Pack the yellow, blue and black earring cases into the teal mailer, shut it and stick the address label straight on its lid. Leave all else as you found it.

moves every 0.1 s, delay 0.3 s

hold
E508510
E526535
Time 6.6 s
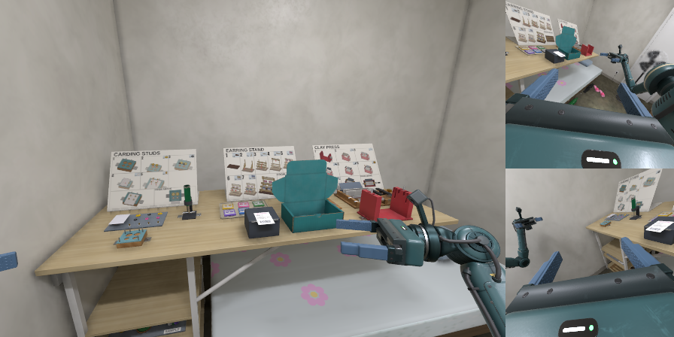C515 R547562351404507528529513595110e597607278 L430547302578507562563488423110e399604226 E468515

E550566
E567590
E570593
E556575
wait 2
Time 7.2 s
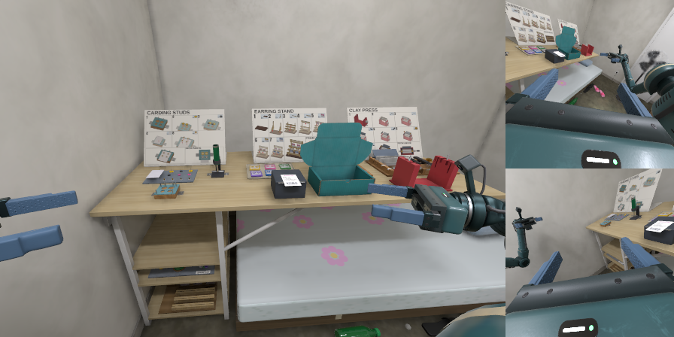C528 R566557343410507544544513589110e604602262 L443542313587507549549488414110e401599243 E477527

hold
hold
hold
hold
hold
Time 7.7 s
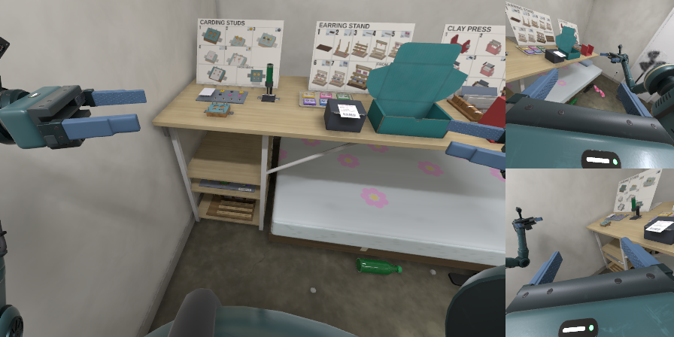C543 R587551330421507560561513578110e609596243 L461536325595507531532488406110e406593265 E488542

B501499499
B502496494
B505492486
B508486478
B511481470
B514477464
B516473457
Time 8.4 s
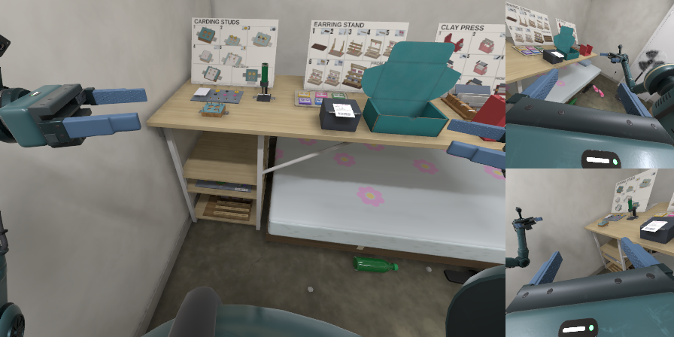C543 R588551330421507560561513578110e609596244 L461536325595507531531488406110e405593264 E488542

B518470452
B519467447
B520464443
B521462440
B522461438
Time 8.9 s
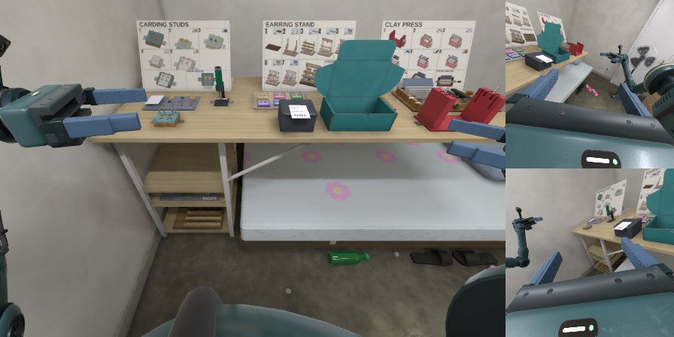C543 R588551330421507560561513578110e607596244 L461536325595507531531488406110e403593261 E488542

B522461438
B522461438
B521461440
B521462442
B520465445
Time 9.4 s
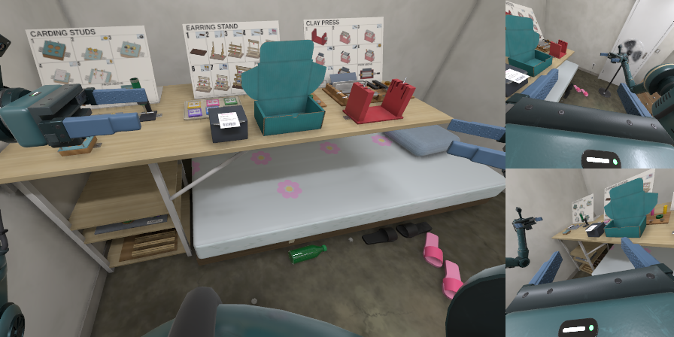C543 R588551329421507560561513578110e607596244 L461536325595507531531488406110e403593261 E488542

B518468449
B516472454
B514475460
B512479467
B510484474
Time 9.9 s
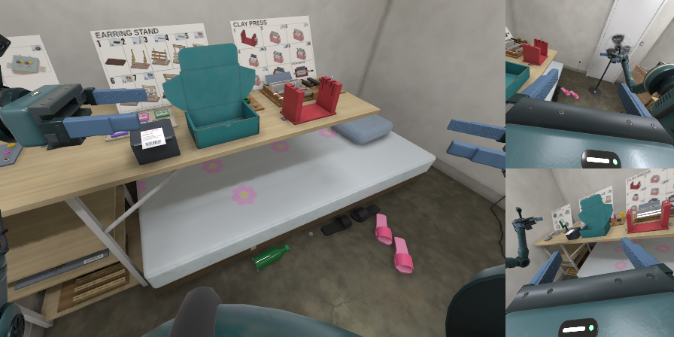C543 R588551329421507560561513578110e608596244 L461536325595507531531488406110e404593262 E488542

B507489481
B504494489
B503497496
B506496500
B512491501
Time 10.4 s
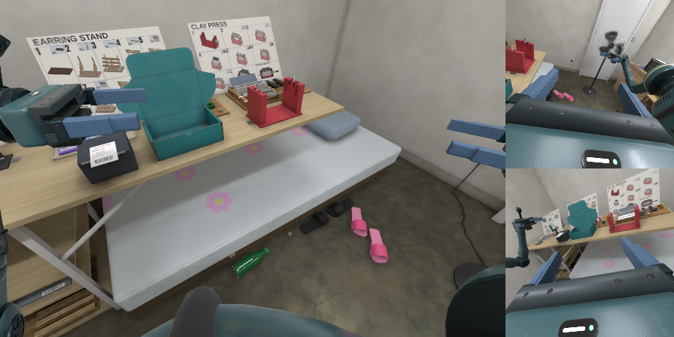C543 R588551329421507560561513578110e609596243 L461536325595507531531488406110e405593264 E488542

B519485500
B526480500
B532476500
B537472500
B541468500
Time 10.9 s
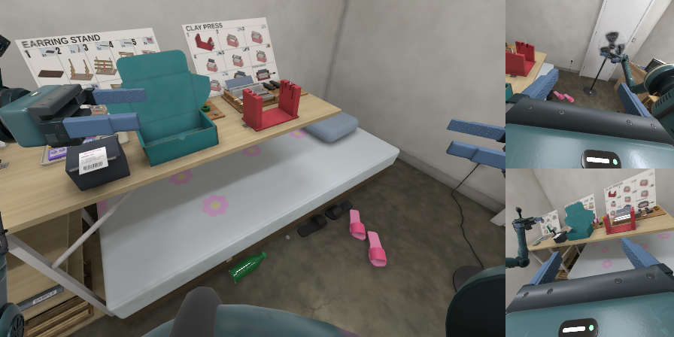C543 R588551330421507560561513578110e608596242 L461536325595507531531488406110e405593263 E488542

B545465500
B547464500
B549463500
B549463500
B548463500
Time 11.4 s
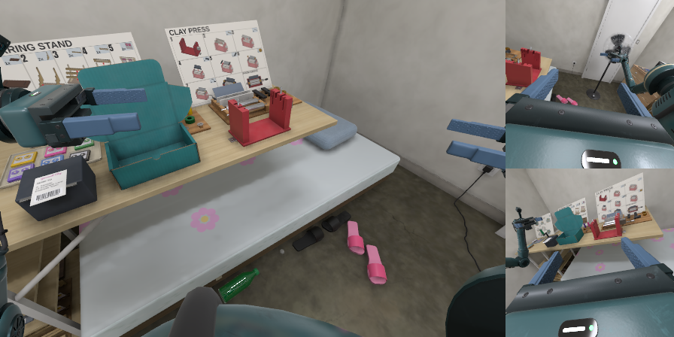C543 R588551330421507560561513578110e608596240 L461536325595507531531488406110e404593262 E488542

B546465500
B543467500
B539470500
B535473500
B530478500
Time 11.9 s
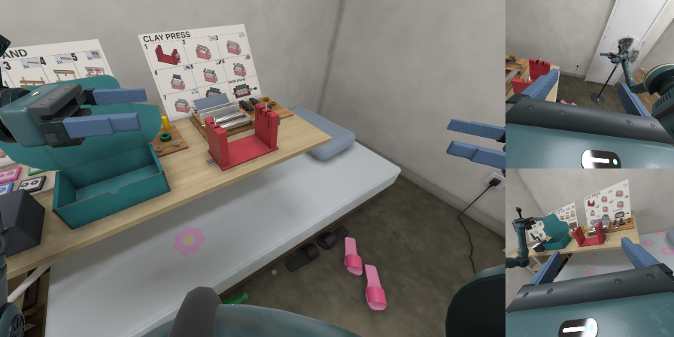C543 R588551329421507560561513578110e608596240 L461536325595507531531488406110e404593262 E488542

B523482500
B516487500
B509493500
hold
hold
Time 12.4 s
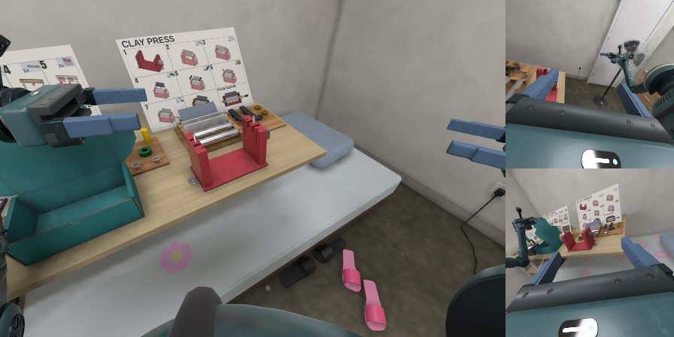C543 R588551329421507560561513578110e609596242 L461536325595507531531488406110e405593264 E488542

hold
hold
hold
E505500
E526500
E559500
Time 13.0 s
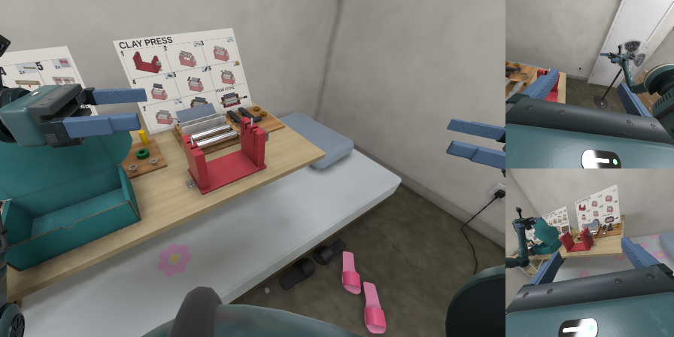C543 R588551330421507560561513578110e609596243 L461536325595507531531488406110e406593265 E488542

E592500
E613500
E616500
E600500
E567500
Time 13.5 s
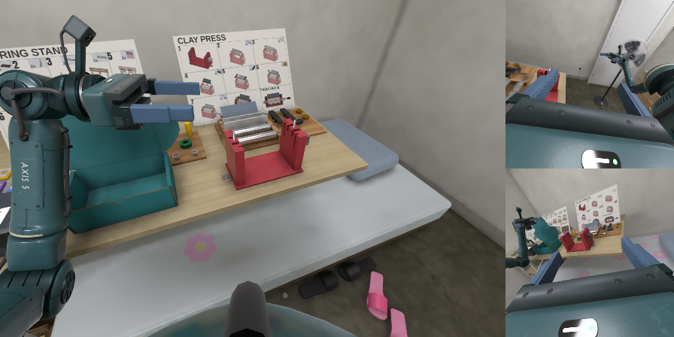C543 R610551305438507578578513561110e609596216 L486536332600507506507488401110e417593287 E503542

hold
hold
hold
hold
hold
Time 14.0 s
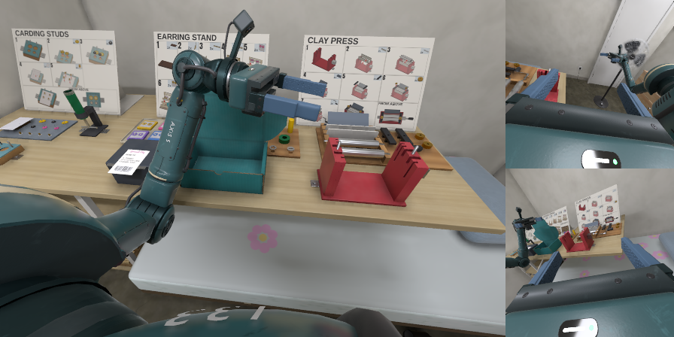C543 R631551254475507597596513524110e594596173 L529536329593507465466488407110e448593316 E527542

hold
L494502503499498501460
L486506508499495503460
L473511514498491505460
L462514520497487507500
L454517523496484508500e460503486
L451518524496484509500e461502483
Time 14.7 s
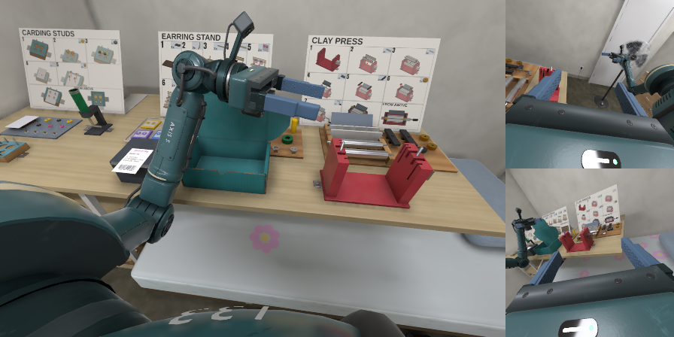C543 R631551253476507597597513523110e594596172 L527538330594509467469486406095e446594316 E527542

L451519523496484509500e462500482
L450518523496484509500e464498481
L449519524496483509500e467498481
L449518524496483509500e471496481
L449519524495484509500e475496483
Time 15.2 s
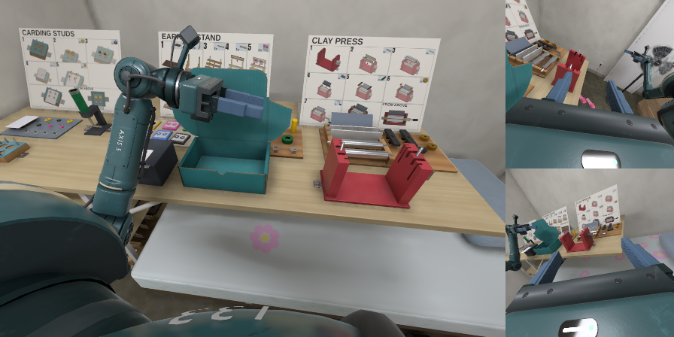C543 R631551253476507597597513523110e594596172 L503546342597521493498478403064e426595309 E527542

L449518525495484509500e478494485
L449519527495484509500e480494487
L450519528495484510500e482492490
L451519530495483510500e484491493
L452518532495483510500
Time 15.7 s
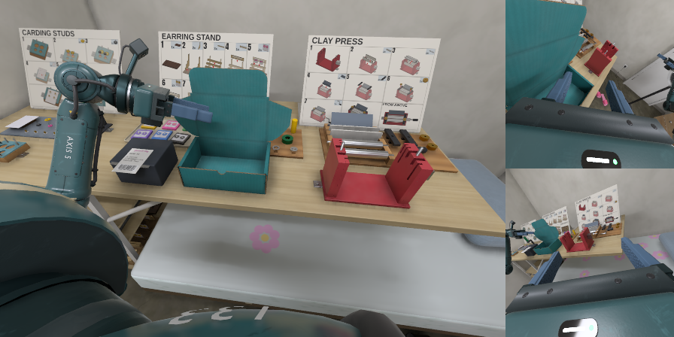C543 R631551253476507597597513523110e594596172 L476556354591537519531472409064e411593299 E527542

L454519535495483509500
L456520537495484509500
L458520539495484510500
L460519541496483510500
L462519543496483510500e494481512
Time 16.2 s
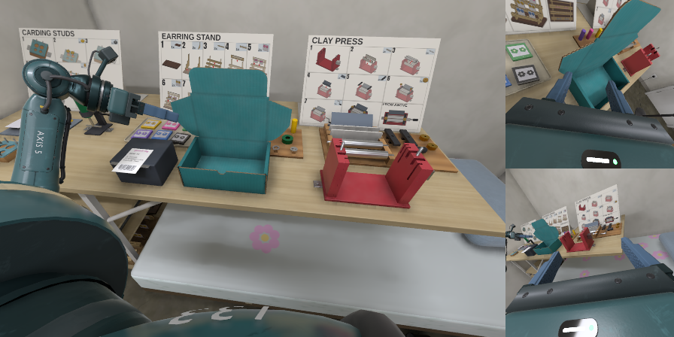C543 R631551253476507597597513523110e594596172 L450566371574554540561472425064e402588296 E527542

L464520545495483510500e496479516
L466521546495483510500e498477519
L468521546495484510500e502476522
L469521547495484510500e509478526
L470521547496483510500e516481530
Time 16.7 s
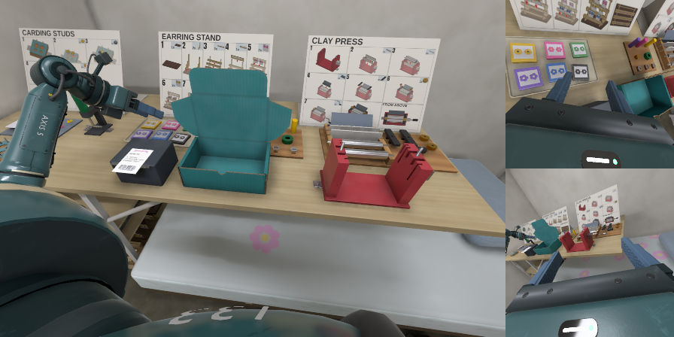C543 R631551253476507597597513523110e594596172 L429576392549570552583480449064e398578301 E527542

L472521545496484510500e525485533
L476520541496486510500
L485517530497489508500
L492512519499493505500
L497506509500497503500
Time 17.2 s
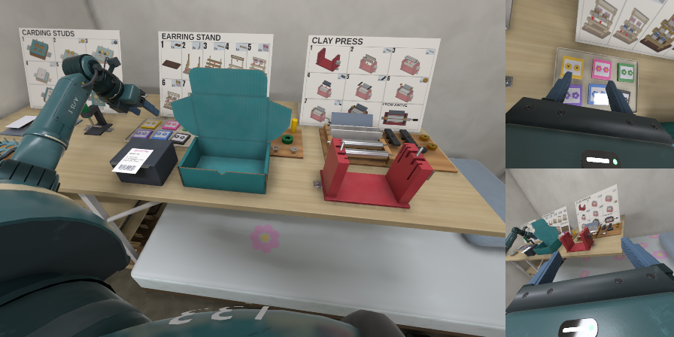C543 R631551253476507597597513523110e594596172 L413587416520581555597492477064e404567315 E527542

hold
hold
L501504502500502500500
L501509503500504500500
L501512504500505500500
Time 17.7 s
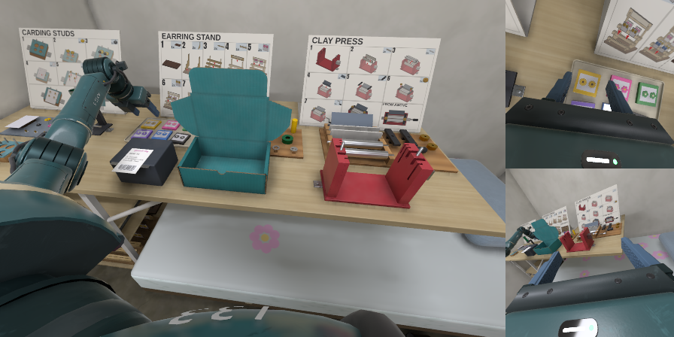C543 R631551253476507597597513523110e594596172 L408593425507584554599500487064e412563323 E527542

L501513503500504500500
L500513501
L500511500
L500507500
hold
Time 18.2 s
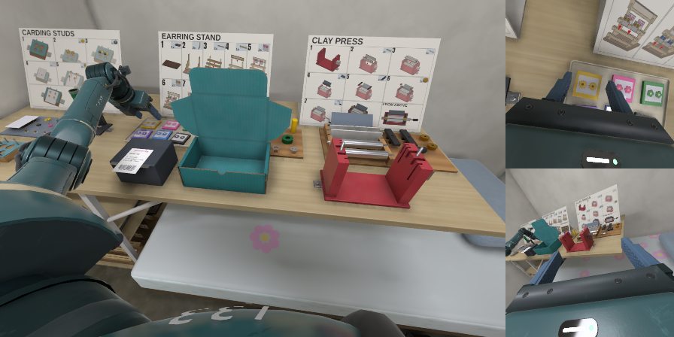C543 R631551253476507597597513523110e594596172 L409597427510584553598500481064e414563324 E527542

hold
L500500500500500500482
hold
hold
hold
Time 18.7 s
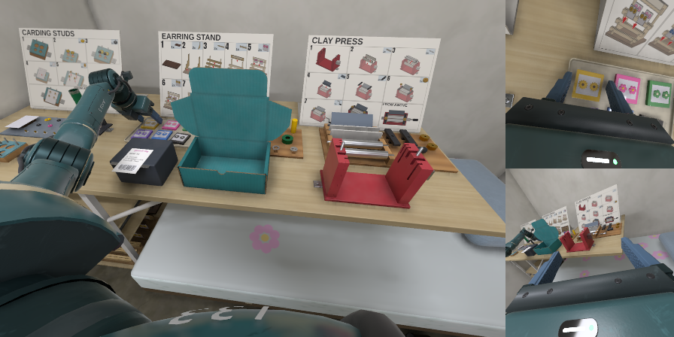C543 R631551253476507597597513523110e594596172 L408601427510584553598500481064e414564324 E527542

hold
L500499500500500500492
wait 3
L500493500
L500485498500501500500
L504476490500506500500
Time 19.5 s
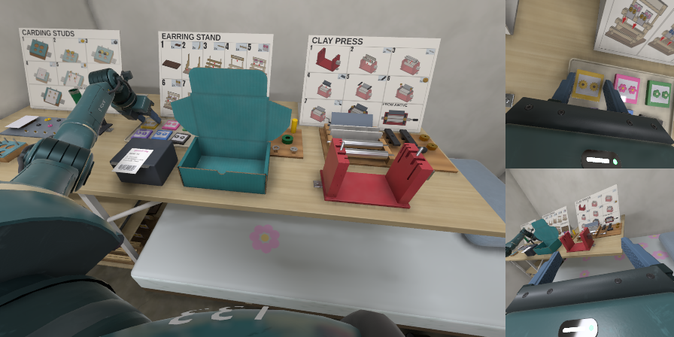C543 R631551253476507597597513523110e594596172 L408600427510584553598500481053e414564324 E527542

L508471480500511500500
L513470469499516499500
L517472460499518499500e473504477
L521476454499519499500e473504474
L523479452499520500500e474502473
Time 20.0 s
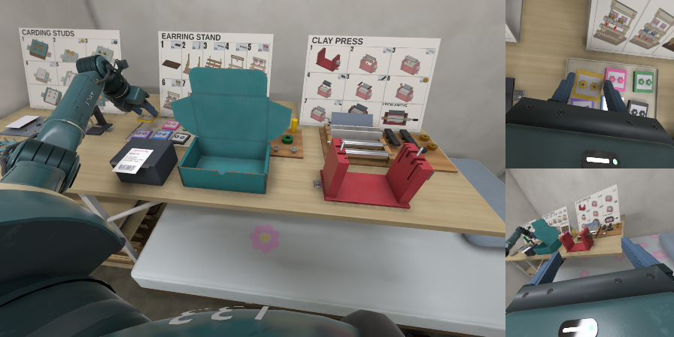C543 R631551253476507597597513523110e594596172 L411590421516584552596500471054e410563321 E527542

L525481452499520500500e479502476
L527484452499519499500e485506479
L529487453499519499500e491509483
L531490454499520499500
L534493457499520499500
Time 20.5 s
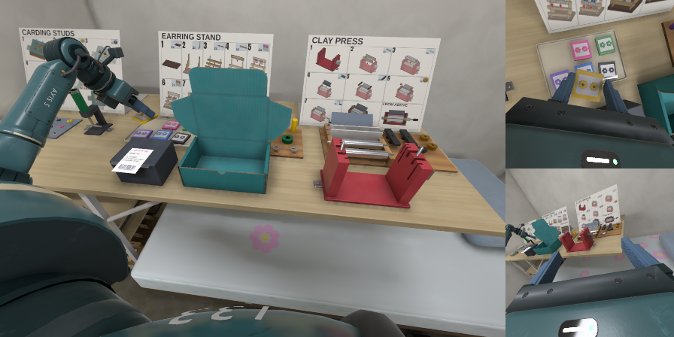C543 R631551253476507597597513523110e594596172 L422577397532584544580500440053e396565308 E527542

L537495459499519500500
L540497463500519500500e499504495
L542500466500519499500e496498496
L545502470500520499500e498496501
L549505474500520500500e503496508
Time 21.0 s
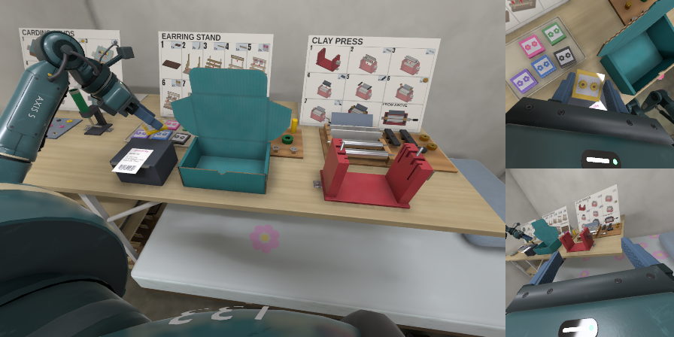C543 R631551253476507597597513523110e594596172 L440573374545584530556499417053e393570301 E527542

L552506480500519500500e508496514
L552507485500518499500e514499519
L553508490500519499500e524504526
L552509494500519499500e532510529
L548507496501518500500e536512528
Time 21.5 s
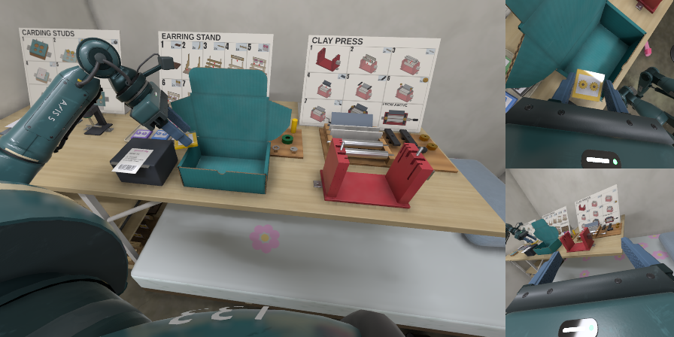C543 R631551253476507597597513523110e594596172 L464575361552584513524500403053e394568304 E527542

L542506497501516500500
L529504498501512500500
L518502499500508500500
L508500500
hold
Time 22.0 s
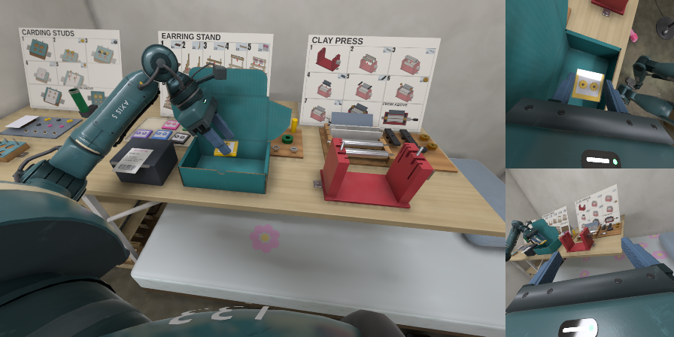C543 R631551253476507597597513523110e594596172 L489579358554584496492500400053e410572317 E527542

hold
hold
hold
L499501500
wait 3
L503505501
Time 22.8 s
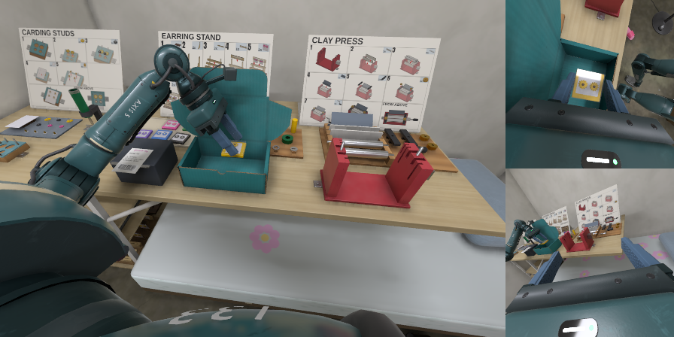C543 R631551253476507597597513523110e594596172 L492579358554584493487500401053e414573320 E527542

L508511501
L515521501500501499500
L520528502
L519532502
L515531502
L508525501
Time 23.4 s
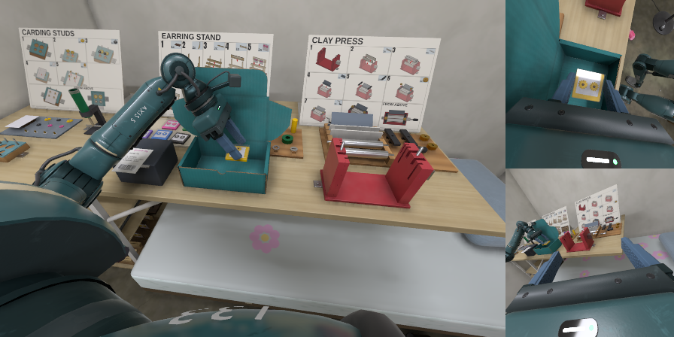C543 R631551253476507597597513523110e594596172 L495584358554584493487500401053e416575320 E527542

L503518500
L500512500
L500509500500500500511
L500505500
hold
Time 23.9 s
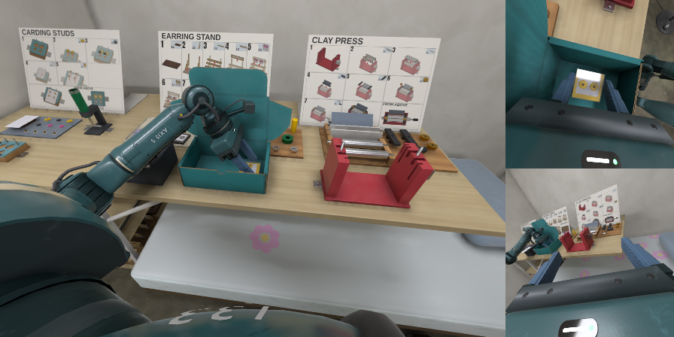C543 R631551253476507597597513523110e594596172 L501598358554584493487500401053e419580318 E527542

hold
hold
hold
L498492500
L496484500
L494473500e501492505
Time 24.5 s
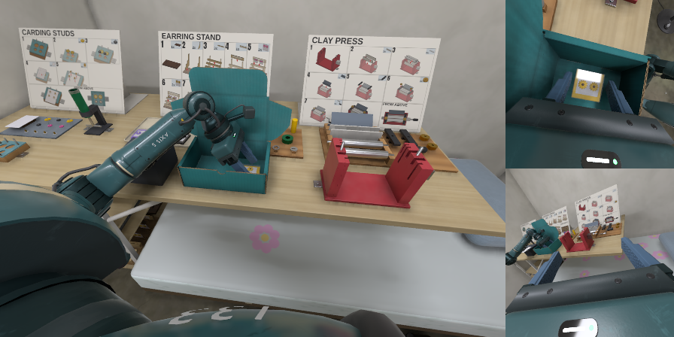C543 R631551253476507597597513523110e594596172 L501601358554584493487500401064e418581317 E527542

L492466500500499500500
L489466500500496500500
L484471501500491501500
L475475501499486501500
L465478502499482501500
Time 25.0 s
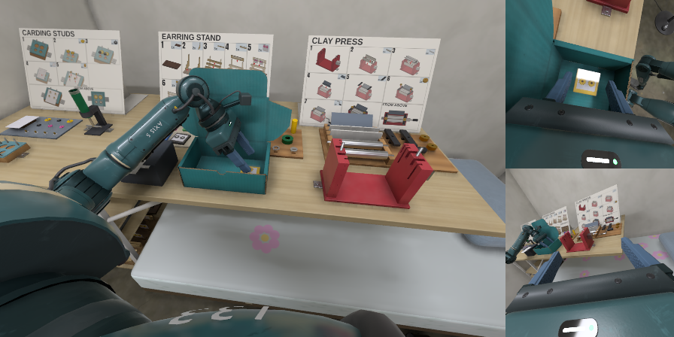C543 R631551253476507597597513523110e593596172 L499591358554584493487500401064e418578319 E527542

L457481502499481501500
L453482503499481501500e464484478
L451484505499481501500e466483476
L450487507499481501500e470484475
L450490511499481501500e477490477
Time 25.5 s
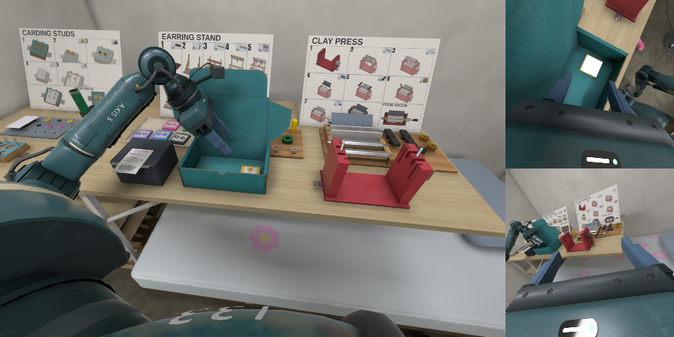C543 R631551253476507597597513523110e593596172 L484577359553585507513500401064e406570315 E527542

L452494514499481501500e486499482
L454499519499480501500e493505487
L455503524499480501500
L459508530499480501500
L462514535499480502500
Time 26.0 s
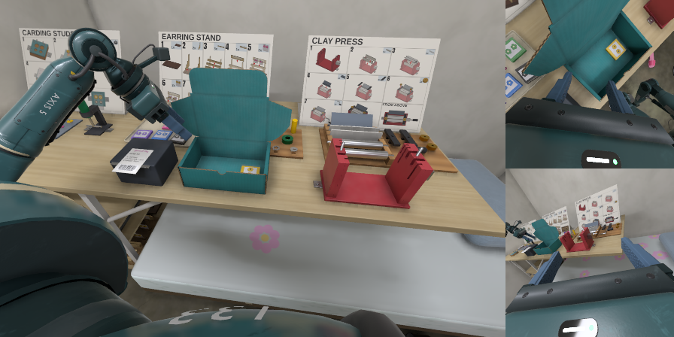C543 R631551253476507597597513523110e594596172 L458570364546585524547499412064e392564303 E527542

L467518539499480502500
L471521541499480501500
L475523543499480501500e505494511
L478526544500480501500e511499516
L482526542500480501500e516505519
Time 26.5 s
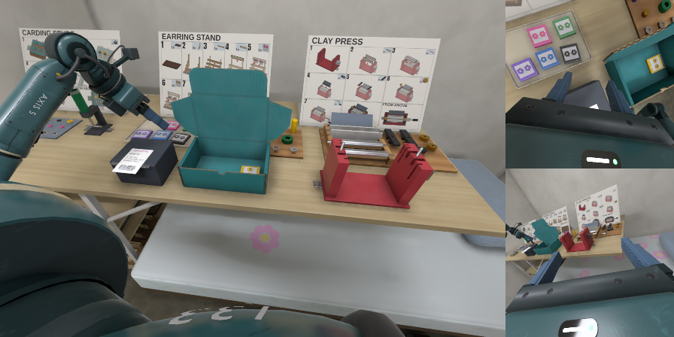C543 R631551253476507597597513523110e594596172 L437575380534587537575499434064e390564301 E527542

L486525537499480501500
L490522529499481501500
L494518521500483501500
L497513513500487501500
L498508507500491501500
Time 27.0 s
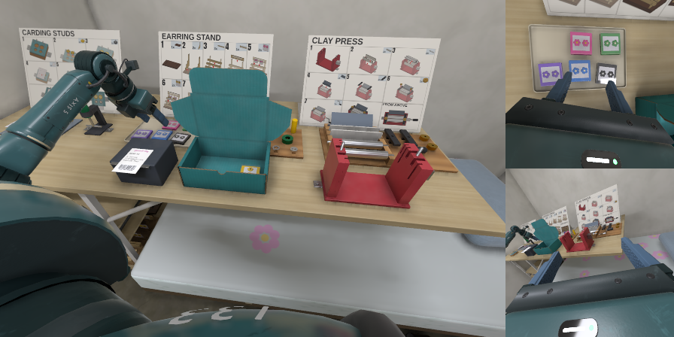C543 R631551253476507597597513523110e594596172 L426587402518588544594499466064e397564309 E527542

hold
hold
hold
hold
L500506501500500500496
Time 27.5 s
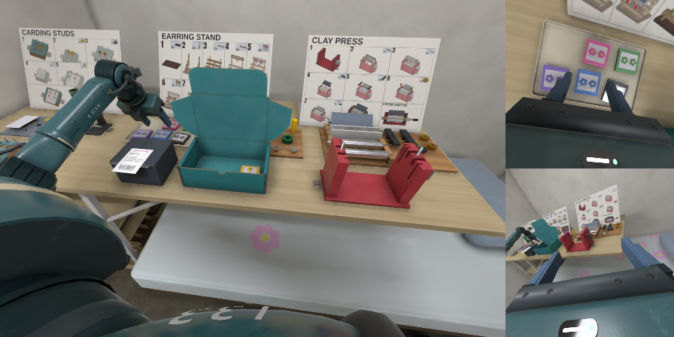C543 R631551253476507597597513523110e594596172 L424593408507588546599500486064e401566313 E527542

L500511502
L500514502
L500513501
L500512500500499500500
L500510500
L500506500
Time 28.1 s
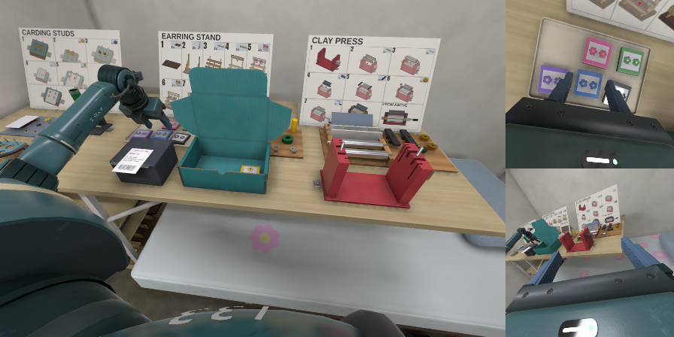C543 R631551253476507597597513523110e594596172 L424597408507588547599500486060e402567313 E527542

hold
hold
L500500500500500500486
hold
hold
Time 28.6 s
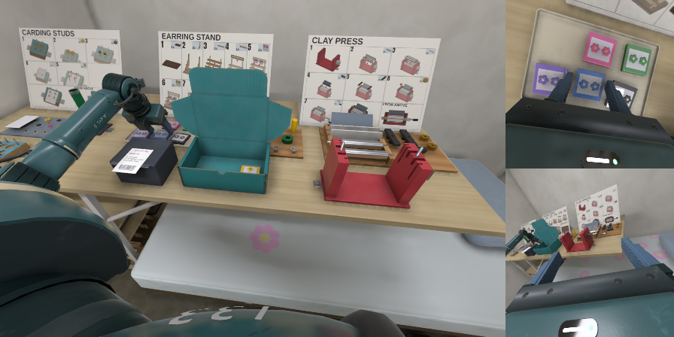C543 R631551253476507597597513523110e594596172 L424601408506588547599500486060e402569312 E527542

hold
hold
L500500500500500500492
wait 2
L500492500
L500485500500501500500
L502478498500507500500
L504476495500513500500
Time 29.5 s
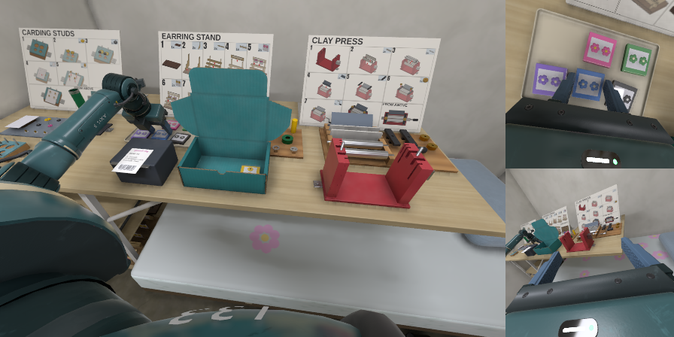C543 R631551253476507597597513523110e594596172 L424601408507588547599500486053e402569312 E527542

L505474490500517499500
L507473485500519499500
L508473479499519499500e491491494
L508473473499519499500e488491491
L509475468500519499500e484489486
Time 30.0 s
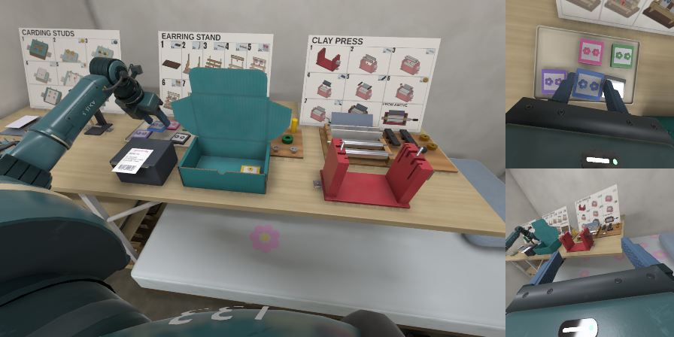C543 R631551253476507597597513523110e594596172 L425590406514588545596499471053e400564312 E527542

L510477464500520499500e483489484
L512481462500520499500e486494484
L514485461499520500500e491503486
L517490463500519500500
L520494464500519500500
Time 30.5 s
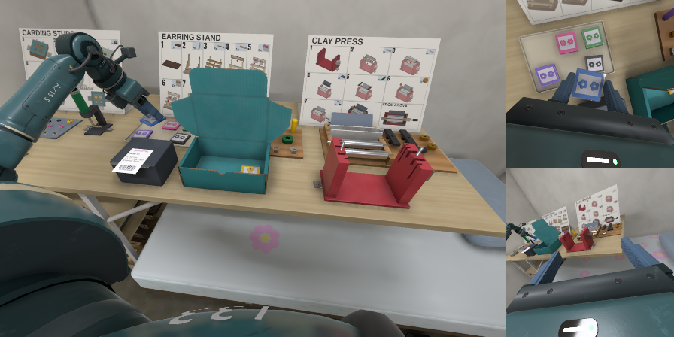C543 R631551253476507597597513523110e594596172 L429576392530588537580498439053e392559306 E527542

L524499467500519500500
L527502471499519500500
L532504475499520500500
L535506478500520500500
L538507482501519500500
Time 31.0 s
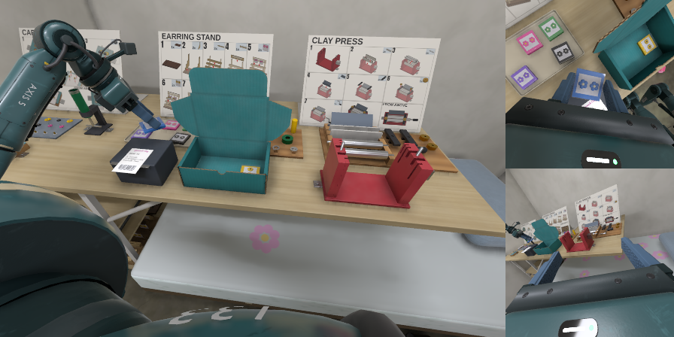C543 R631551253476507597597513523110e594596172 L439571373541588525554499416053e390563301 E527542

L540508485501519500500e508499512
L543509488500519500500e515502519
L546510490500519500500e523510523
L546509492501518500500e531516526
L543508493501516500500
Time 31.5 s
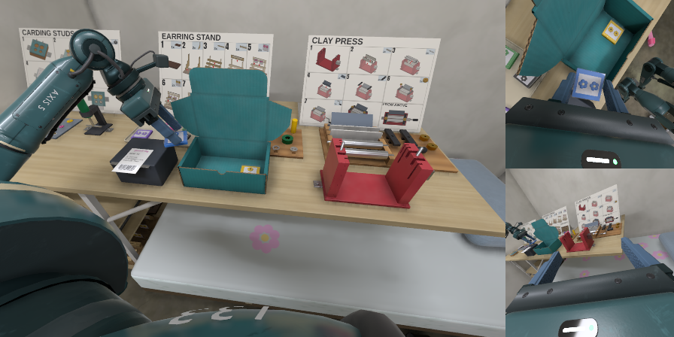C543 R631551253476507597597513523110e594596172 L458575361546588509520499402053e392562305 E527542

L533506495500512500500
L521503498500508500500e515501512
L510502499500504500500
hold
L500500500
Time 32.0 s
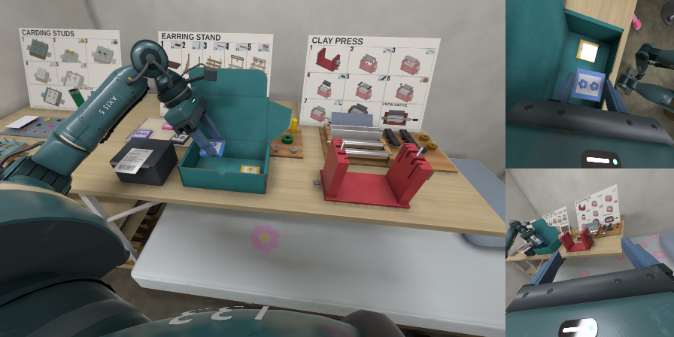C543 R631551253476507597597513523110e593596172 L480579357546588495490500401053e406569316 E527542

hold
L500500501
L502505501
L504512503
L507523505
L509532507
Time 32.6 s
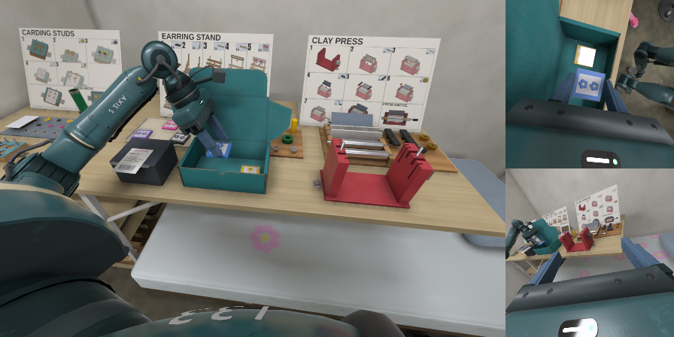C543 R631551253476507597597513523110e594596172 L483580357546588493486500401053e408568318 E527542

L508535506
L505532504
L503524502
L501516501
L500511500
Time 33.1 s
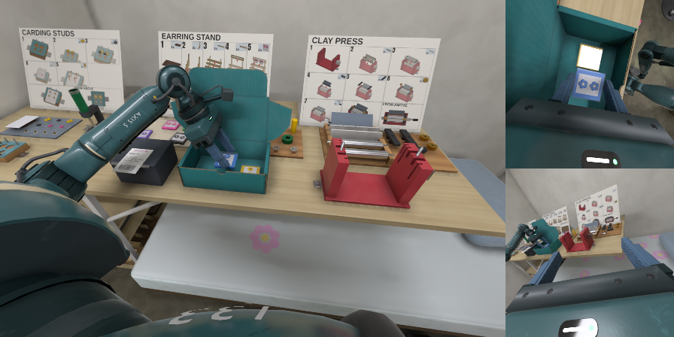C543 R631551253476507597597513523110e594596172 L486592359546588493486499401053e410573317 E527542

L500509500500501500511
L500505500
hold
hold
hold
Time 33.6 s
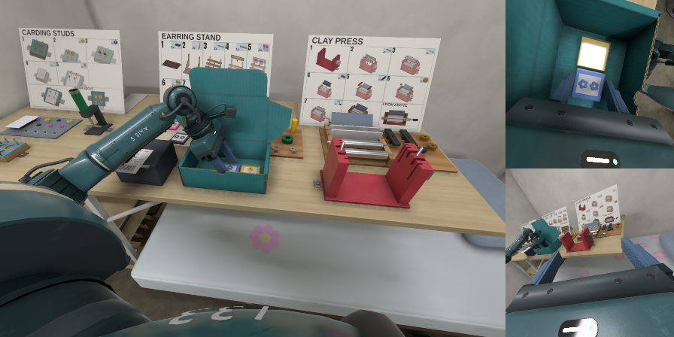C543 R631551253476507597597513523110e594596172 L487601360546588493486500401059e409575315 E527542

hold
L498493500
L496485500
L494474500
L492467499
L486465499501499500500
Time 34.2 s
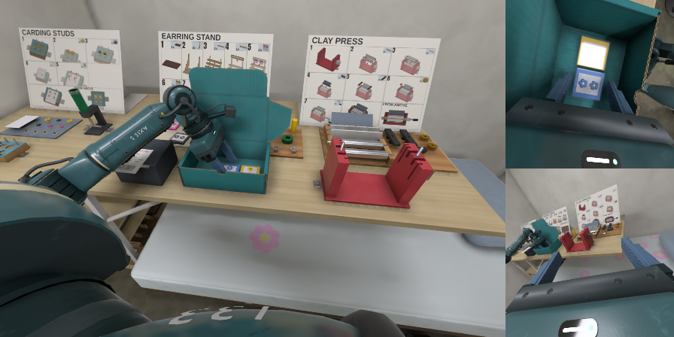C543 R631551253476507597597513523110e594596172 L486600360546588493486500401064e409575315 E527542

L477468499
L464474499501500501500e479483490
L454481500e472480483
L448485502501501501500e470478479
L447486506
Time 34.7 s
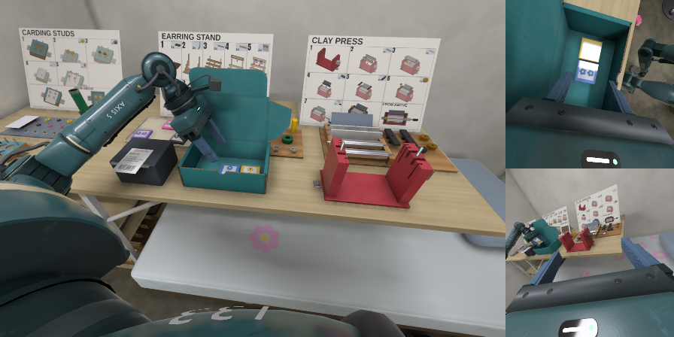C543 R631551253476507597597513523110e594596172 L478583360546589495486501401064e405568316 E527542

L448488512501501502500
L450490518e487477491
L454492527501501503500e499486503
L461496536501501503500e513498517
L474504544501502504500e528507531
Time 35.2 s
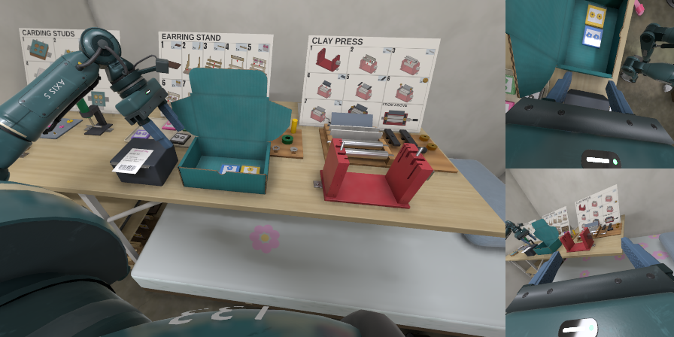C543 R631551253476507597597513523110e594596172 L451576363544590496485503401064e392557307 E527542

L488511549501503505500e537503538
L502518550501504505500e541497538
L510524547501504505500
L513532539500504506500
L513535530500504507500
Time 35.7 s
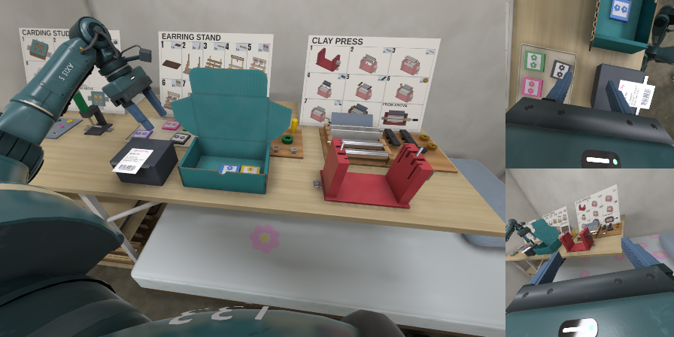C543 R631551253476507597597513523110e593596172 L436577385539592495481503402064e401554317 E527542

L509530519501503506500
L505521510501502504500
L501510504
L501503502501501501500
hold
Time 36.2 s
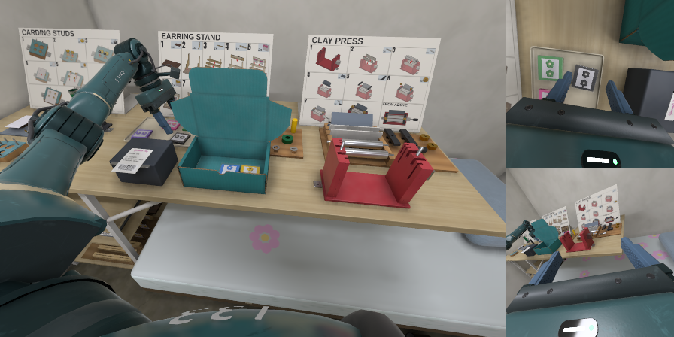C543 R631551253476507597597513523110e594596172 L441592400531595492474500403064e420553330 E527542

hold
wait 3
L501500500
hold
hold
hold
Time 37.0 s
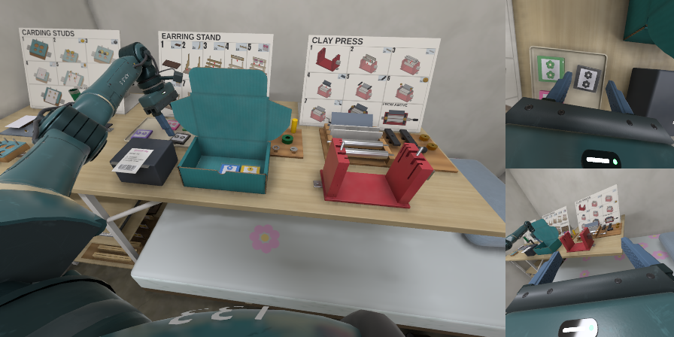C543 R631551253476507597597513523110e594596172 L441594401530595492473501404064e422553331 E527542

L502505501
L503510501499501500500
L502513501
L501513501
L501512501
L501510501
L500506500
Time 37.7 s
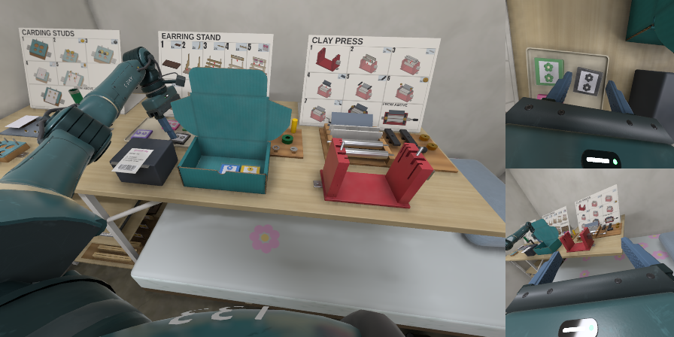C543 R631551253476507597597513523110e594596172 L442597401530595491472500404064e423554331 E527542

hold
hold
L500499500500500500482
hold
hold
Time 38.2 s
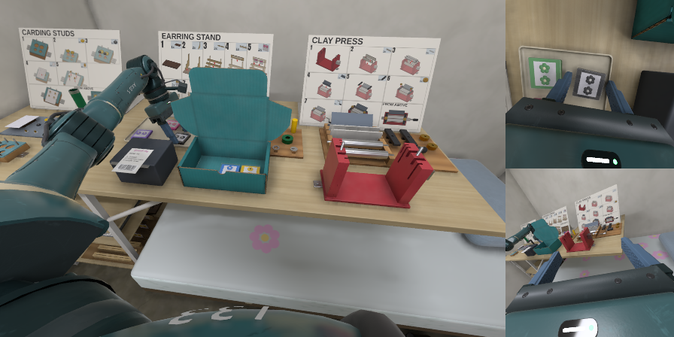C543 R631551253476507597597513523110e594596172 L442601401530595491472500404064e424555331 E527542

hold
hold
L500500500500500500492
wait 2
L500493500
L499483499
L495469495501500501500
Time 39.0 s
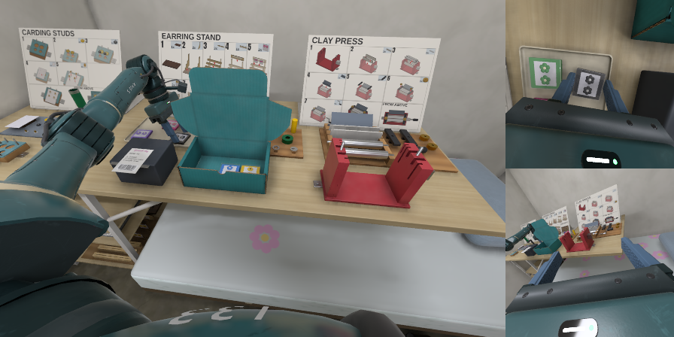C543 R631551253476507597597513523110e594596172 L442601401530595491472500404053e424555331 E527542

L490460488501499502500
L484456478501498503500
L482459469501498503500e462492480
L485465460501498502500e454486472
L493470454
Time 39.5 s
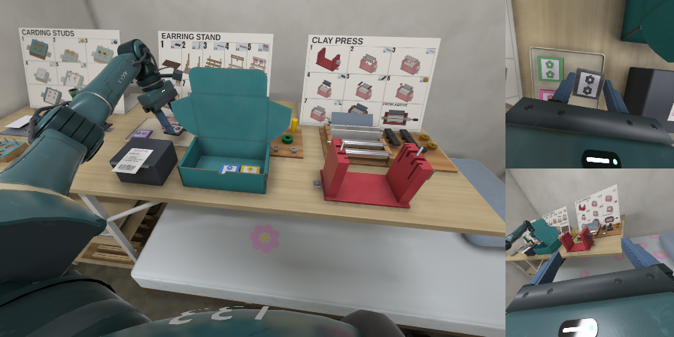C543 R631551253476507597597513523110e594596172 L440590399528596493473500404053e419552330 E527542

L506477452500499501500
L520484453499498501500
L533493457499498500500
L542500464499498499500
L549507472499497498500
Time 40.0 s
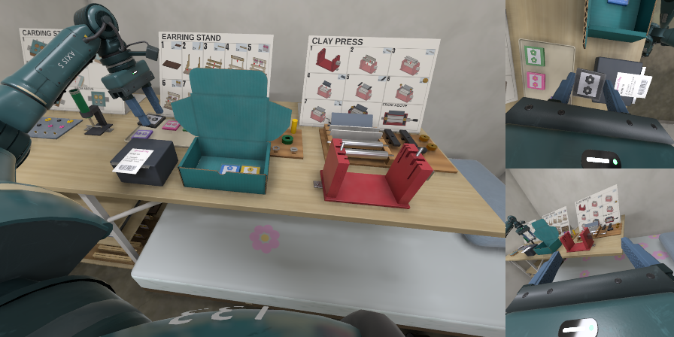C543 R631551253476507597597513523110e594596172 L436572378524597496476502403053e398547315 E527542

L552512479499497498500
L551518486498497497500
L546521492498496496500
L534519497498496496500
L522513499499497496500
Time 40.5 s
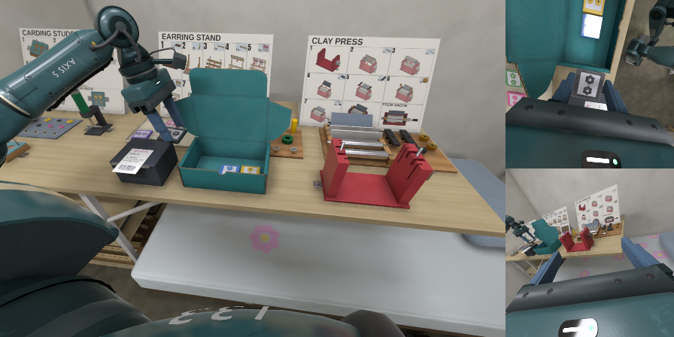C543 R631551253476507597597513523110e593596172 L457573361524597497481502402053e395547313 E527542

L510506500
L503502500
hold
hold
L499505504
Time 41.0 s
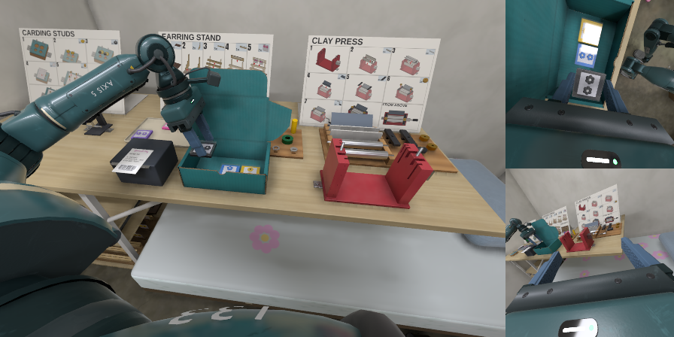C543 R631551253476507597597513523110e593596172 L473580358530595496486500401053e400553317 E527542

L499511508
L499520509
L498528508
L499532504
L499532502
L500525500
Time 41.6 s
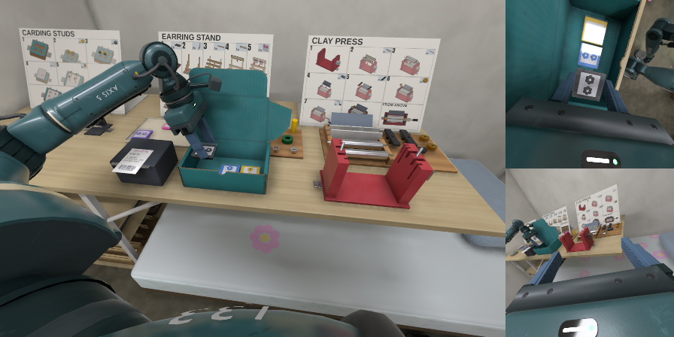C543 R631551253476507597597513523110e593596172 L473585361530595496486500401053e401554317 E527542

L500518500
L500512500
L500509500500500500511
L500505500
hold
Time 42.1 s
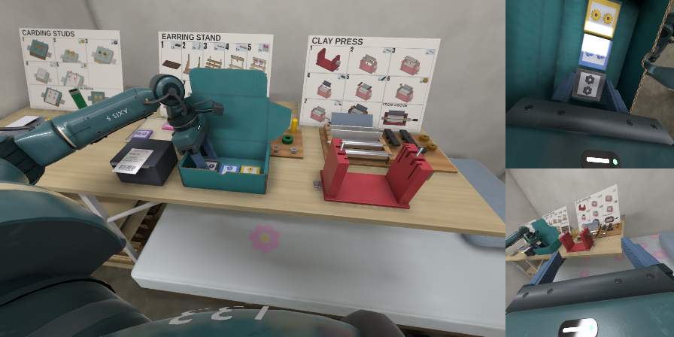C543 R631551253476507597597513523110e593596172 L472599362530595496486500401053e400557315 E527542

hold
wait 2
L500494500
L500488500
L500477499
L500469498
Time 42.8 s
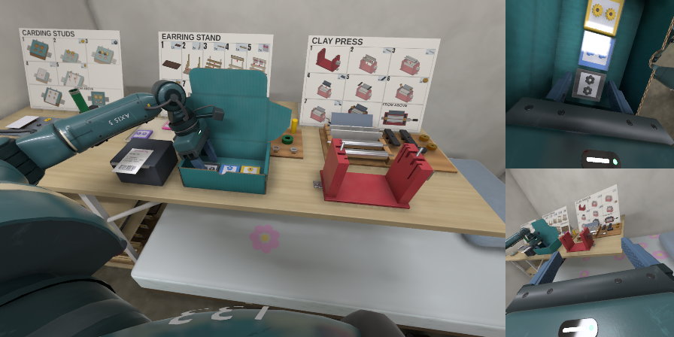C543 R631551253476507597597513523110e593596172 L472602362530595496486500401064e400558315 E527542

L500462496
L500461493
L499462490
L498465488
L498474490
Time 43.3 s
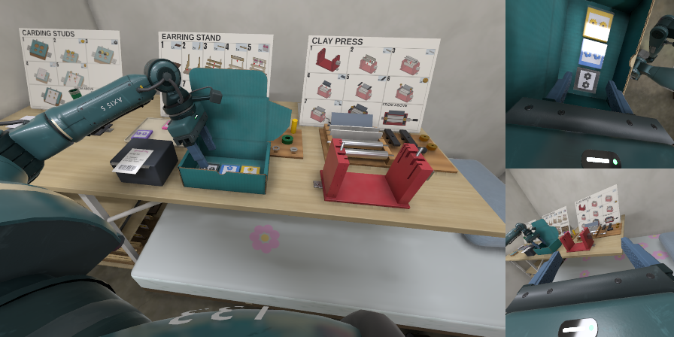C543 R631551253476507597597513523110e593596172 L472589361530595496486500401064e400555316 E527542

L499484493
L500493497
hold
L500500500
hold
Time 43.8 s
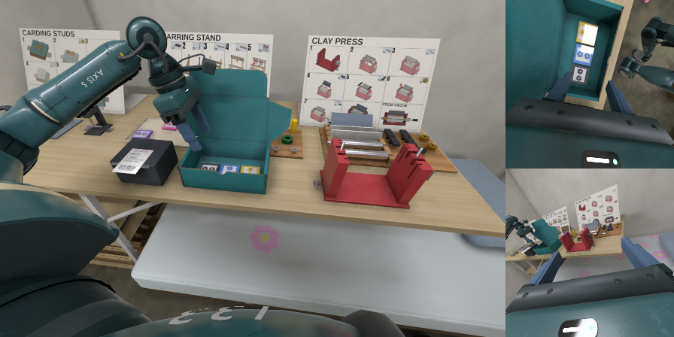C543 R631551253476507597597513523110e593596172 L471573356530595496486500401064e400551317 E527542

B500500501
B500500509
B500500525
B500500543
B500500556
B500500564
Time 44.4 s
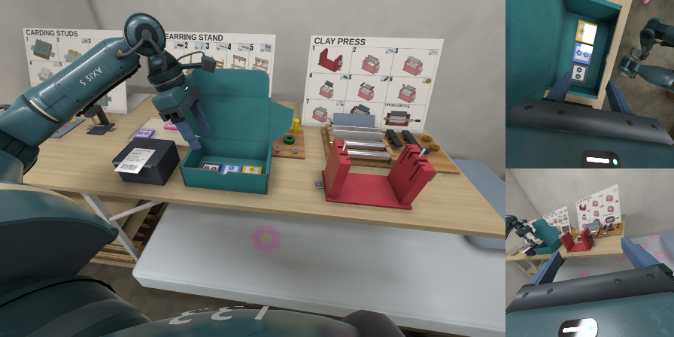C543 R631551253476507597597513523110e593596171 L471573356530595496486500401064e401551318 E527542

B500500567
B500500564
B500500555
B500500541
B500500524
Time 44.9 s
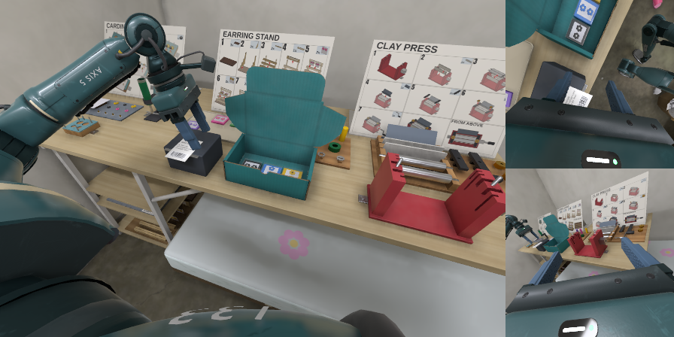C543 R631551253476507597597513523110e592596170 L471573356530595496486500401064e402551319 E527542

hold
hold
hold
hold
hold
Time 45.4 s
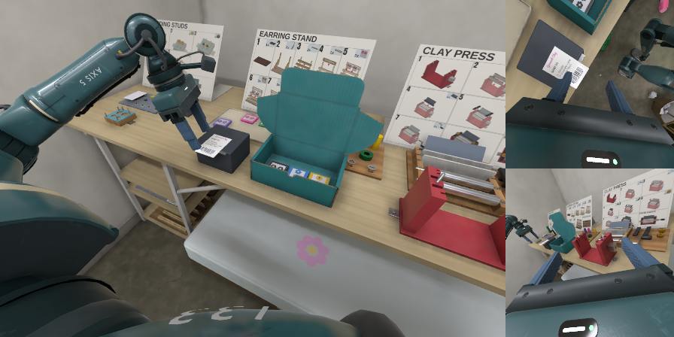C543 R631551253476507597597513523110e594596172 L471573356530595496486500401064e400551317 E527542

R497501506500499499460 L503498505500501498466
R493502514499497499460 L507495511501502496500
R487504526498494498460 L512490520501504494500
R482505536498491496460 L517485528501505493500
R478506543497489495460 L521481535501506493500
R477507546496488494460 L524480537501506493500
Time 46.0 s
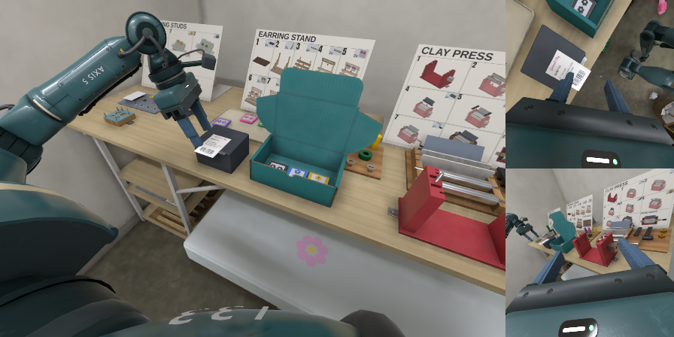C543 R630552256474508596596512525096e594596173 L473572358533594496485501401053e401552318 E527542

R477506547496488493460 L526480537501506495500e539487524
R477505547496488493500 L528481536500507496500e540480521
R476504547496489493500 L531482534500507497500e544474520
R475503547495489492500 L533485531500508498500e548472517
R475503546495489491500 L533490523499510500500
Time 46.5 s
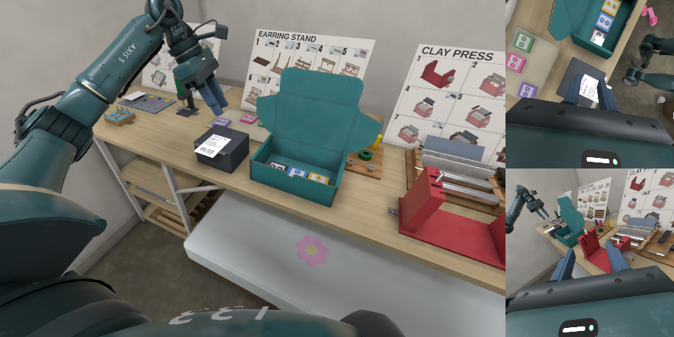C543 R619555278457517589590505543051e606590180 L484562376543590492475504403030e419550330 E527542

R475502545494489490500 L530495515498511501500
R474503545493489490500 L522500508498509501500
R474504544492489490500 L512501503499505501500
R473505544492489489500 L505501501500502500500
R473505544492489488500 L502500501500501500500
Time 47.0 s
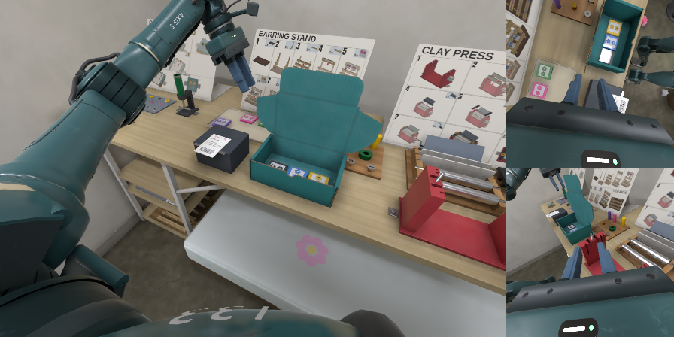C543 R606557303443532576580498561029e621578199 L501556389543588482459501409030e445536338 E527542

R473506544491490489500
R473507544490490489500 L500500500
R474508544490490488500
R474508543491490488500
R476508541491490490500
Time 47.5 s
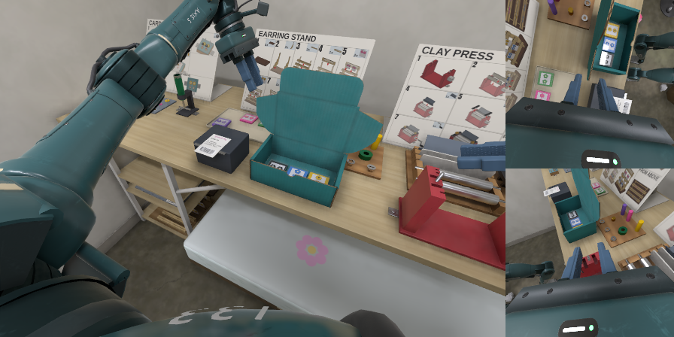C543 R592560326438554556565495576029e621570232 L504556390542588478454500411030e452533338 E527542

R478508537492492491500
R484506528494494493500
R490503518496497495500
R496501508498499497500
hold
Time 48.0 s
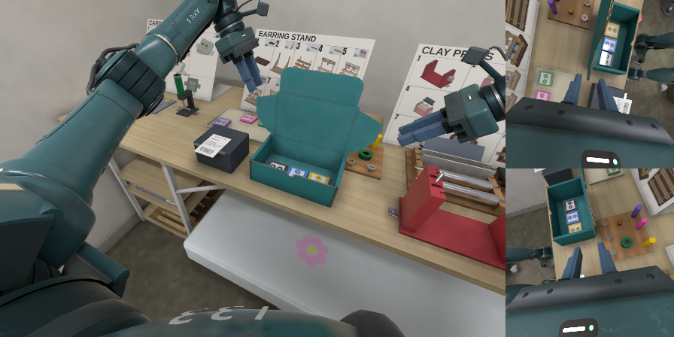C543 R580565348441573534549499587029e609556261 L504556390542588478454500411030e452533338 E527542

hold
R496505503500500501500 L504506497
R491511505 L508513495501500499500
R487517507499500501500 L510520494
R485518507499500501500 L511522494
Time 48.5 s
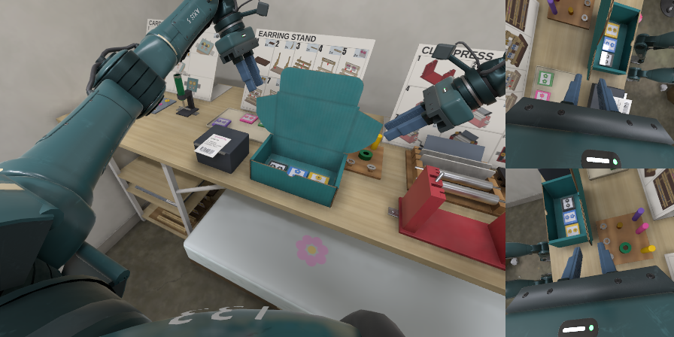C543 R577565352443577529546500589029e603551267 L504556390542588478454500411030e452533338 E527542

R486517506 L511521495
R490513505 L508517496
R494507503 L504509498
hold
hold
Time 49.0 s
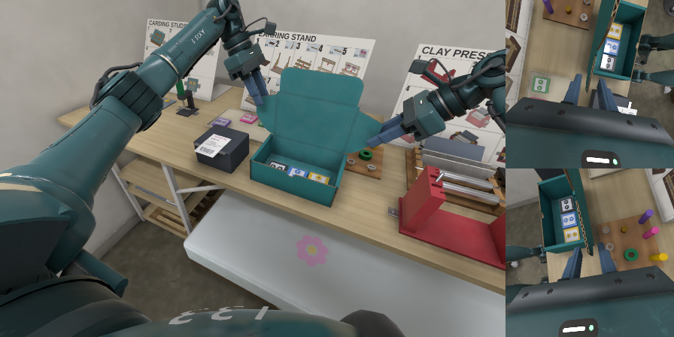C543 R571573355442576528546502589029e600555269 L509565387542588479454501411030e449541338 E527542

R500500500500500500470 L500500500500500500470
hold
hold
hold
hold
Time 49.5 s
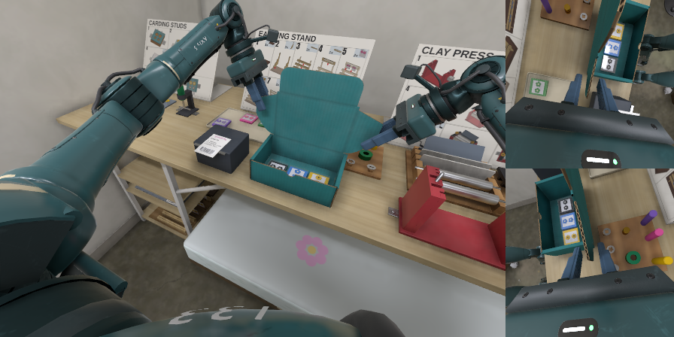C543 R569575356442576529546502589028e599556269 L510568387542588479454501411025e448543338 E527542

hold
hold
hold
R499500497500504500500 L500500500500495500500
R498501494500509499500 L500501499500490501500
R497501493501514499500e511518485 L499501497500485501500
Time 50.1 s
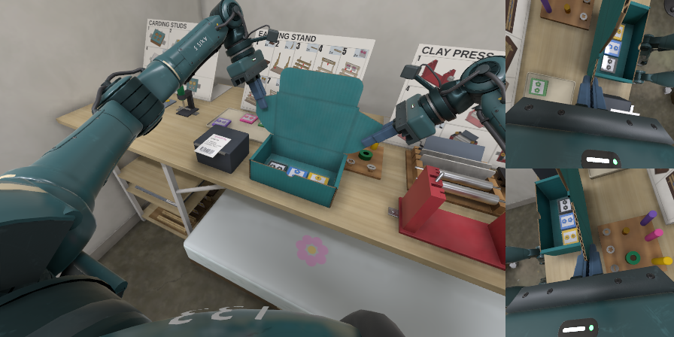C543 R569575356442576529546501589002e599556269 L510568387542588479454501411002e449543338 E527542

R496500494500517500500e511515485 L499501495500482501500
R495500494500519500500e510513486 L498501495499480501500
R495500495500519500500 L498501495499480501500
R494500496500520500500 L499501494500480501500
R494500496500520500500 L499501494500480501500
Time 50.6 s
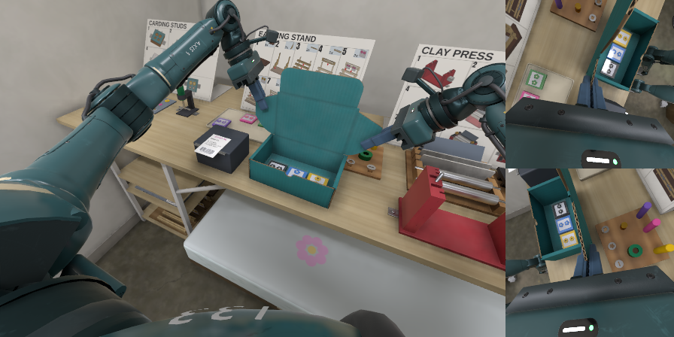C543 R568575354449576540562501579002e604562264 L510568385546588488472501404002e442546337 E527542

R493499496500520500500 L500501494499480501500
R493499497500519500500 L501501494499481501500
R493499497501519500500 L501501494499481501500
R493499498501519500500 L502501494499480501500
R493499499501519500500 L502501494499480501500
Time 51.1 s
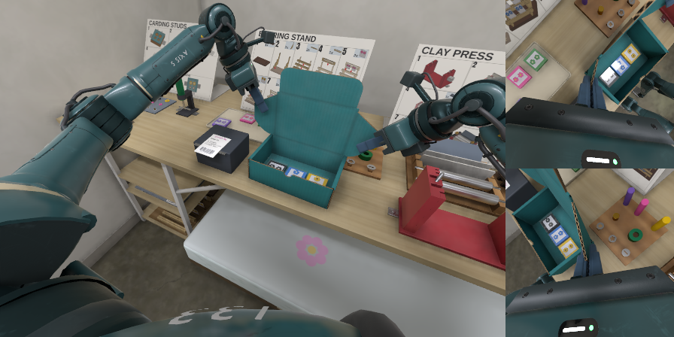C543 R565576351467577555586501551002e607566259 L510568382547588505509501400002e432550335 E527542

R492499499501519500500 L502501494499481501500
R492499500501520500500 L503501494499481500500
R491498500500519500500 L503501495499480500500
R491498501500519500500 L504501495499480501500
R492499502500519500500 L505501495499481501500
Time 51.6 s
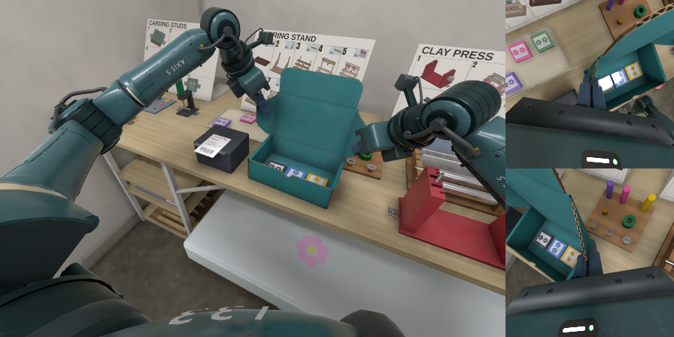C543 R562576350489577563599501517002e605567260 L510568380543588521544501410002e428551334 E527542

R492499502501519500500 L505501495499481501500
R491499502501518500500e487487515 L506501495499481500500
R491499502502518499500e492478514 L505502494501482499500
R491500502504518499500e493476513 L505503493503483498500
R491502501508516498500e493479511 L504504491506484496500
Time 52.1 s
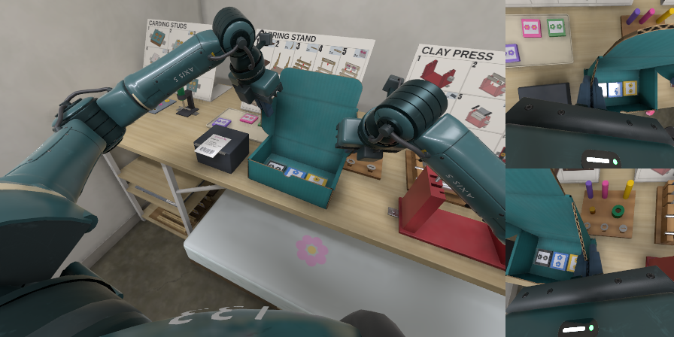C543 R559576350513577562598500480002e597566267 L512568377532588536574500432002e430550334 E527542

R491504499511513496500e495482508 L503506490509486494500
R491505497514508495500e500483504 L500508489512491492500
R492507496516504494500e502485502 L498509489514496492500
R494508496517500493500e504488500 L497511489516500493500
R495509496516497492500e503490500 L497512490516502493500
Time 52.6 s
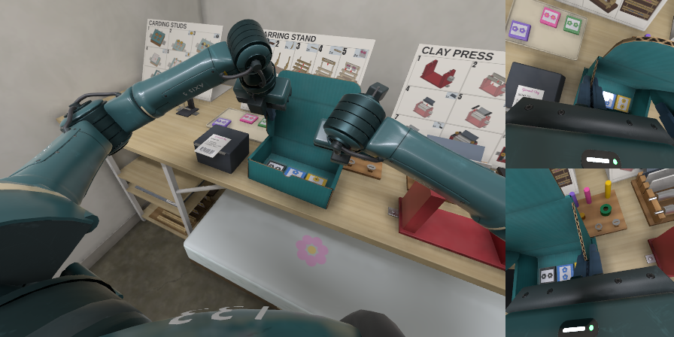C543 R555577350537569562586500449002e594556273 L513569374523582553592499460002e431552334 E527542

R495509496514495493500e503488500 L497512491515503495500
R496509496512494493500e500474503 L498512492514505497500
R497508496509493494500e497467504 L499510495511506499500
R498506497505493495500e497468503 L499509497508507501522
R498504498e496481502
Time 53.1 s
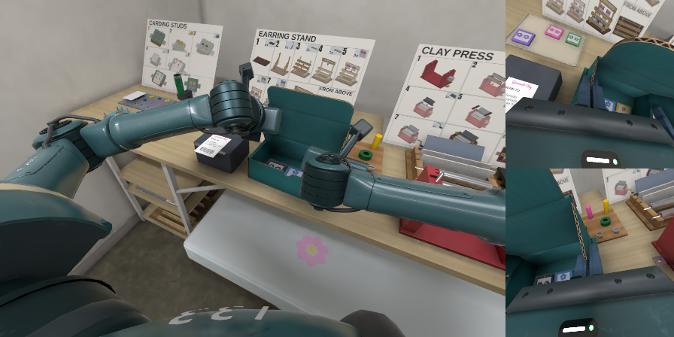C543 R554581348547541578585503447002e595549274 L510573369533558574593495462002e419558328 E527542

R498503499499497500500e500492500 L501505500
Re502498499 L501501501
R499503500499499501500
hold
hold
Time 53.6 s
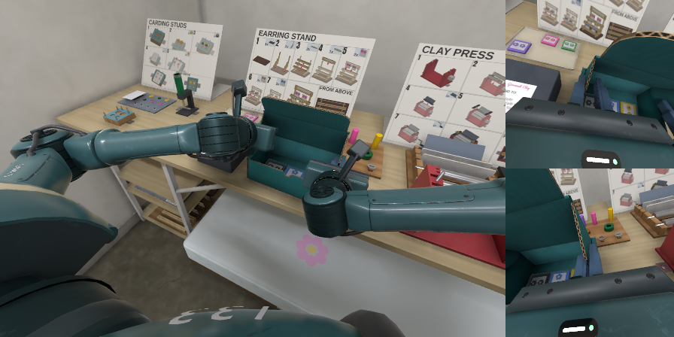C543 R553582347545529585588500453002e593537275 L510575367540548578589499455022e413560325 E527542

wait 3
L500500501
hold
L500500501
hold
hold
L497497494
L494493488
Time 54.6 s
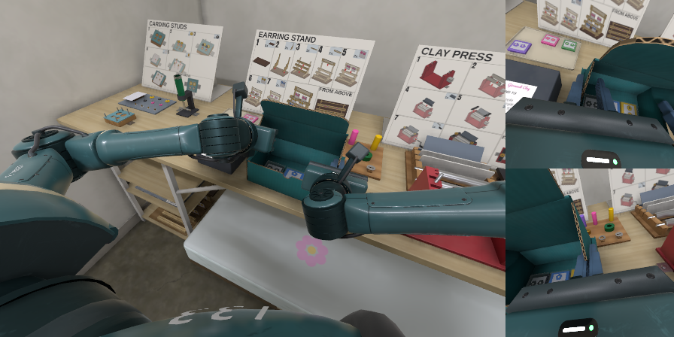C543 R553583347544529585589500454002e593538275 L510576367540548578589499455024e414560325 E527542

L490488481500503501500
L489485478499506502534
L491483483497511504500
L494482490496515506500
L496478495496518507500
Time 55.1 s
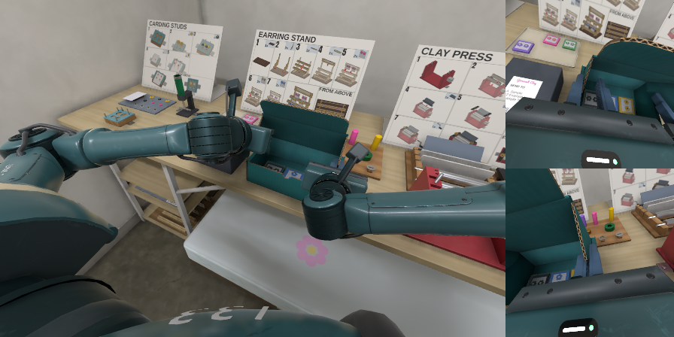C543 R553583347544529585589500454002e593538275 L507572361542549577588500452024e411559324 E527542

L497475497496518506500
L499472498496518506500
L501470499496519506500
L504470501496519506500
L507472502496519506500
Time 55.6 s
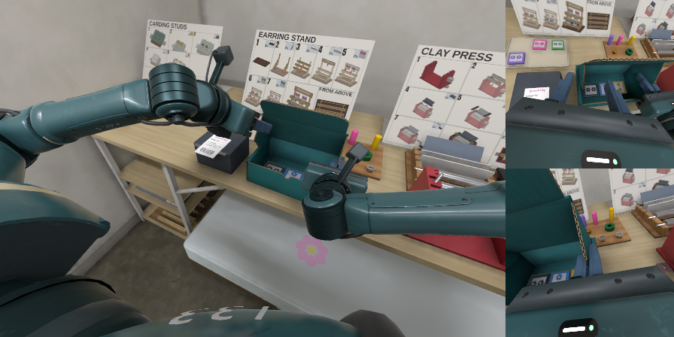C543 R553583347544529585589500454002e593538275 L504561357555558559571505429058e401549319 E527542

L511475503496519507500
L514478504497518507500
L519482505497518506500
L522486505497519506500
L525491506497519507500
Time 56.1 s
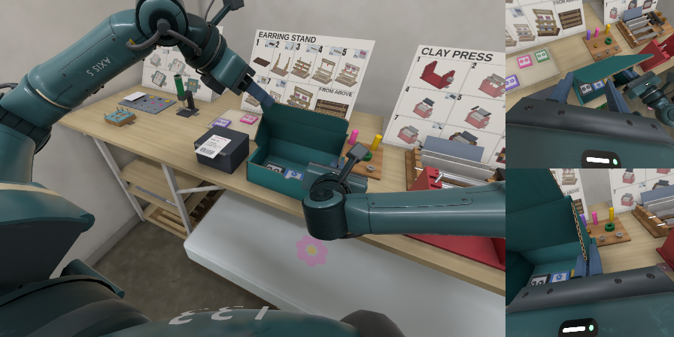C543 R553583347544529585589500454002e593538275 L507546358564569534542506409058e406544323 E527542

L527496506497518507500
L528501506497518507500
L528505505498518507500
L527509505498518506500
L525512504498518506500
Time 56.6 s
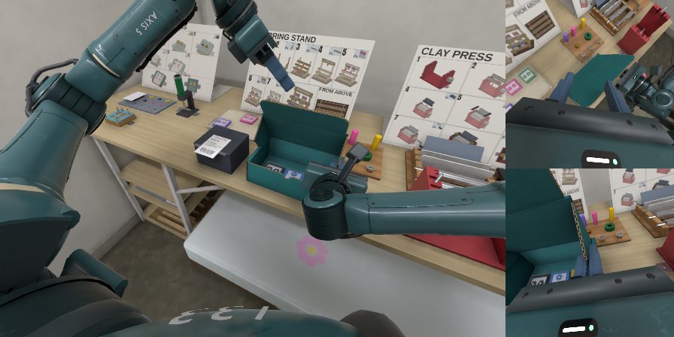C543 R553583347544529585589501454002e593538275 L520541361562578507508503400058e426540334 E527542

L521514503498518507500
L517513502498517507500
L513512501498517507500
L509510500498516507500
L505507499499512505500
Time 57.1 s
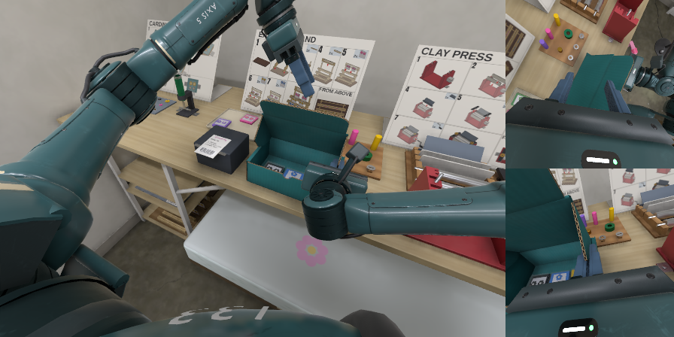C543 R553583347544529585589501454002e593538275 L533546363551585484474497403058e447537338 E527542

L503504500500507503500
L501503500500503501500
hold
hold
hold
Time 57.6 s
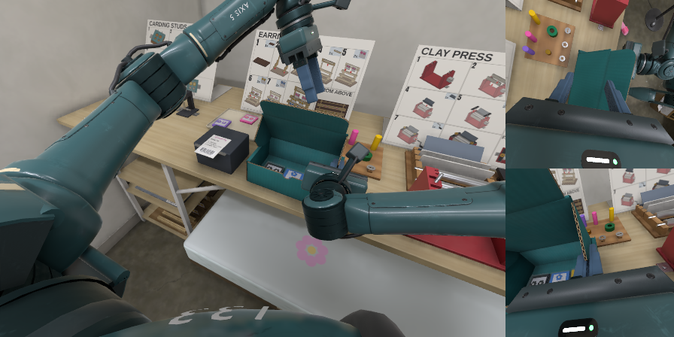C543 R553583347544529585589500454002e593538275 L536550363538588472454492411058e461534338 E527542

L494504493501500500500
L487508485502501499500
L486512482500501500500
L489514484497500501500
L493516486495500502500
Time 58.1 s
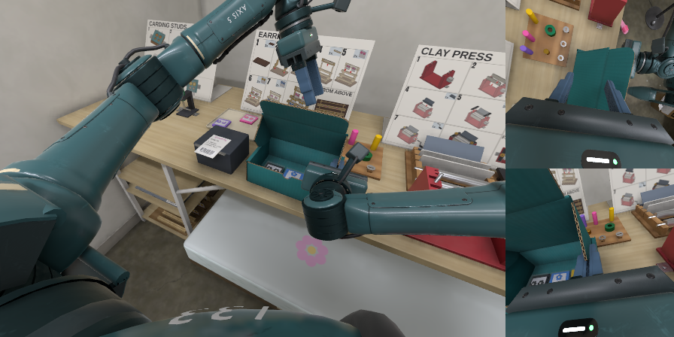C543 R553583347544529585589501454002e593538275 L534551360538588473454493411058e459535338 E527542

L494519489495500503500
R502501501 L496521492495501504500
L497523496495501504500
L499523500496500503500
L501523503498500502490
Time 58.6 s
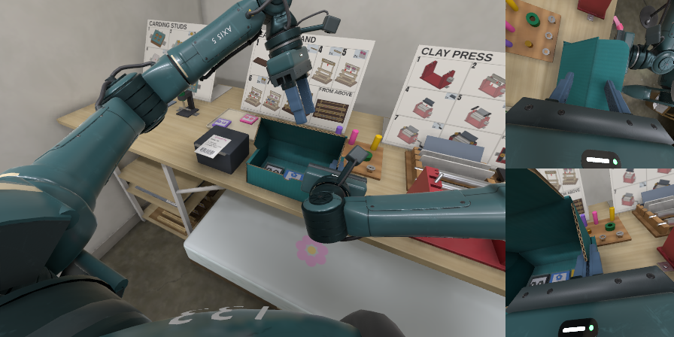C543 R553583347543528586589501455002e593538275 L530558353536588468454487412058e450542338 E527542

L501518504506500498500
L502513505514500493484
L502509505518500491500
L502507506518500491500
L502505504511500495500
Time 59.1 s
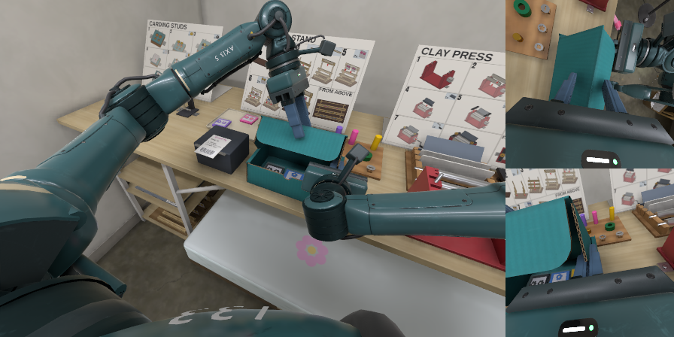C543 R553583347543529585589500455002e593538275 L530567353536588468454487412044e450546338 E527542

L501504503505500498500
hold
hold
R499501500500500501520
L501502501
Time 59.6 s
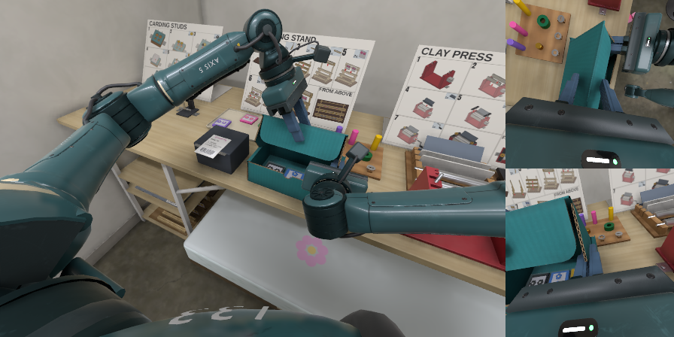C543 R553583347544529585589500454002e593538275 L530568354545588485454509412040e441549337 E527542

hold
hold
R500499499
R498498494e497490501
R495496488e495482502 L500501500500500501500
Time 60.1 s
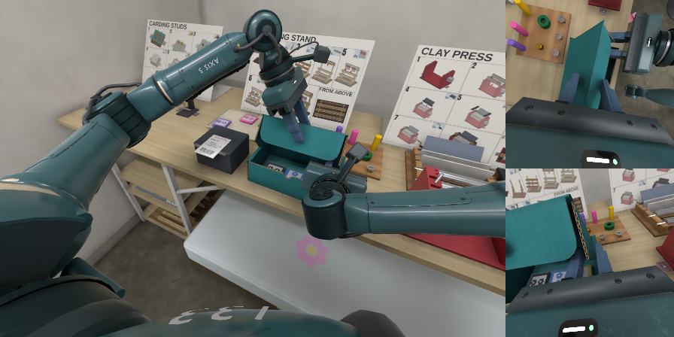C543 R553583347544530585589500454022e593538275 L530568354545588486454510412040e441549337 E527542

R490493480499499500500e489475503
R487491474498498499492e488470502 L500501500501500500500
R490493478494494498500e498473496 L499504498504500498500
R495494486490490497500e509478490 L498507496507500496500
R499492491488488497500e518478484 L496511493511500494500
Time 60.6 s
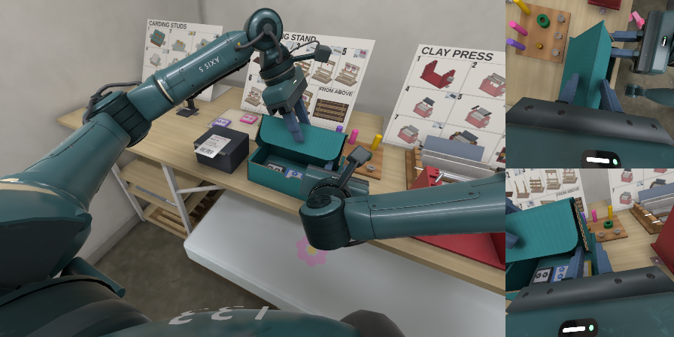C543 R550580340543530585589500455021e591531276 L530568354544588486454509412040e441548337 E527542

R501490491487487497500 L495515492515500493500
R505487492486487498500 L495517492517500492500
R508485494487487498500 L495518493517500492500
R512485497487486498500 L496519494517500491500
R514487500487485499500 L496520494517501491500
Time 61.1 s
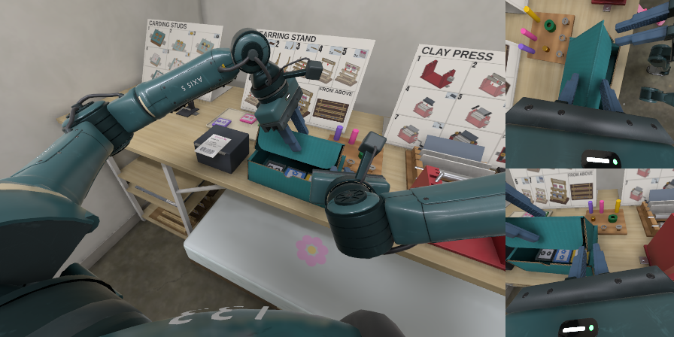C543 R548576333527545585596489475014e596518270 L529572351553585502456531416040e432552335 E527542

R515490506488485500500 L497520495517500492500
R515494510489485500500 L498519496516500493500
R513499513491484500500e511493481 L499512498510500495500
R511502514492483501500
R509505514492483501500
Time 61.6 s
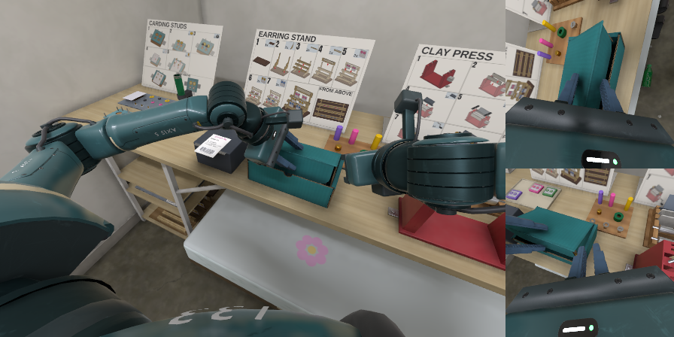C543 R555569333506563577599485504014e609508254 L527581347566570527463562431041e418558328 E527542

R508506514493483501500
R506508513493482500500
R504508512494482500500
R502508510494482500500
R502509509494482500500
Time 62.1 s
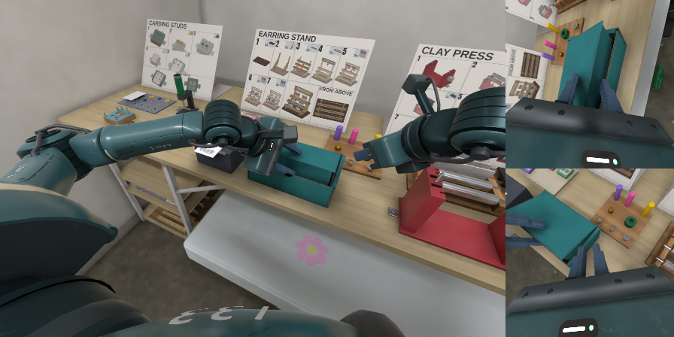C543 R560570341483574565593490536014e612507248 L526583347569566531465567435041e415560326 E527542

R501509508495482500500
R499508507495481500500
R499507505496481500500
R499507504496481500500
R499506504497482500500
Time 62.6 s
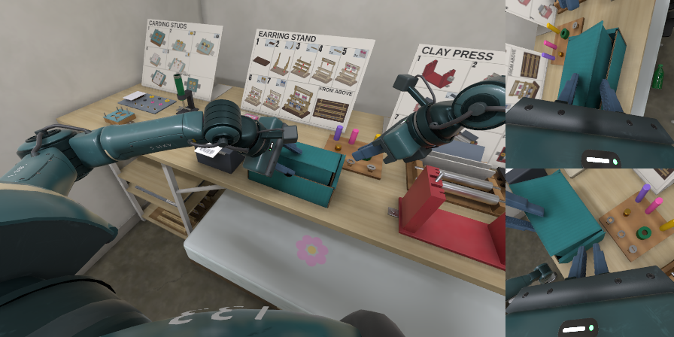C543 R561575345463579548576496565014e614518252 L526583347569566531465567434041e415560326 E527542

R499505503498484500500
R500504502499488500500
R500502502500492500500
hold
R500500500500499499500
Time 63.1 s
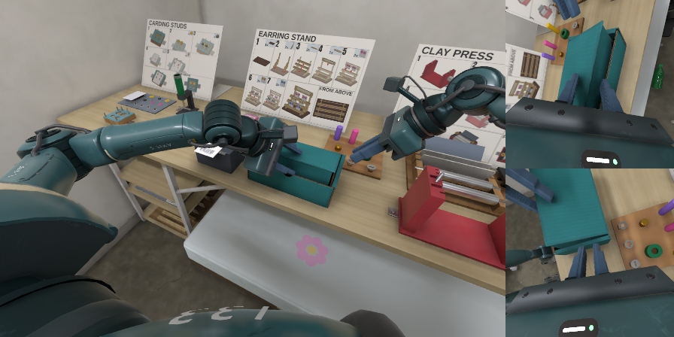C543 R560578347450581530552501586014e611529260 L526583347569566531465567435041e415560326 E527542

hold
hold
L499502499493500504503
L498501498486500508510
L498500497483500509500e513489510
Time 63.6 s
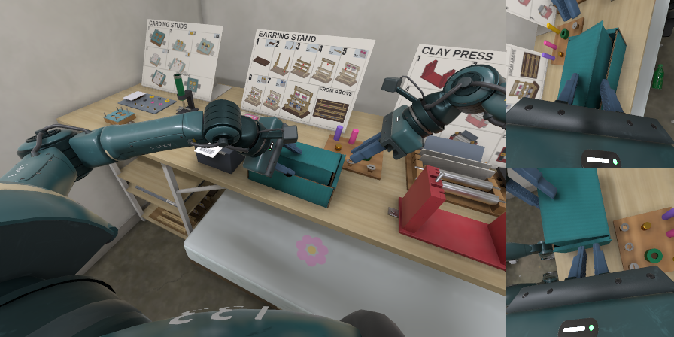C543 R560578348449582527547500588014e610530261 L526583347569566531465567435041e415560326 E527542

L498500495483500509508
R500500500 L497501494483500509500
L498502494484500508500
L498506495486501508500
L499510496488501507500
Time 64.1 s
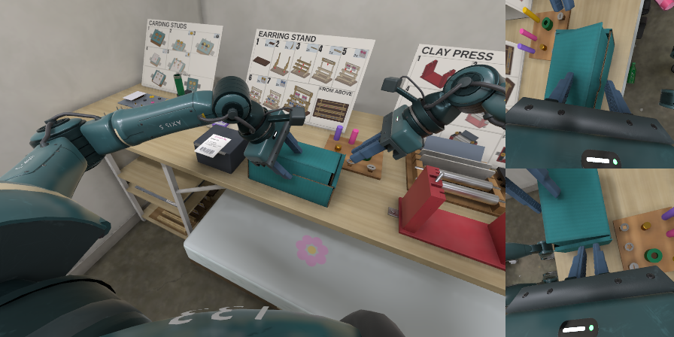C543 R560578348449582527547500588014e610530261 L525583345558580512457543420059e420557329 E527542

L499511497492500504500
L499511498496500502500
L500509499
L500507500
L500505500
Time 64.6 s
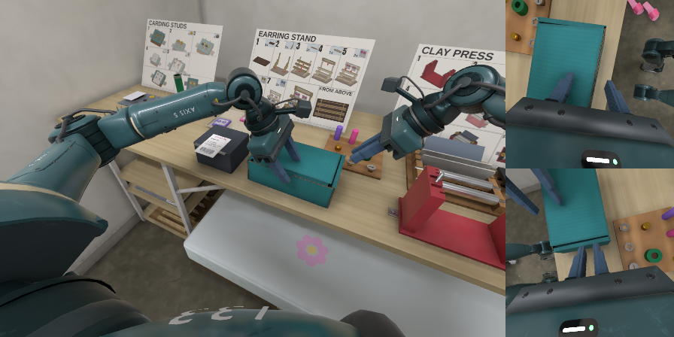C543 R560578348449582527547500588014e610530261 L524587343549587495454521414059e426557332 E527542

L500503500
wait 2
L500494500
L500486500500500499468
L501482501502500493500
L502484501504500487500
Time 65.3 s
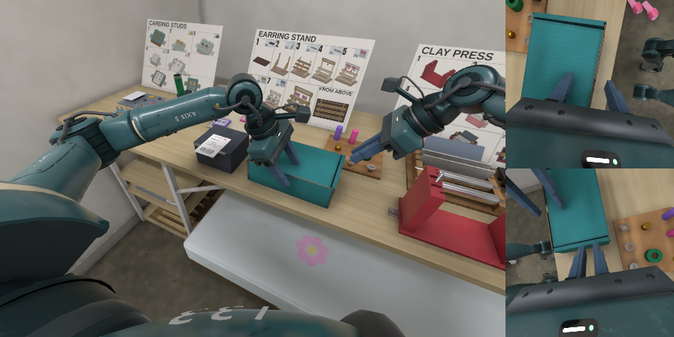C543 R560578348449582527547500588014e610530261 L524589343549587494453521414058e426558331 E527542

L501487501505500483500
L501488502505499481500
L500490502505499481500
L499490501505499481500
L498490501505499481500
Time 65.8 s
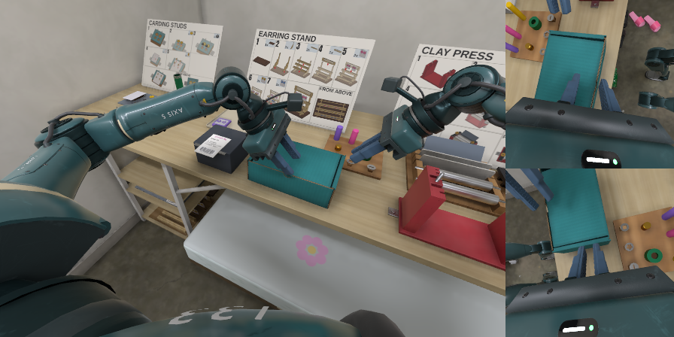C543 R560578348449582527547500588014e610530261 L525581343562579498457532415032e420558329 E527542

L497489502505498481500
L495489502505498481500
L494490502505497481500
L493490503505496481500
L492490504506495482500
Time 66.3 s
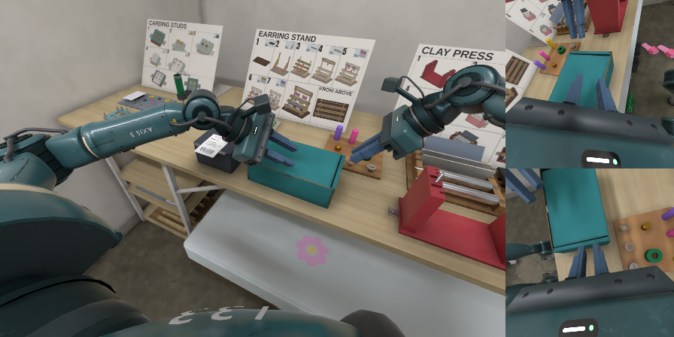C543 R560578348449582527547500588014e610530261 L524576344585552506474551418026e406560320 E527542

L488490505507494483500
L484491506507493484500
L480496506507493491500
L478501506507494498500
L478502505507495500500
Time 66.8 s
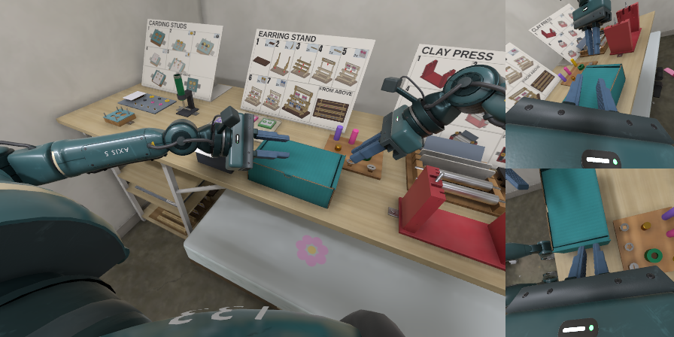C543 R560578348449582527547500588014e610530261 L520570346596521517500564423026e396559311 E527542

L478504504506495500500
L475506504505495502500
L474507504505496506500
L473508503505497508500
L473508502505498508500e489498477
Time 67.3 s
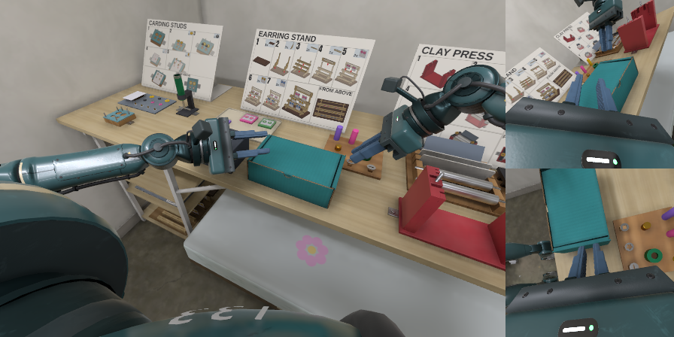C543 R560578348449582527547500588014e610530261 L508570348595510529513573432026e388560300 E527542

L467510502505497511500e490511468
L458513503506496515500e491515461
L453515504507496518500e492512461
L454515504508497518500
L459514503508497518500e499513470
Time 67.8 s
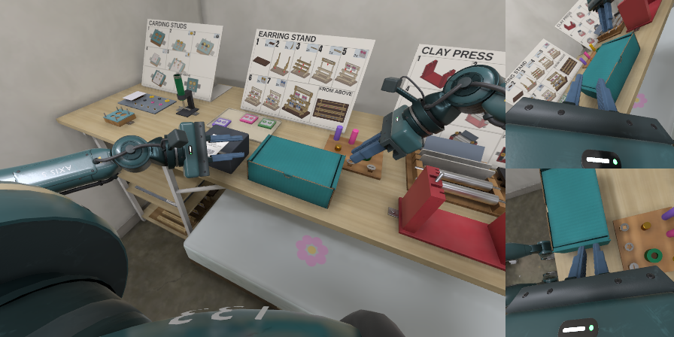C543 R560578348449582527547500588014e610530261 L493574350591520536506580440026e382560287 E527542

L464512503508497517500e501514475
L473508502506498513500e502511483
L482505501504499508500e502509488
L491503501502499504500e502506494
hold
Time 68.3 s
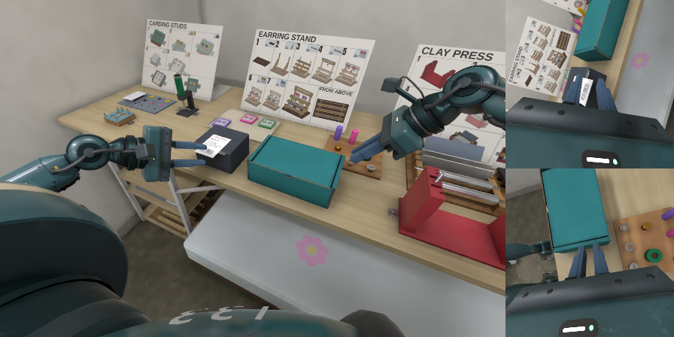C543 R560578348449582527547500588014e610530261 L471581352579541546483586452026e380567269 E527542

hold
hold
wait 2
R493500504 L502502504
R485499509 L505504508500501500500
R474498516 L507505513
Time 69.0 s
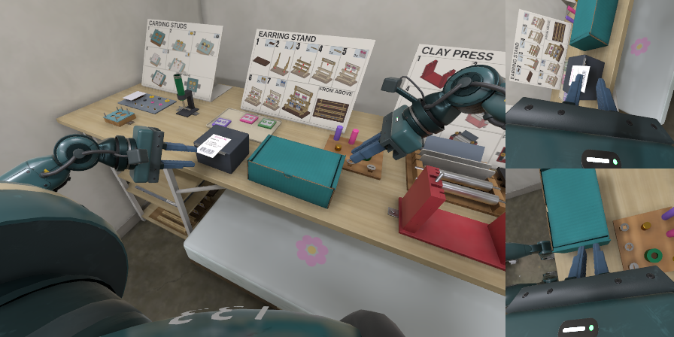C543 R560578348449582527547500588014e610530261 L466583352575545549477586455026e381570266 E527542

R468497519 L508505515
R471497517 L508504514
R480498512 L507502512
R491499506 L505500510
R497500502 L504500509
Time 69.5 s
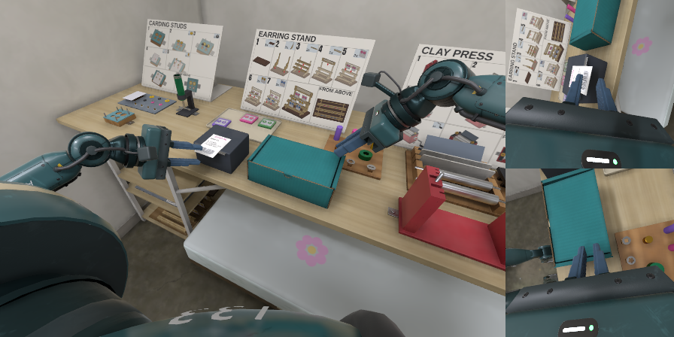C543 R551577353449582527547501588014e603530268 L468584357575545548476586456026e381568272 E527542

R500500500
hold
L500500500
L500500500500500500473
hold
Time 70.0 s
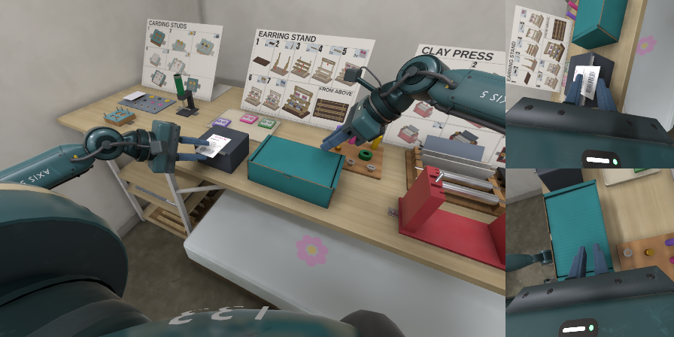C543 R545577357449582527547501588014e598530271 L471585362575545548476586456026e381564279 E527542

hold
hold
hold
hold
hold
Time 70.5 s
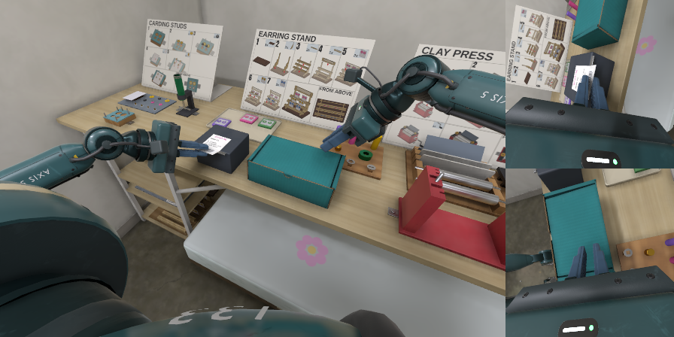C543 R545577357449582527547500588014e598530271 L471585362575545548476586456004e381564279 E527542

hold
L500497499
L500488499
L500473499
L502465499501500499500
L515468497504500495500e500494507
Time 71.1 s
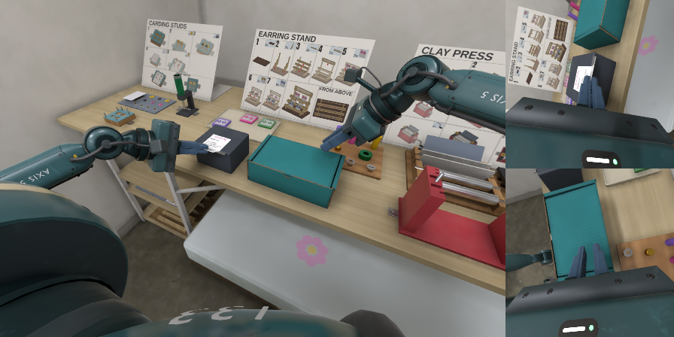C543 R545577357449582527547500588014e598530271 L471584362575545548477587456000e381564279 E527542

L529476494508500490500e500493508
L538486492508500490500e501489514
L541493491506500492500e504493520
L541497490505500494500e511504524
L537499491504500495500
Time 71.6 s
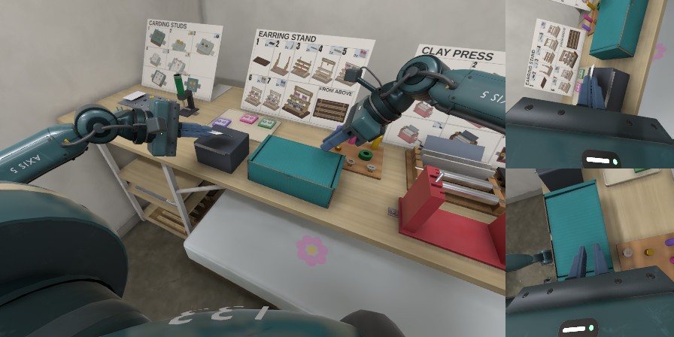C543 R545577357449582527547500588014e598530271 L477569361578537551483590461000e381562282 E527542

L534501493503499496500
L534502494
L536503496499500501500e534541524
L538504497497501504500e544544526
L541504497495501507500e551538530
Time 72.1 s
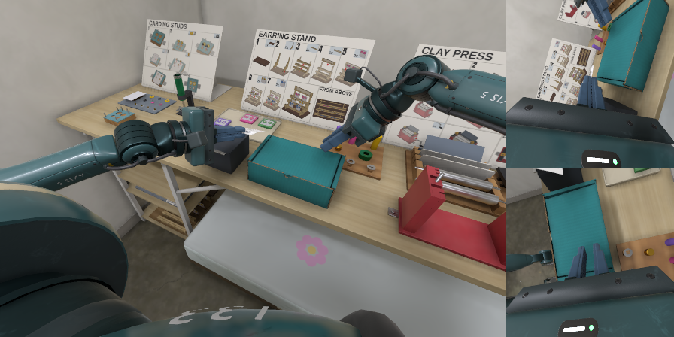C543 R545577357449582527547500588014e598530271 L497568356581524554493595469000e387566293 E527542

L546504497494501509500
L545503496494501509500
L535501496495501508500
L520500497497500505500
L509500498498500502500
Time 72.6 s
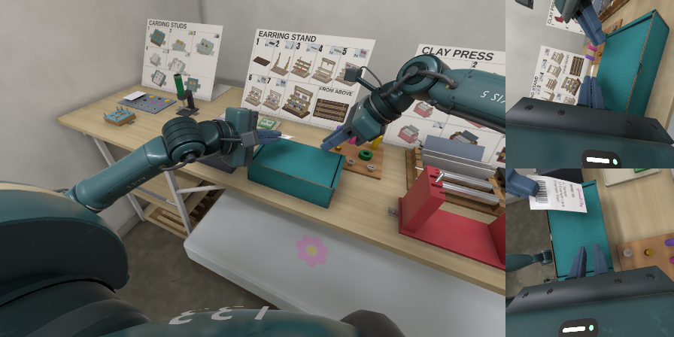C543 R545577357449582527547500588014e598530271 L519570354579533552485592463000e411585308 E527542

hold
hold
L497504499500501500500
L495509498
L494513497
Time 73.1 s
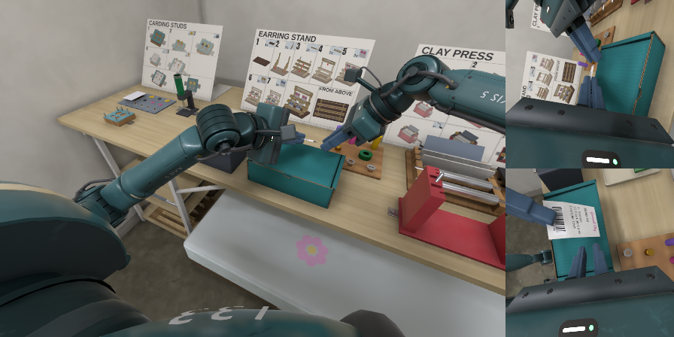C543 R545577357449582527547500588014e598530271 L529570353576542549478588459000e425587316 E527542

R499500500 L494515497
R495500502 L496515497
R489501505500500499500 L497514497
R484502508 L498513497
R481504510501501499500 L498512498
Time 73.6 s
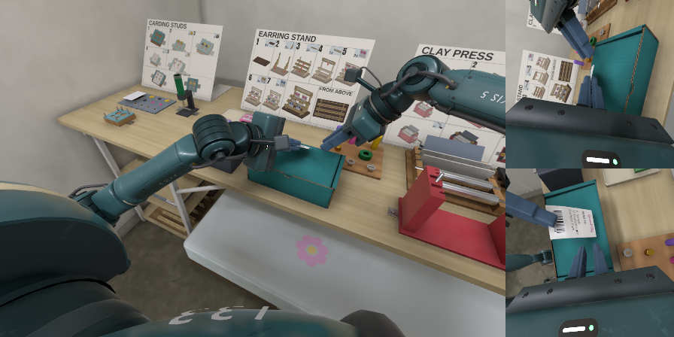C543 R545577357449582527547501588014e598530271 L527575352577542548477588459000e420588313 E527542

R481506510e484500509 L499510498
R482509509e483503511 L499509498
R484510508e484505510
R486511507500500500500e486506508
R491510505 L500500500
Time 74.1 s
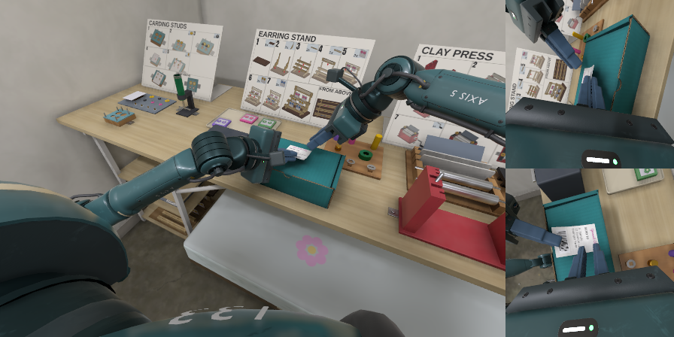C543 R537579361450582528548499588014e591530276 L526581351577542549477588459000e417590309 E527542

R496509503
R500508501
R500507500
hold
R500503500
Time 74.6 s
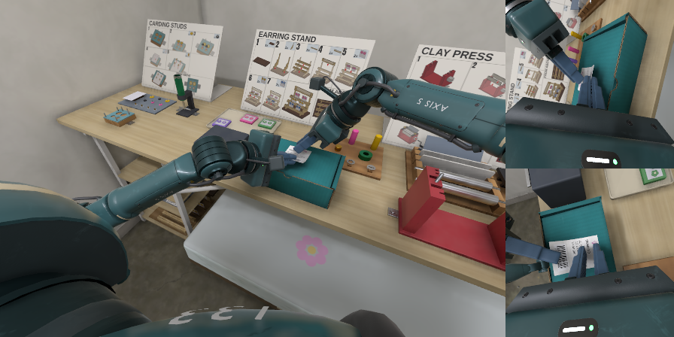C543 R531584364450582528548500588014e585533279 L525583350577542549478588459000e417590308 E527542

hold
hold
L500500500500500500514
L499500500
L497500496
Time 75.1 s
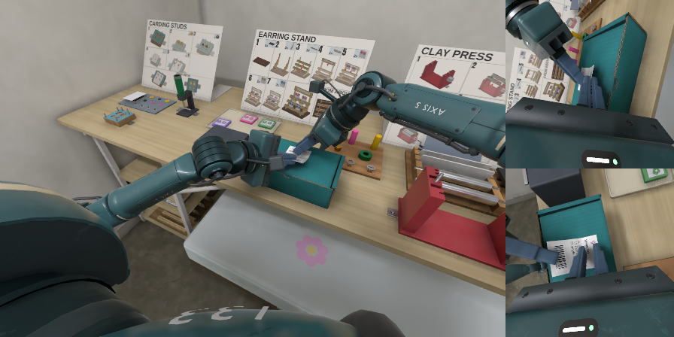C543 R531585364450582528548500588014e586534279 L525583350577542549477588459000e417590308 E527542

L494500491
L493499488
L491498488
L487493490498500501500
R500502500 L483486493495500503540
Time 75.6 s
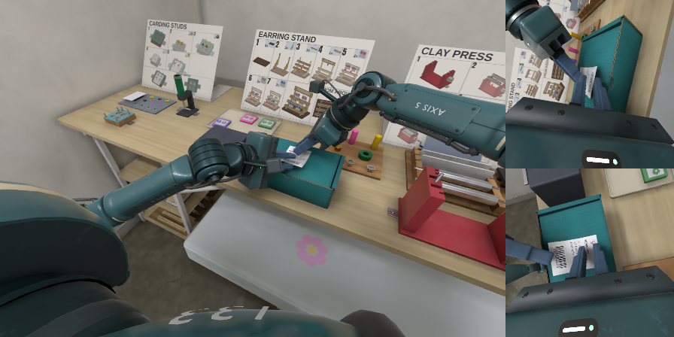C543 R531585364450582528548499588014e586534279 L524583348577542549477588459014e415590307 E527542

R500498500 L478478500490500505540
R499493499 L474472507486500507540
R496491494 L472470510485500508500
R494494487 L473470508485500508500
R493499484 L479477506488500506500
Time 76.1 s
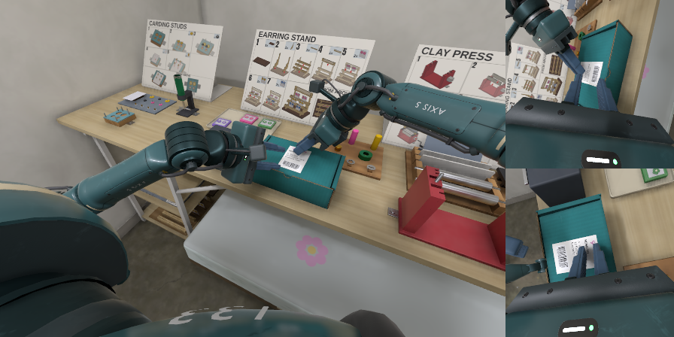C543 R531585364450582528548499588014e586534279 L515576345574551544473582450033e409583308 E527542

R493502485 L487485503493501504500
R495508491 L494493501497501502500
R498510497 L499498501499500501500
R500509500
R500504500
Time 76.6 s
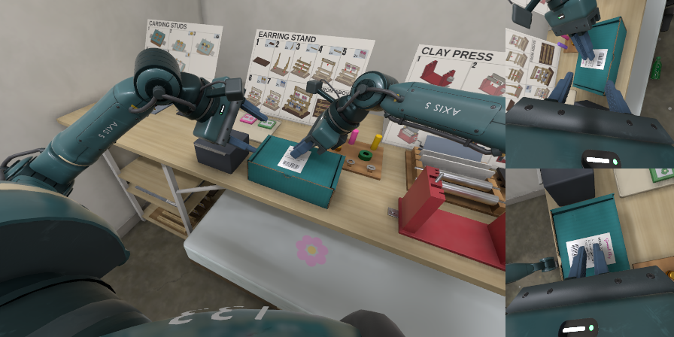C543 R528583358450582528548499588014e590530277 L504564348568566532464567435059e406569316 E527542

R500498500
R500493499
R497491495
R495493490
R494498488
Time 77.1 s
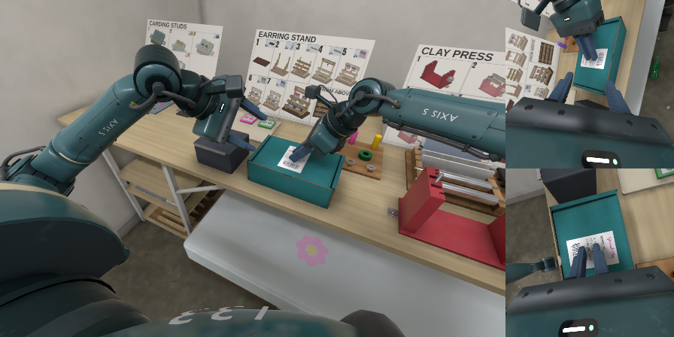C543 R528585357450582528548499588014e590531276 L504564348567567532464567435059e406568316 E527542

R494502488
R496508492
R499511498
R500510500
hold
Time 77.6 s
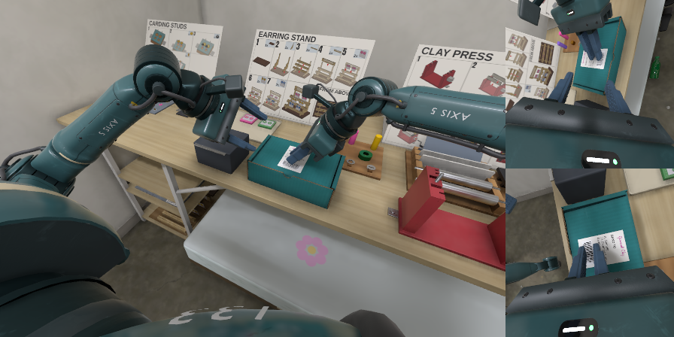C543 R525583352450582528548499588014e592528275 L504564348567567532464567435059e406568316 E527542

R500499500
R500492500
R501481499
R505474496500500500540
R514471490500500500540e513483488
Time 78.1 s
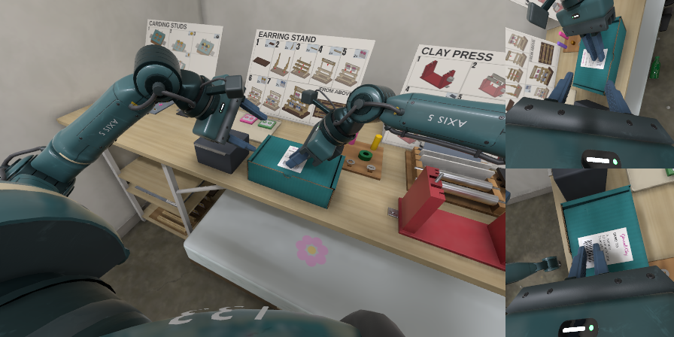C543 R525585352450582528548499588014e593529275 L504564348567567532464567435059e406568316 E527542

R522470483500500500540e520481482
R527469481500500500534e523482478
R525471481e521485479
R519478486
R512487491
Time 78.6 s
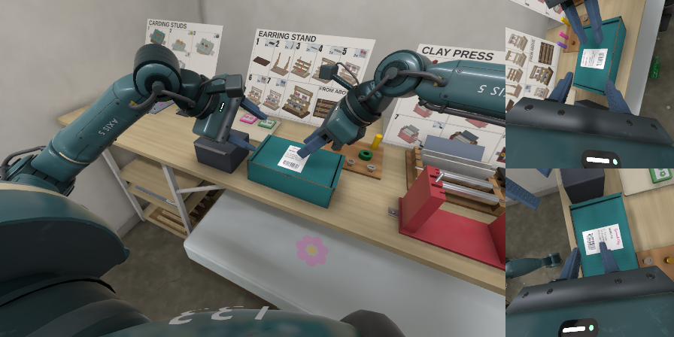C543 R532571347451582528548499588040e598522270 L504563348567567532464567435059e406568317 E527542

R505494496
hold
hold
hold
hold
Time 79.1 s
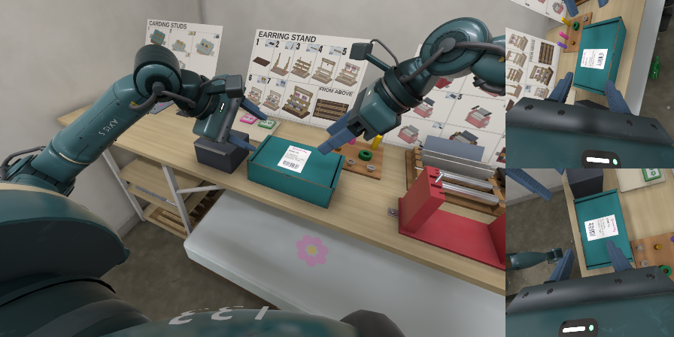C543 R539563341450582528548499588060e605517262 L504564348567567532464567435059e406568316 E527542

hold
hold
hold
hold
hold
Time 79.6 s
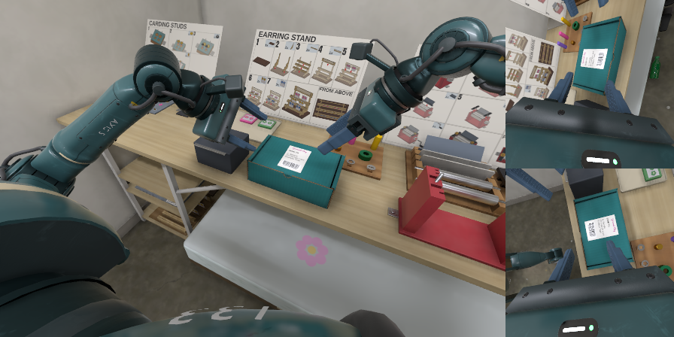C543 R539563341450582528548499588060e605517262 L504564348567567532464567435059e406568316 E527542

hold
hold
hold
hold
hold
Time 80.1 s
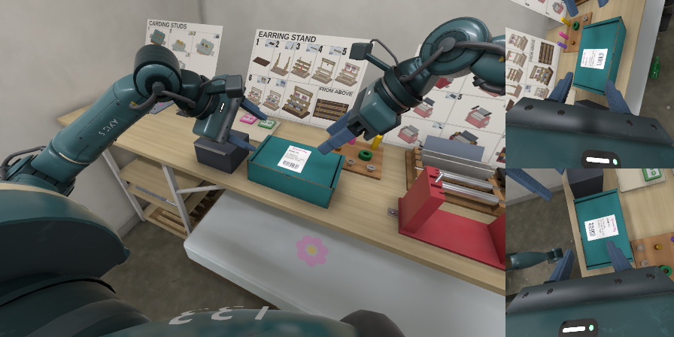C543 R539563341450582528548499588060e605517262 L504564348567567532464567435059e406568316 E527542

done
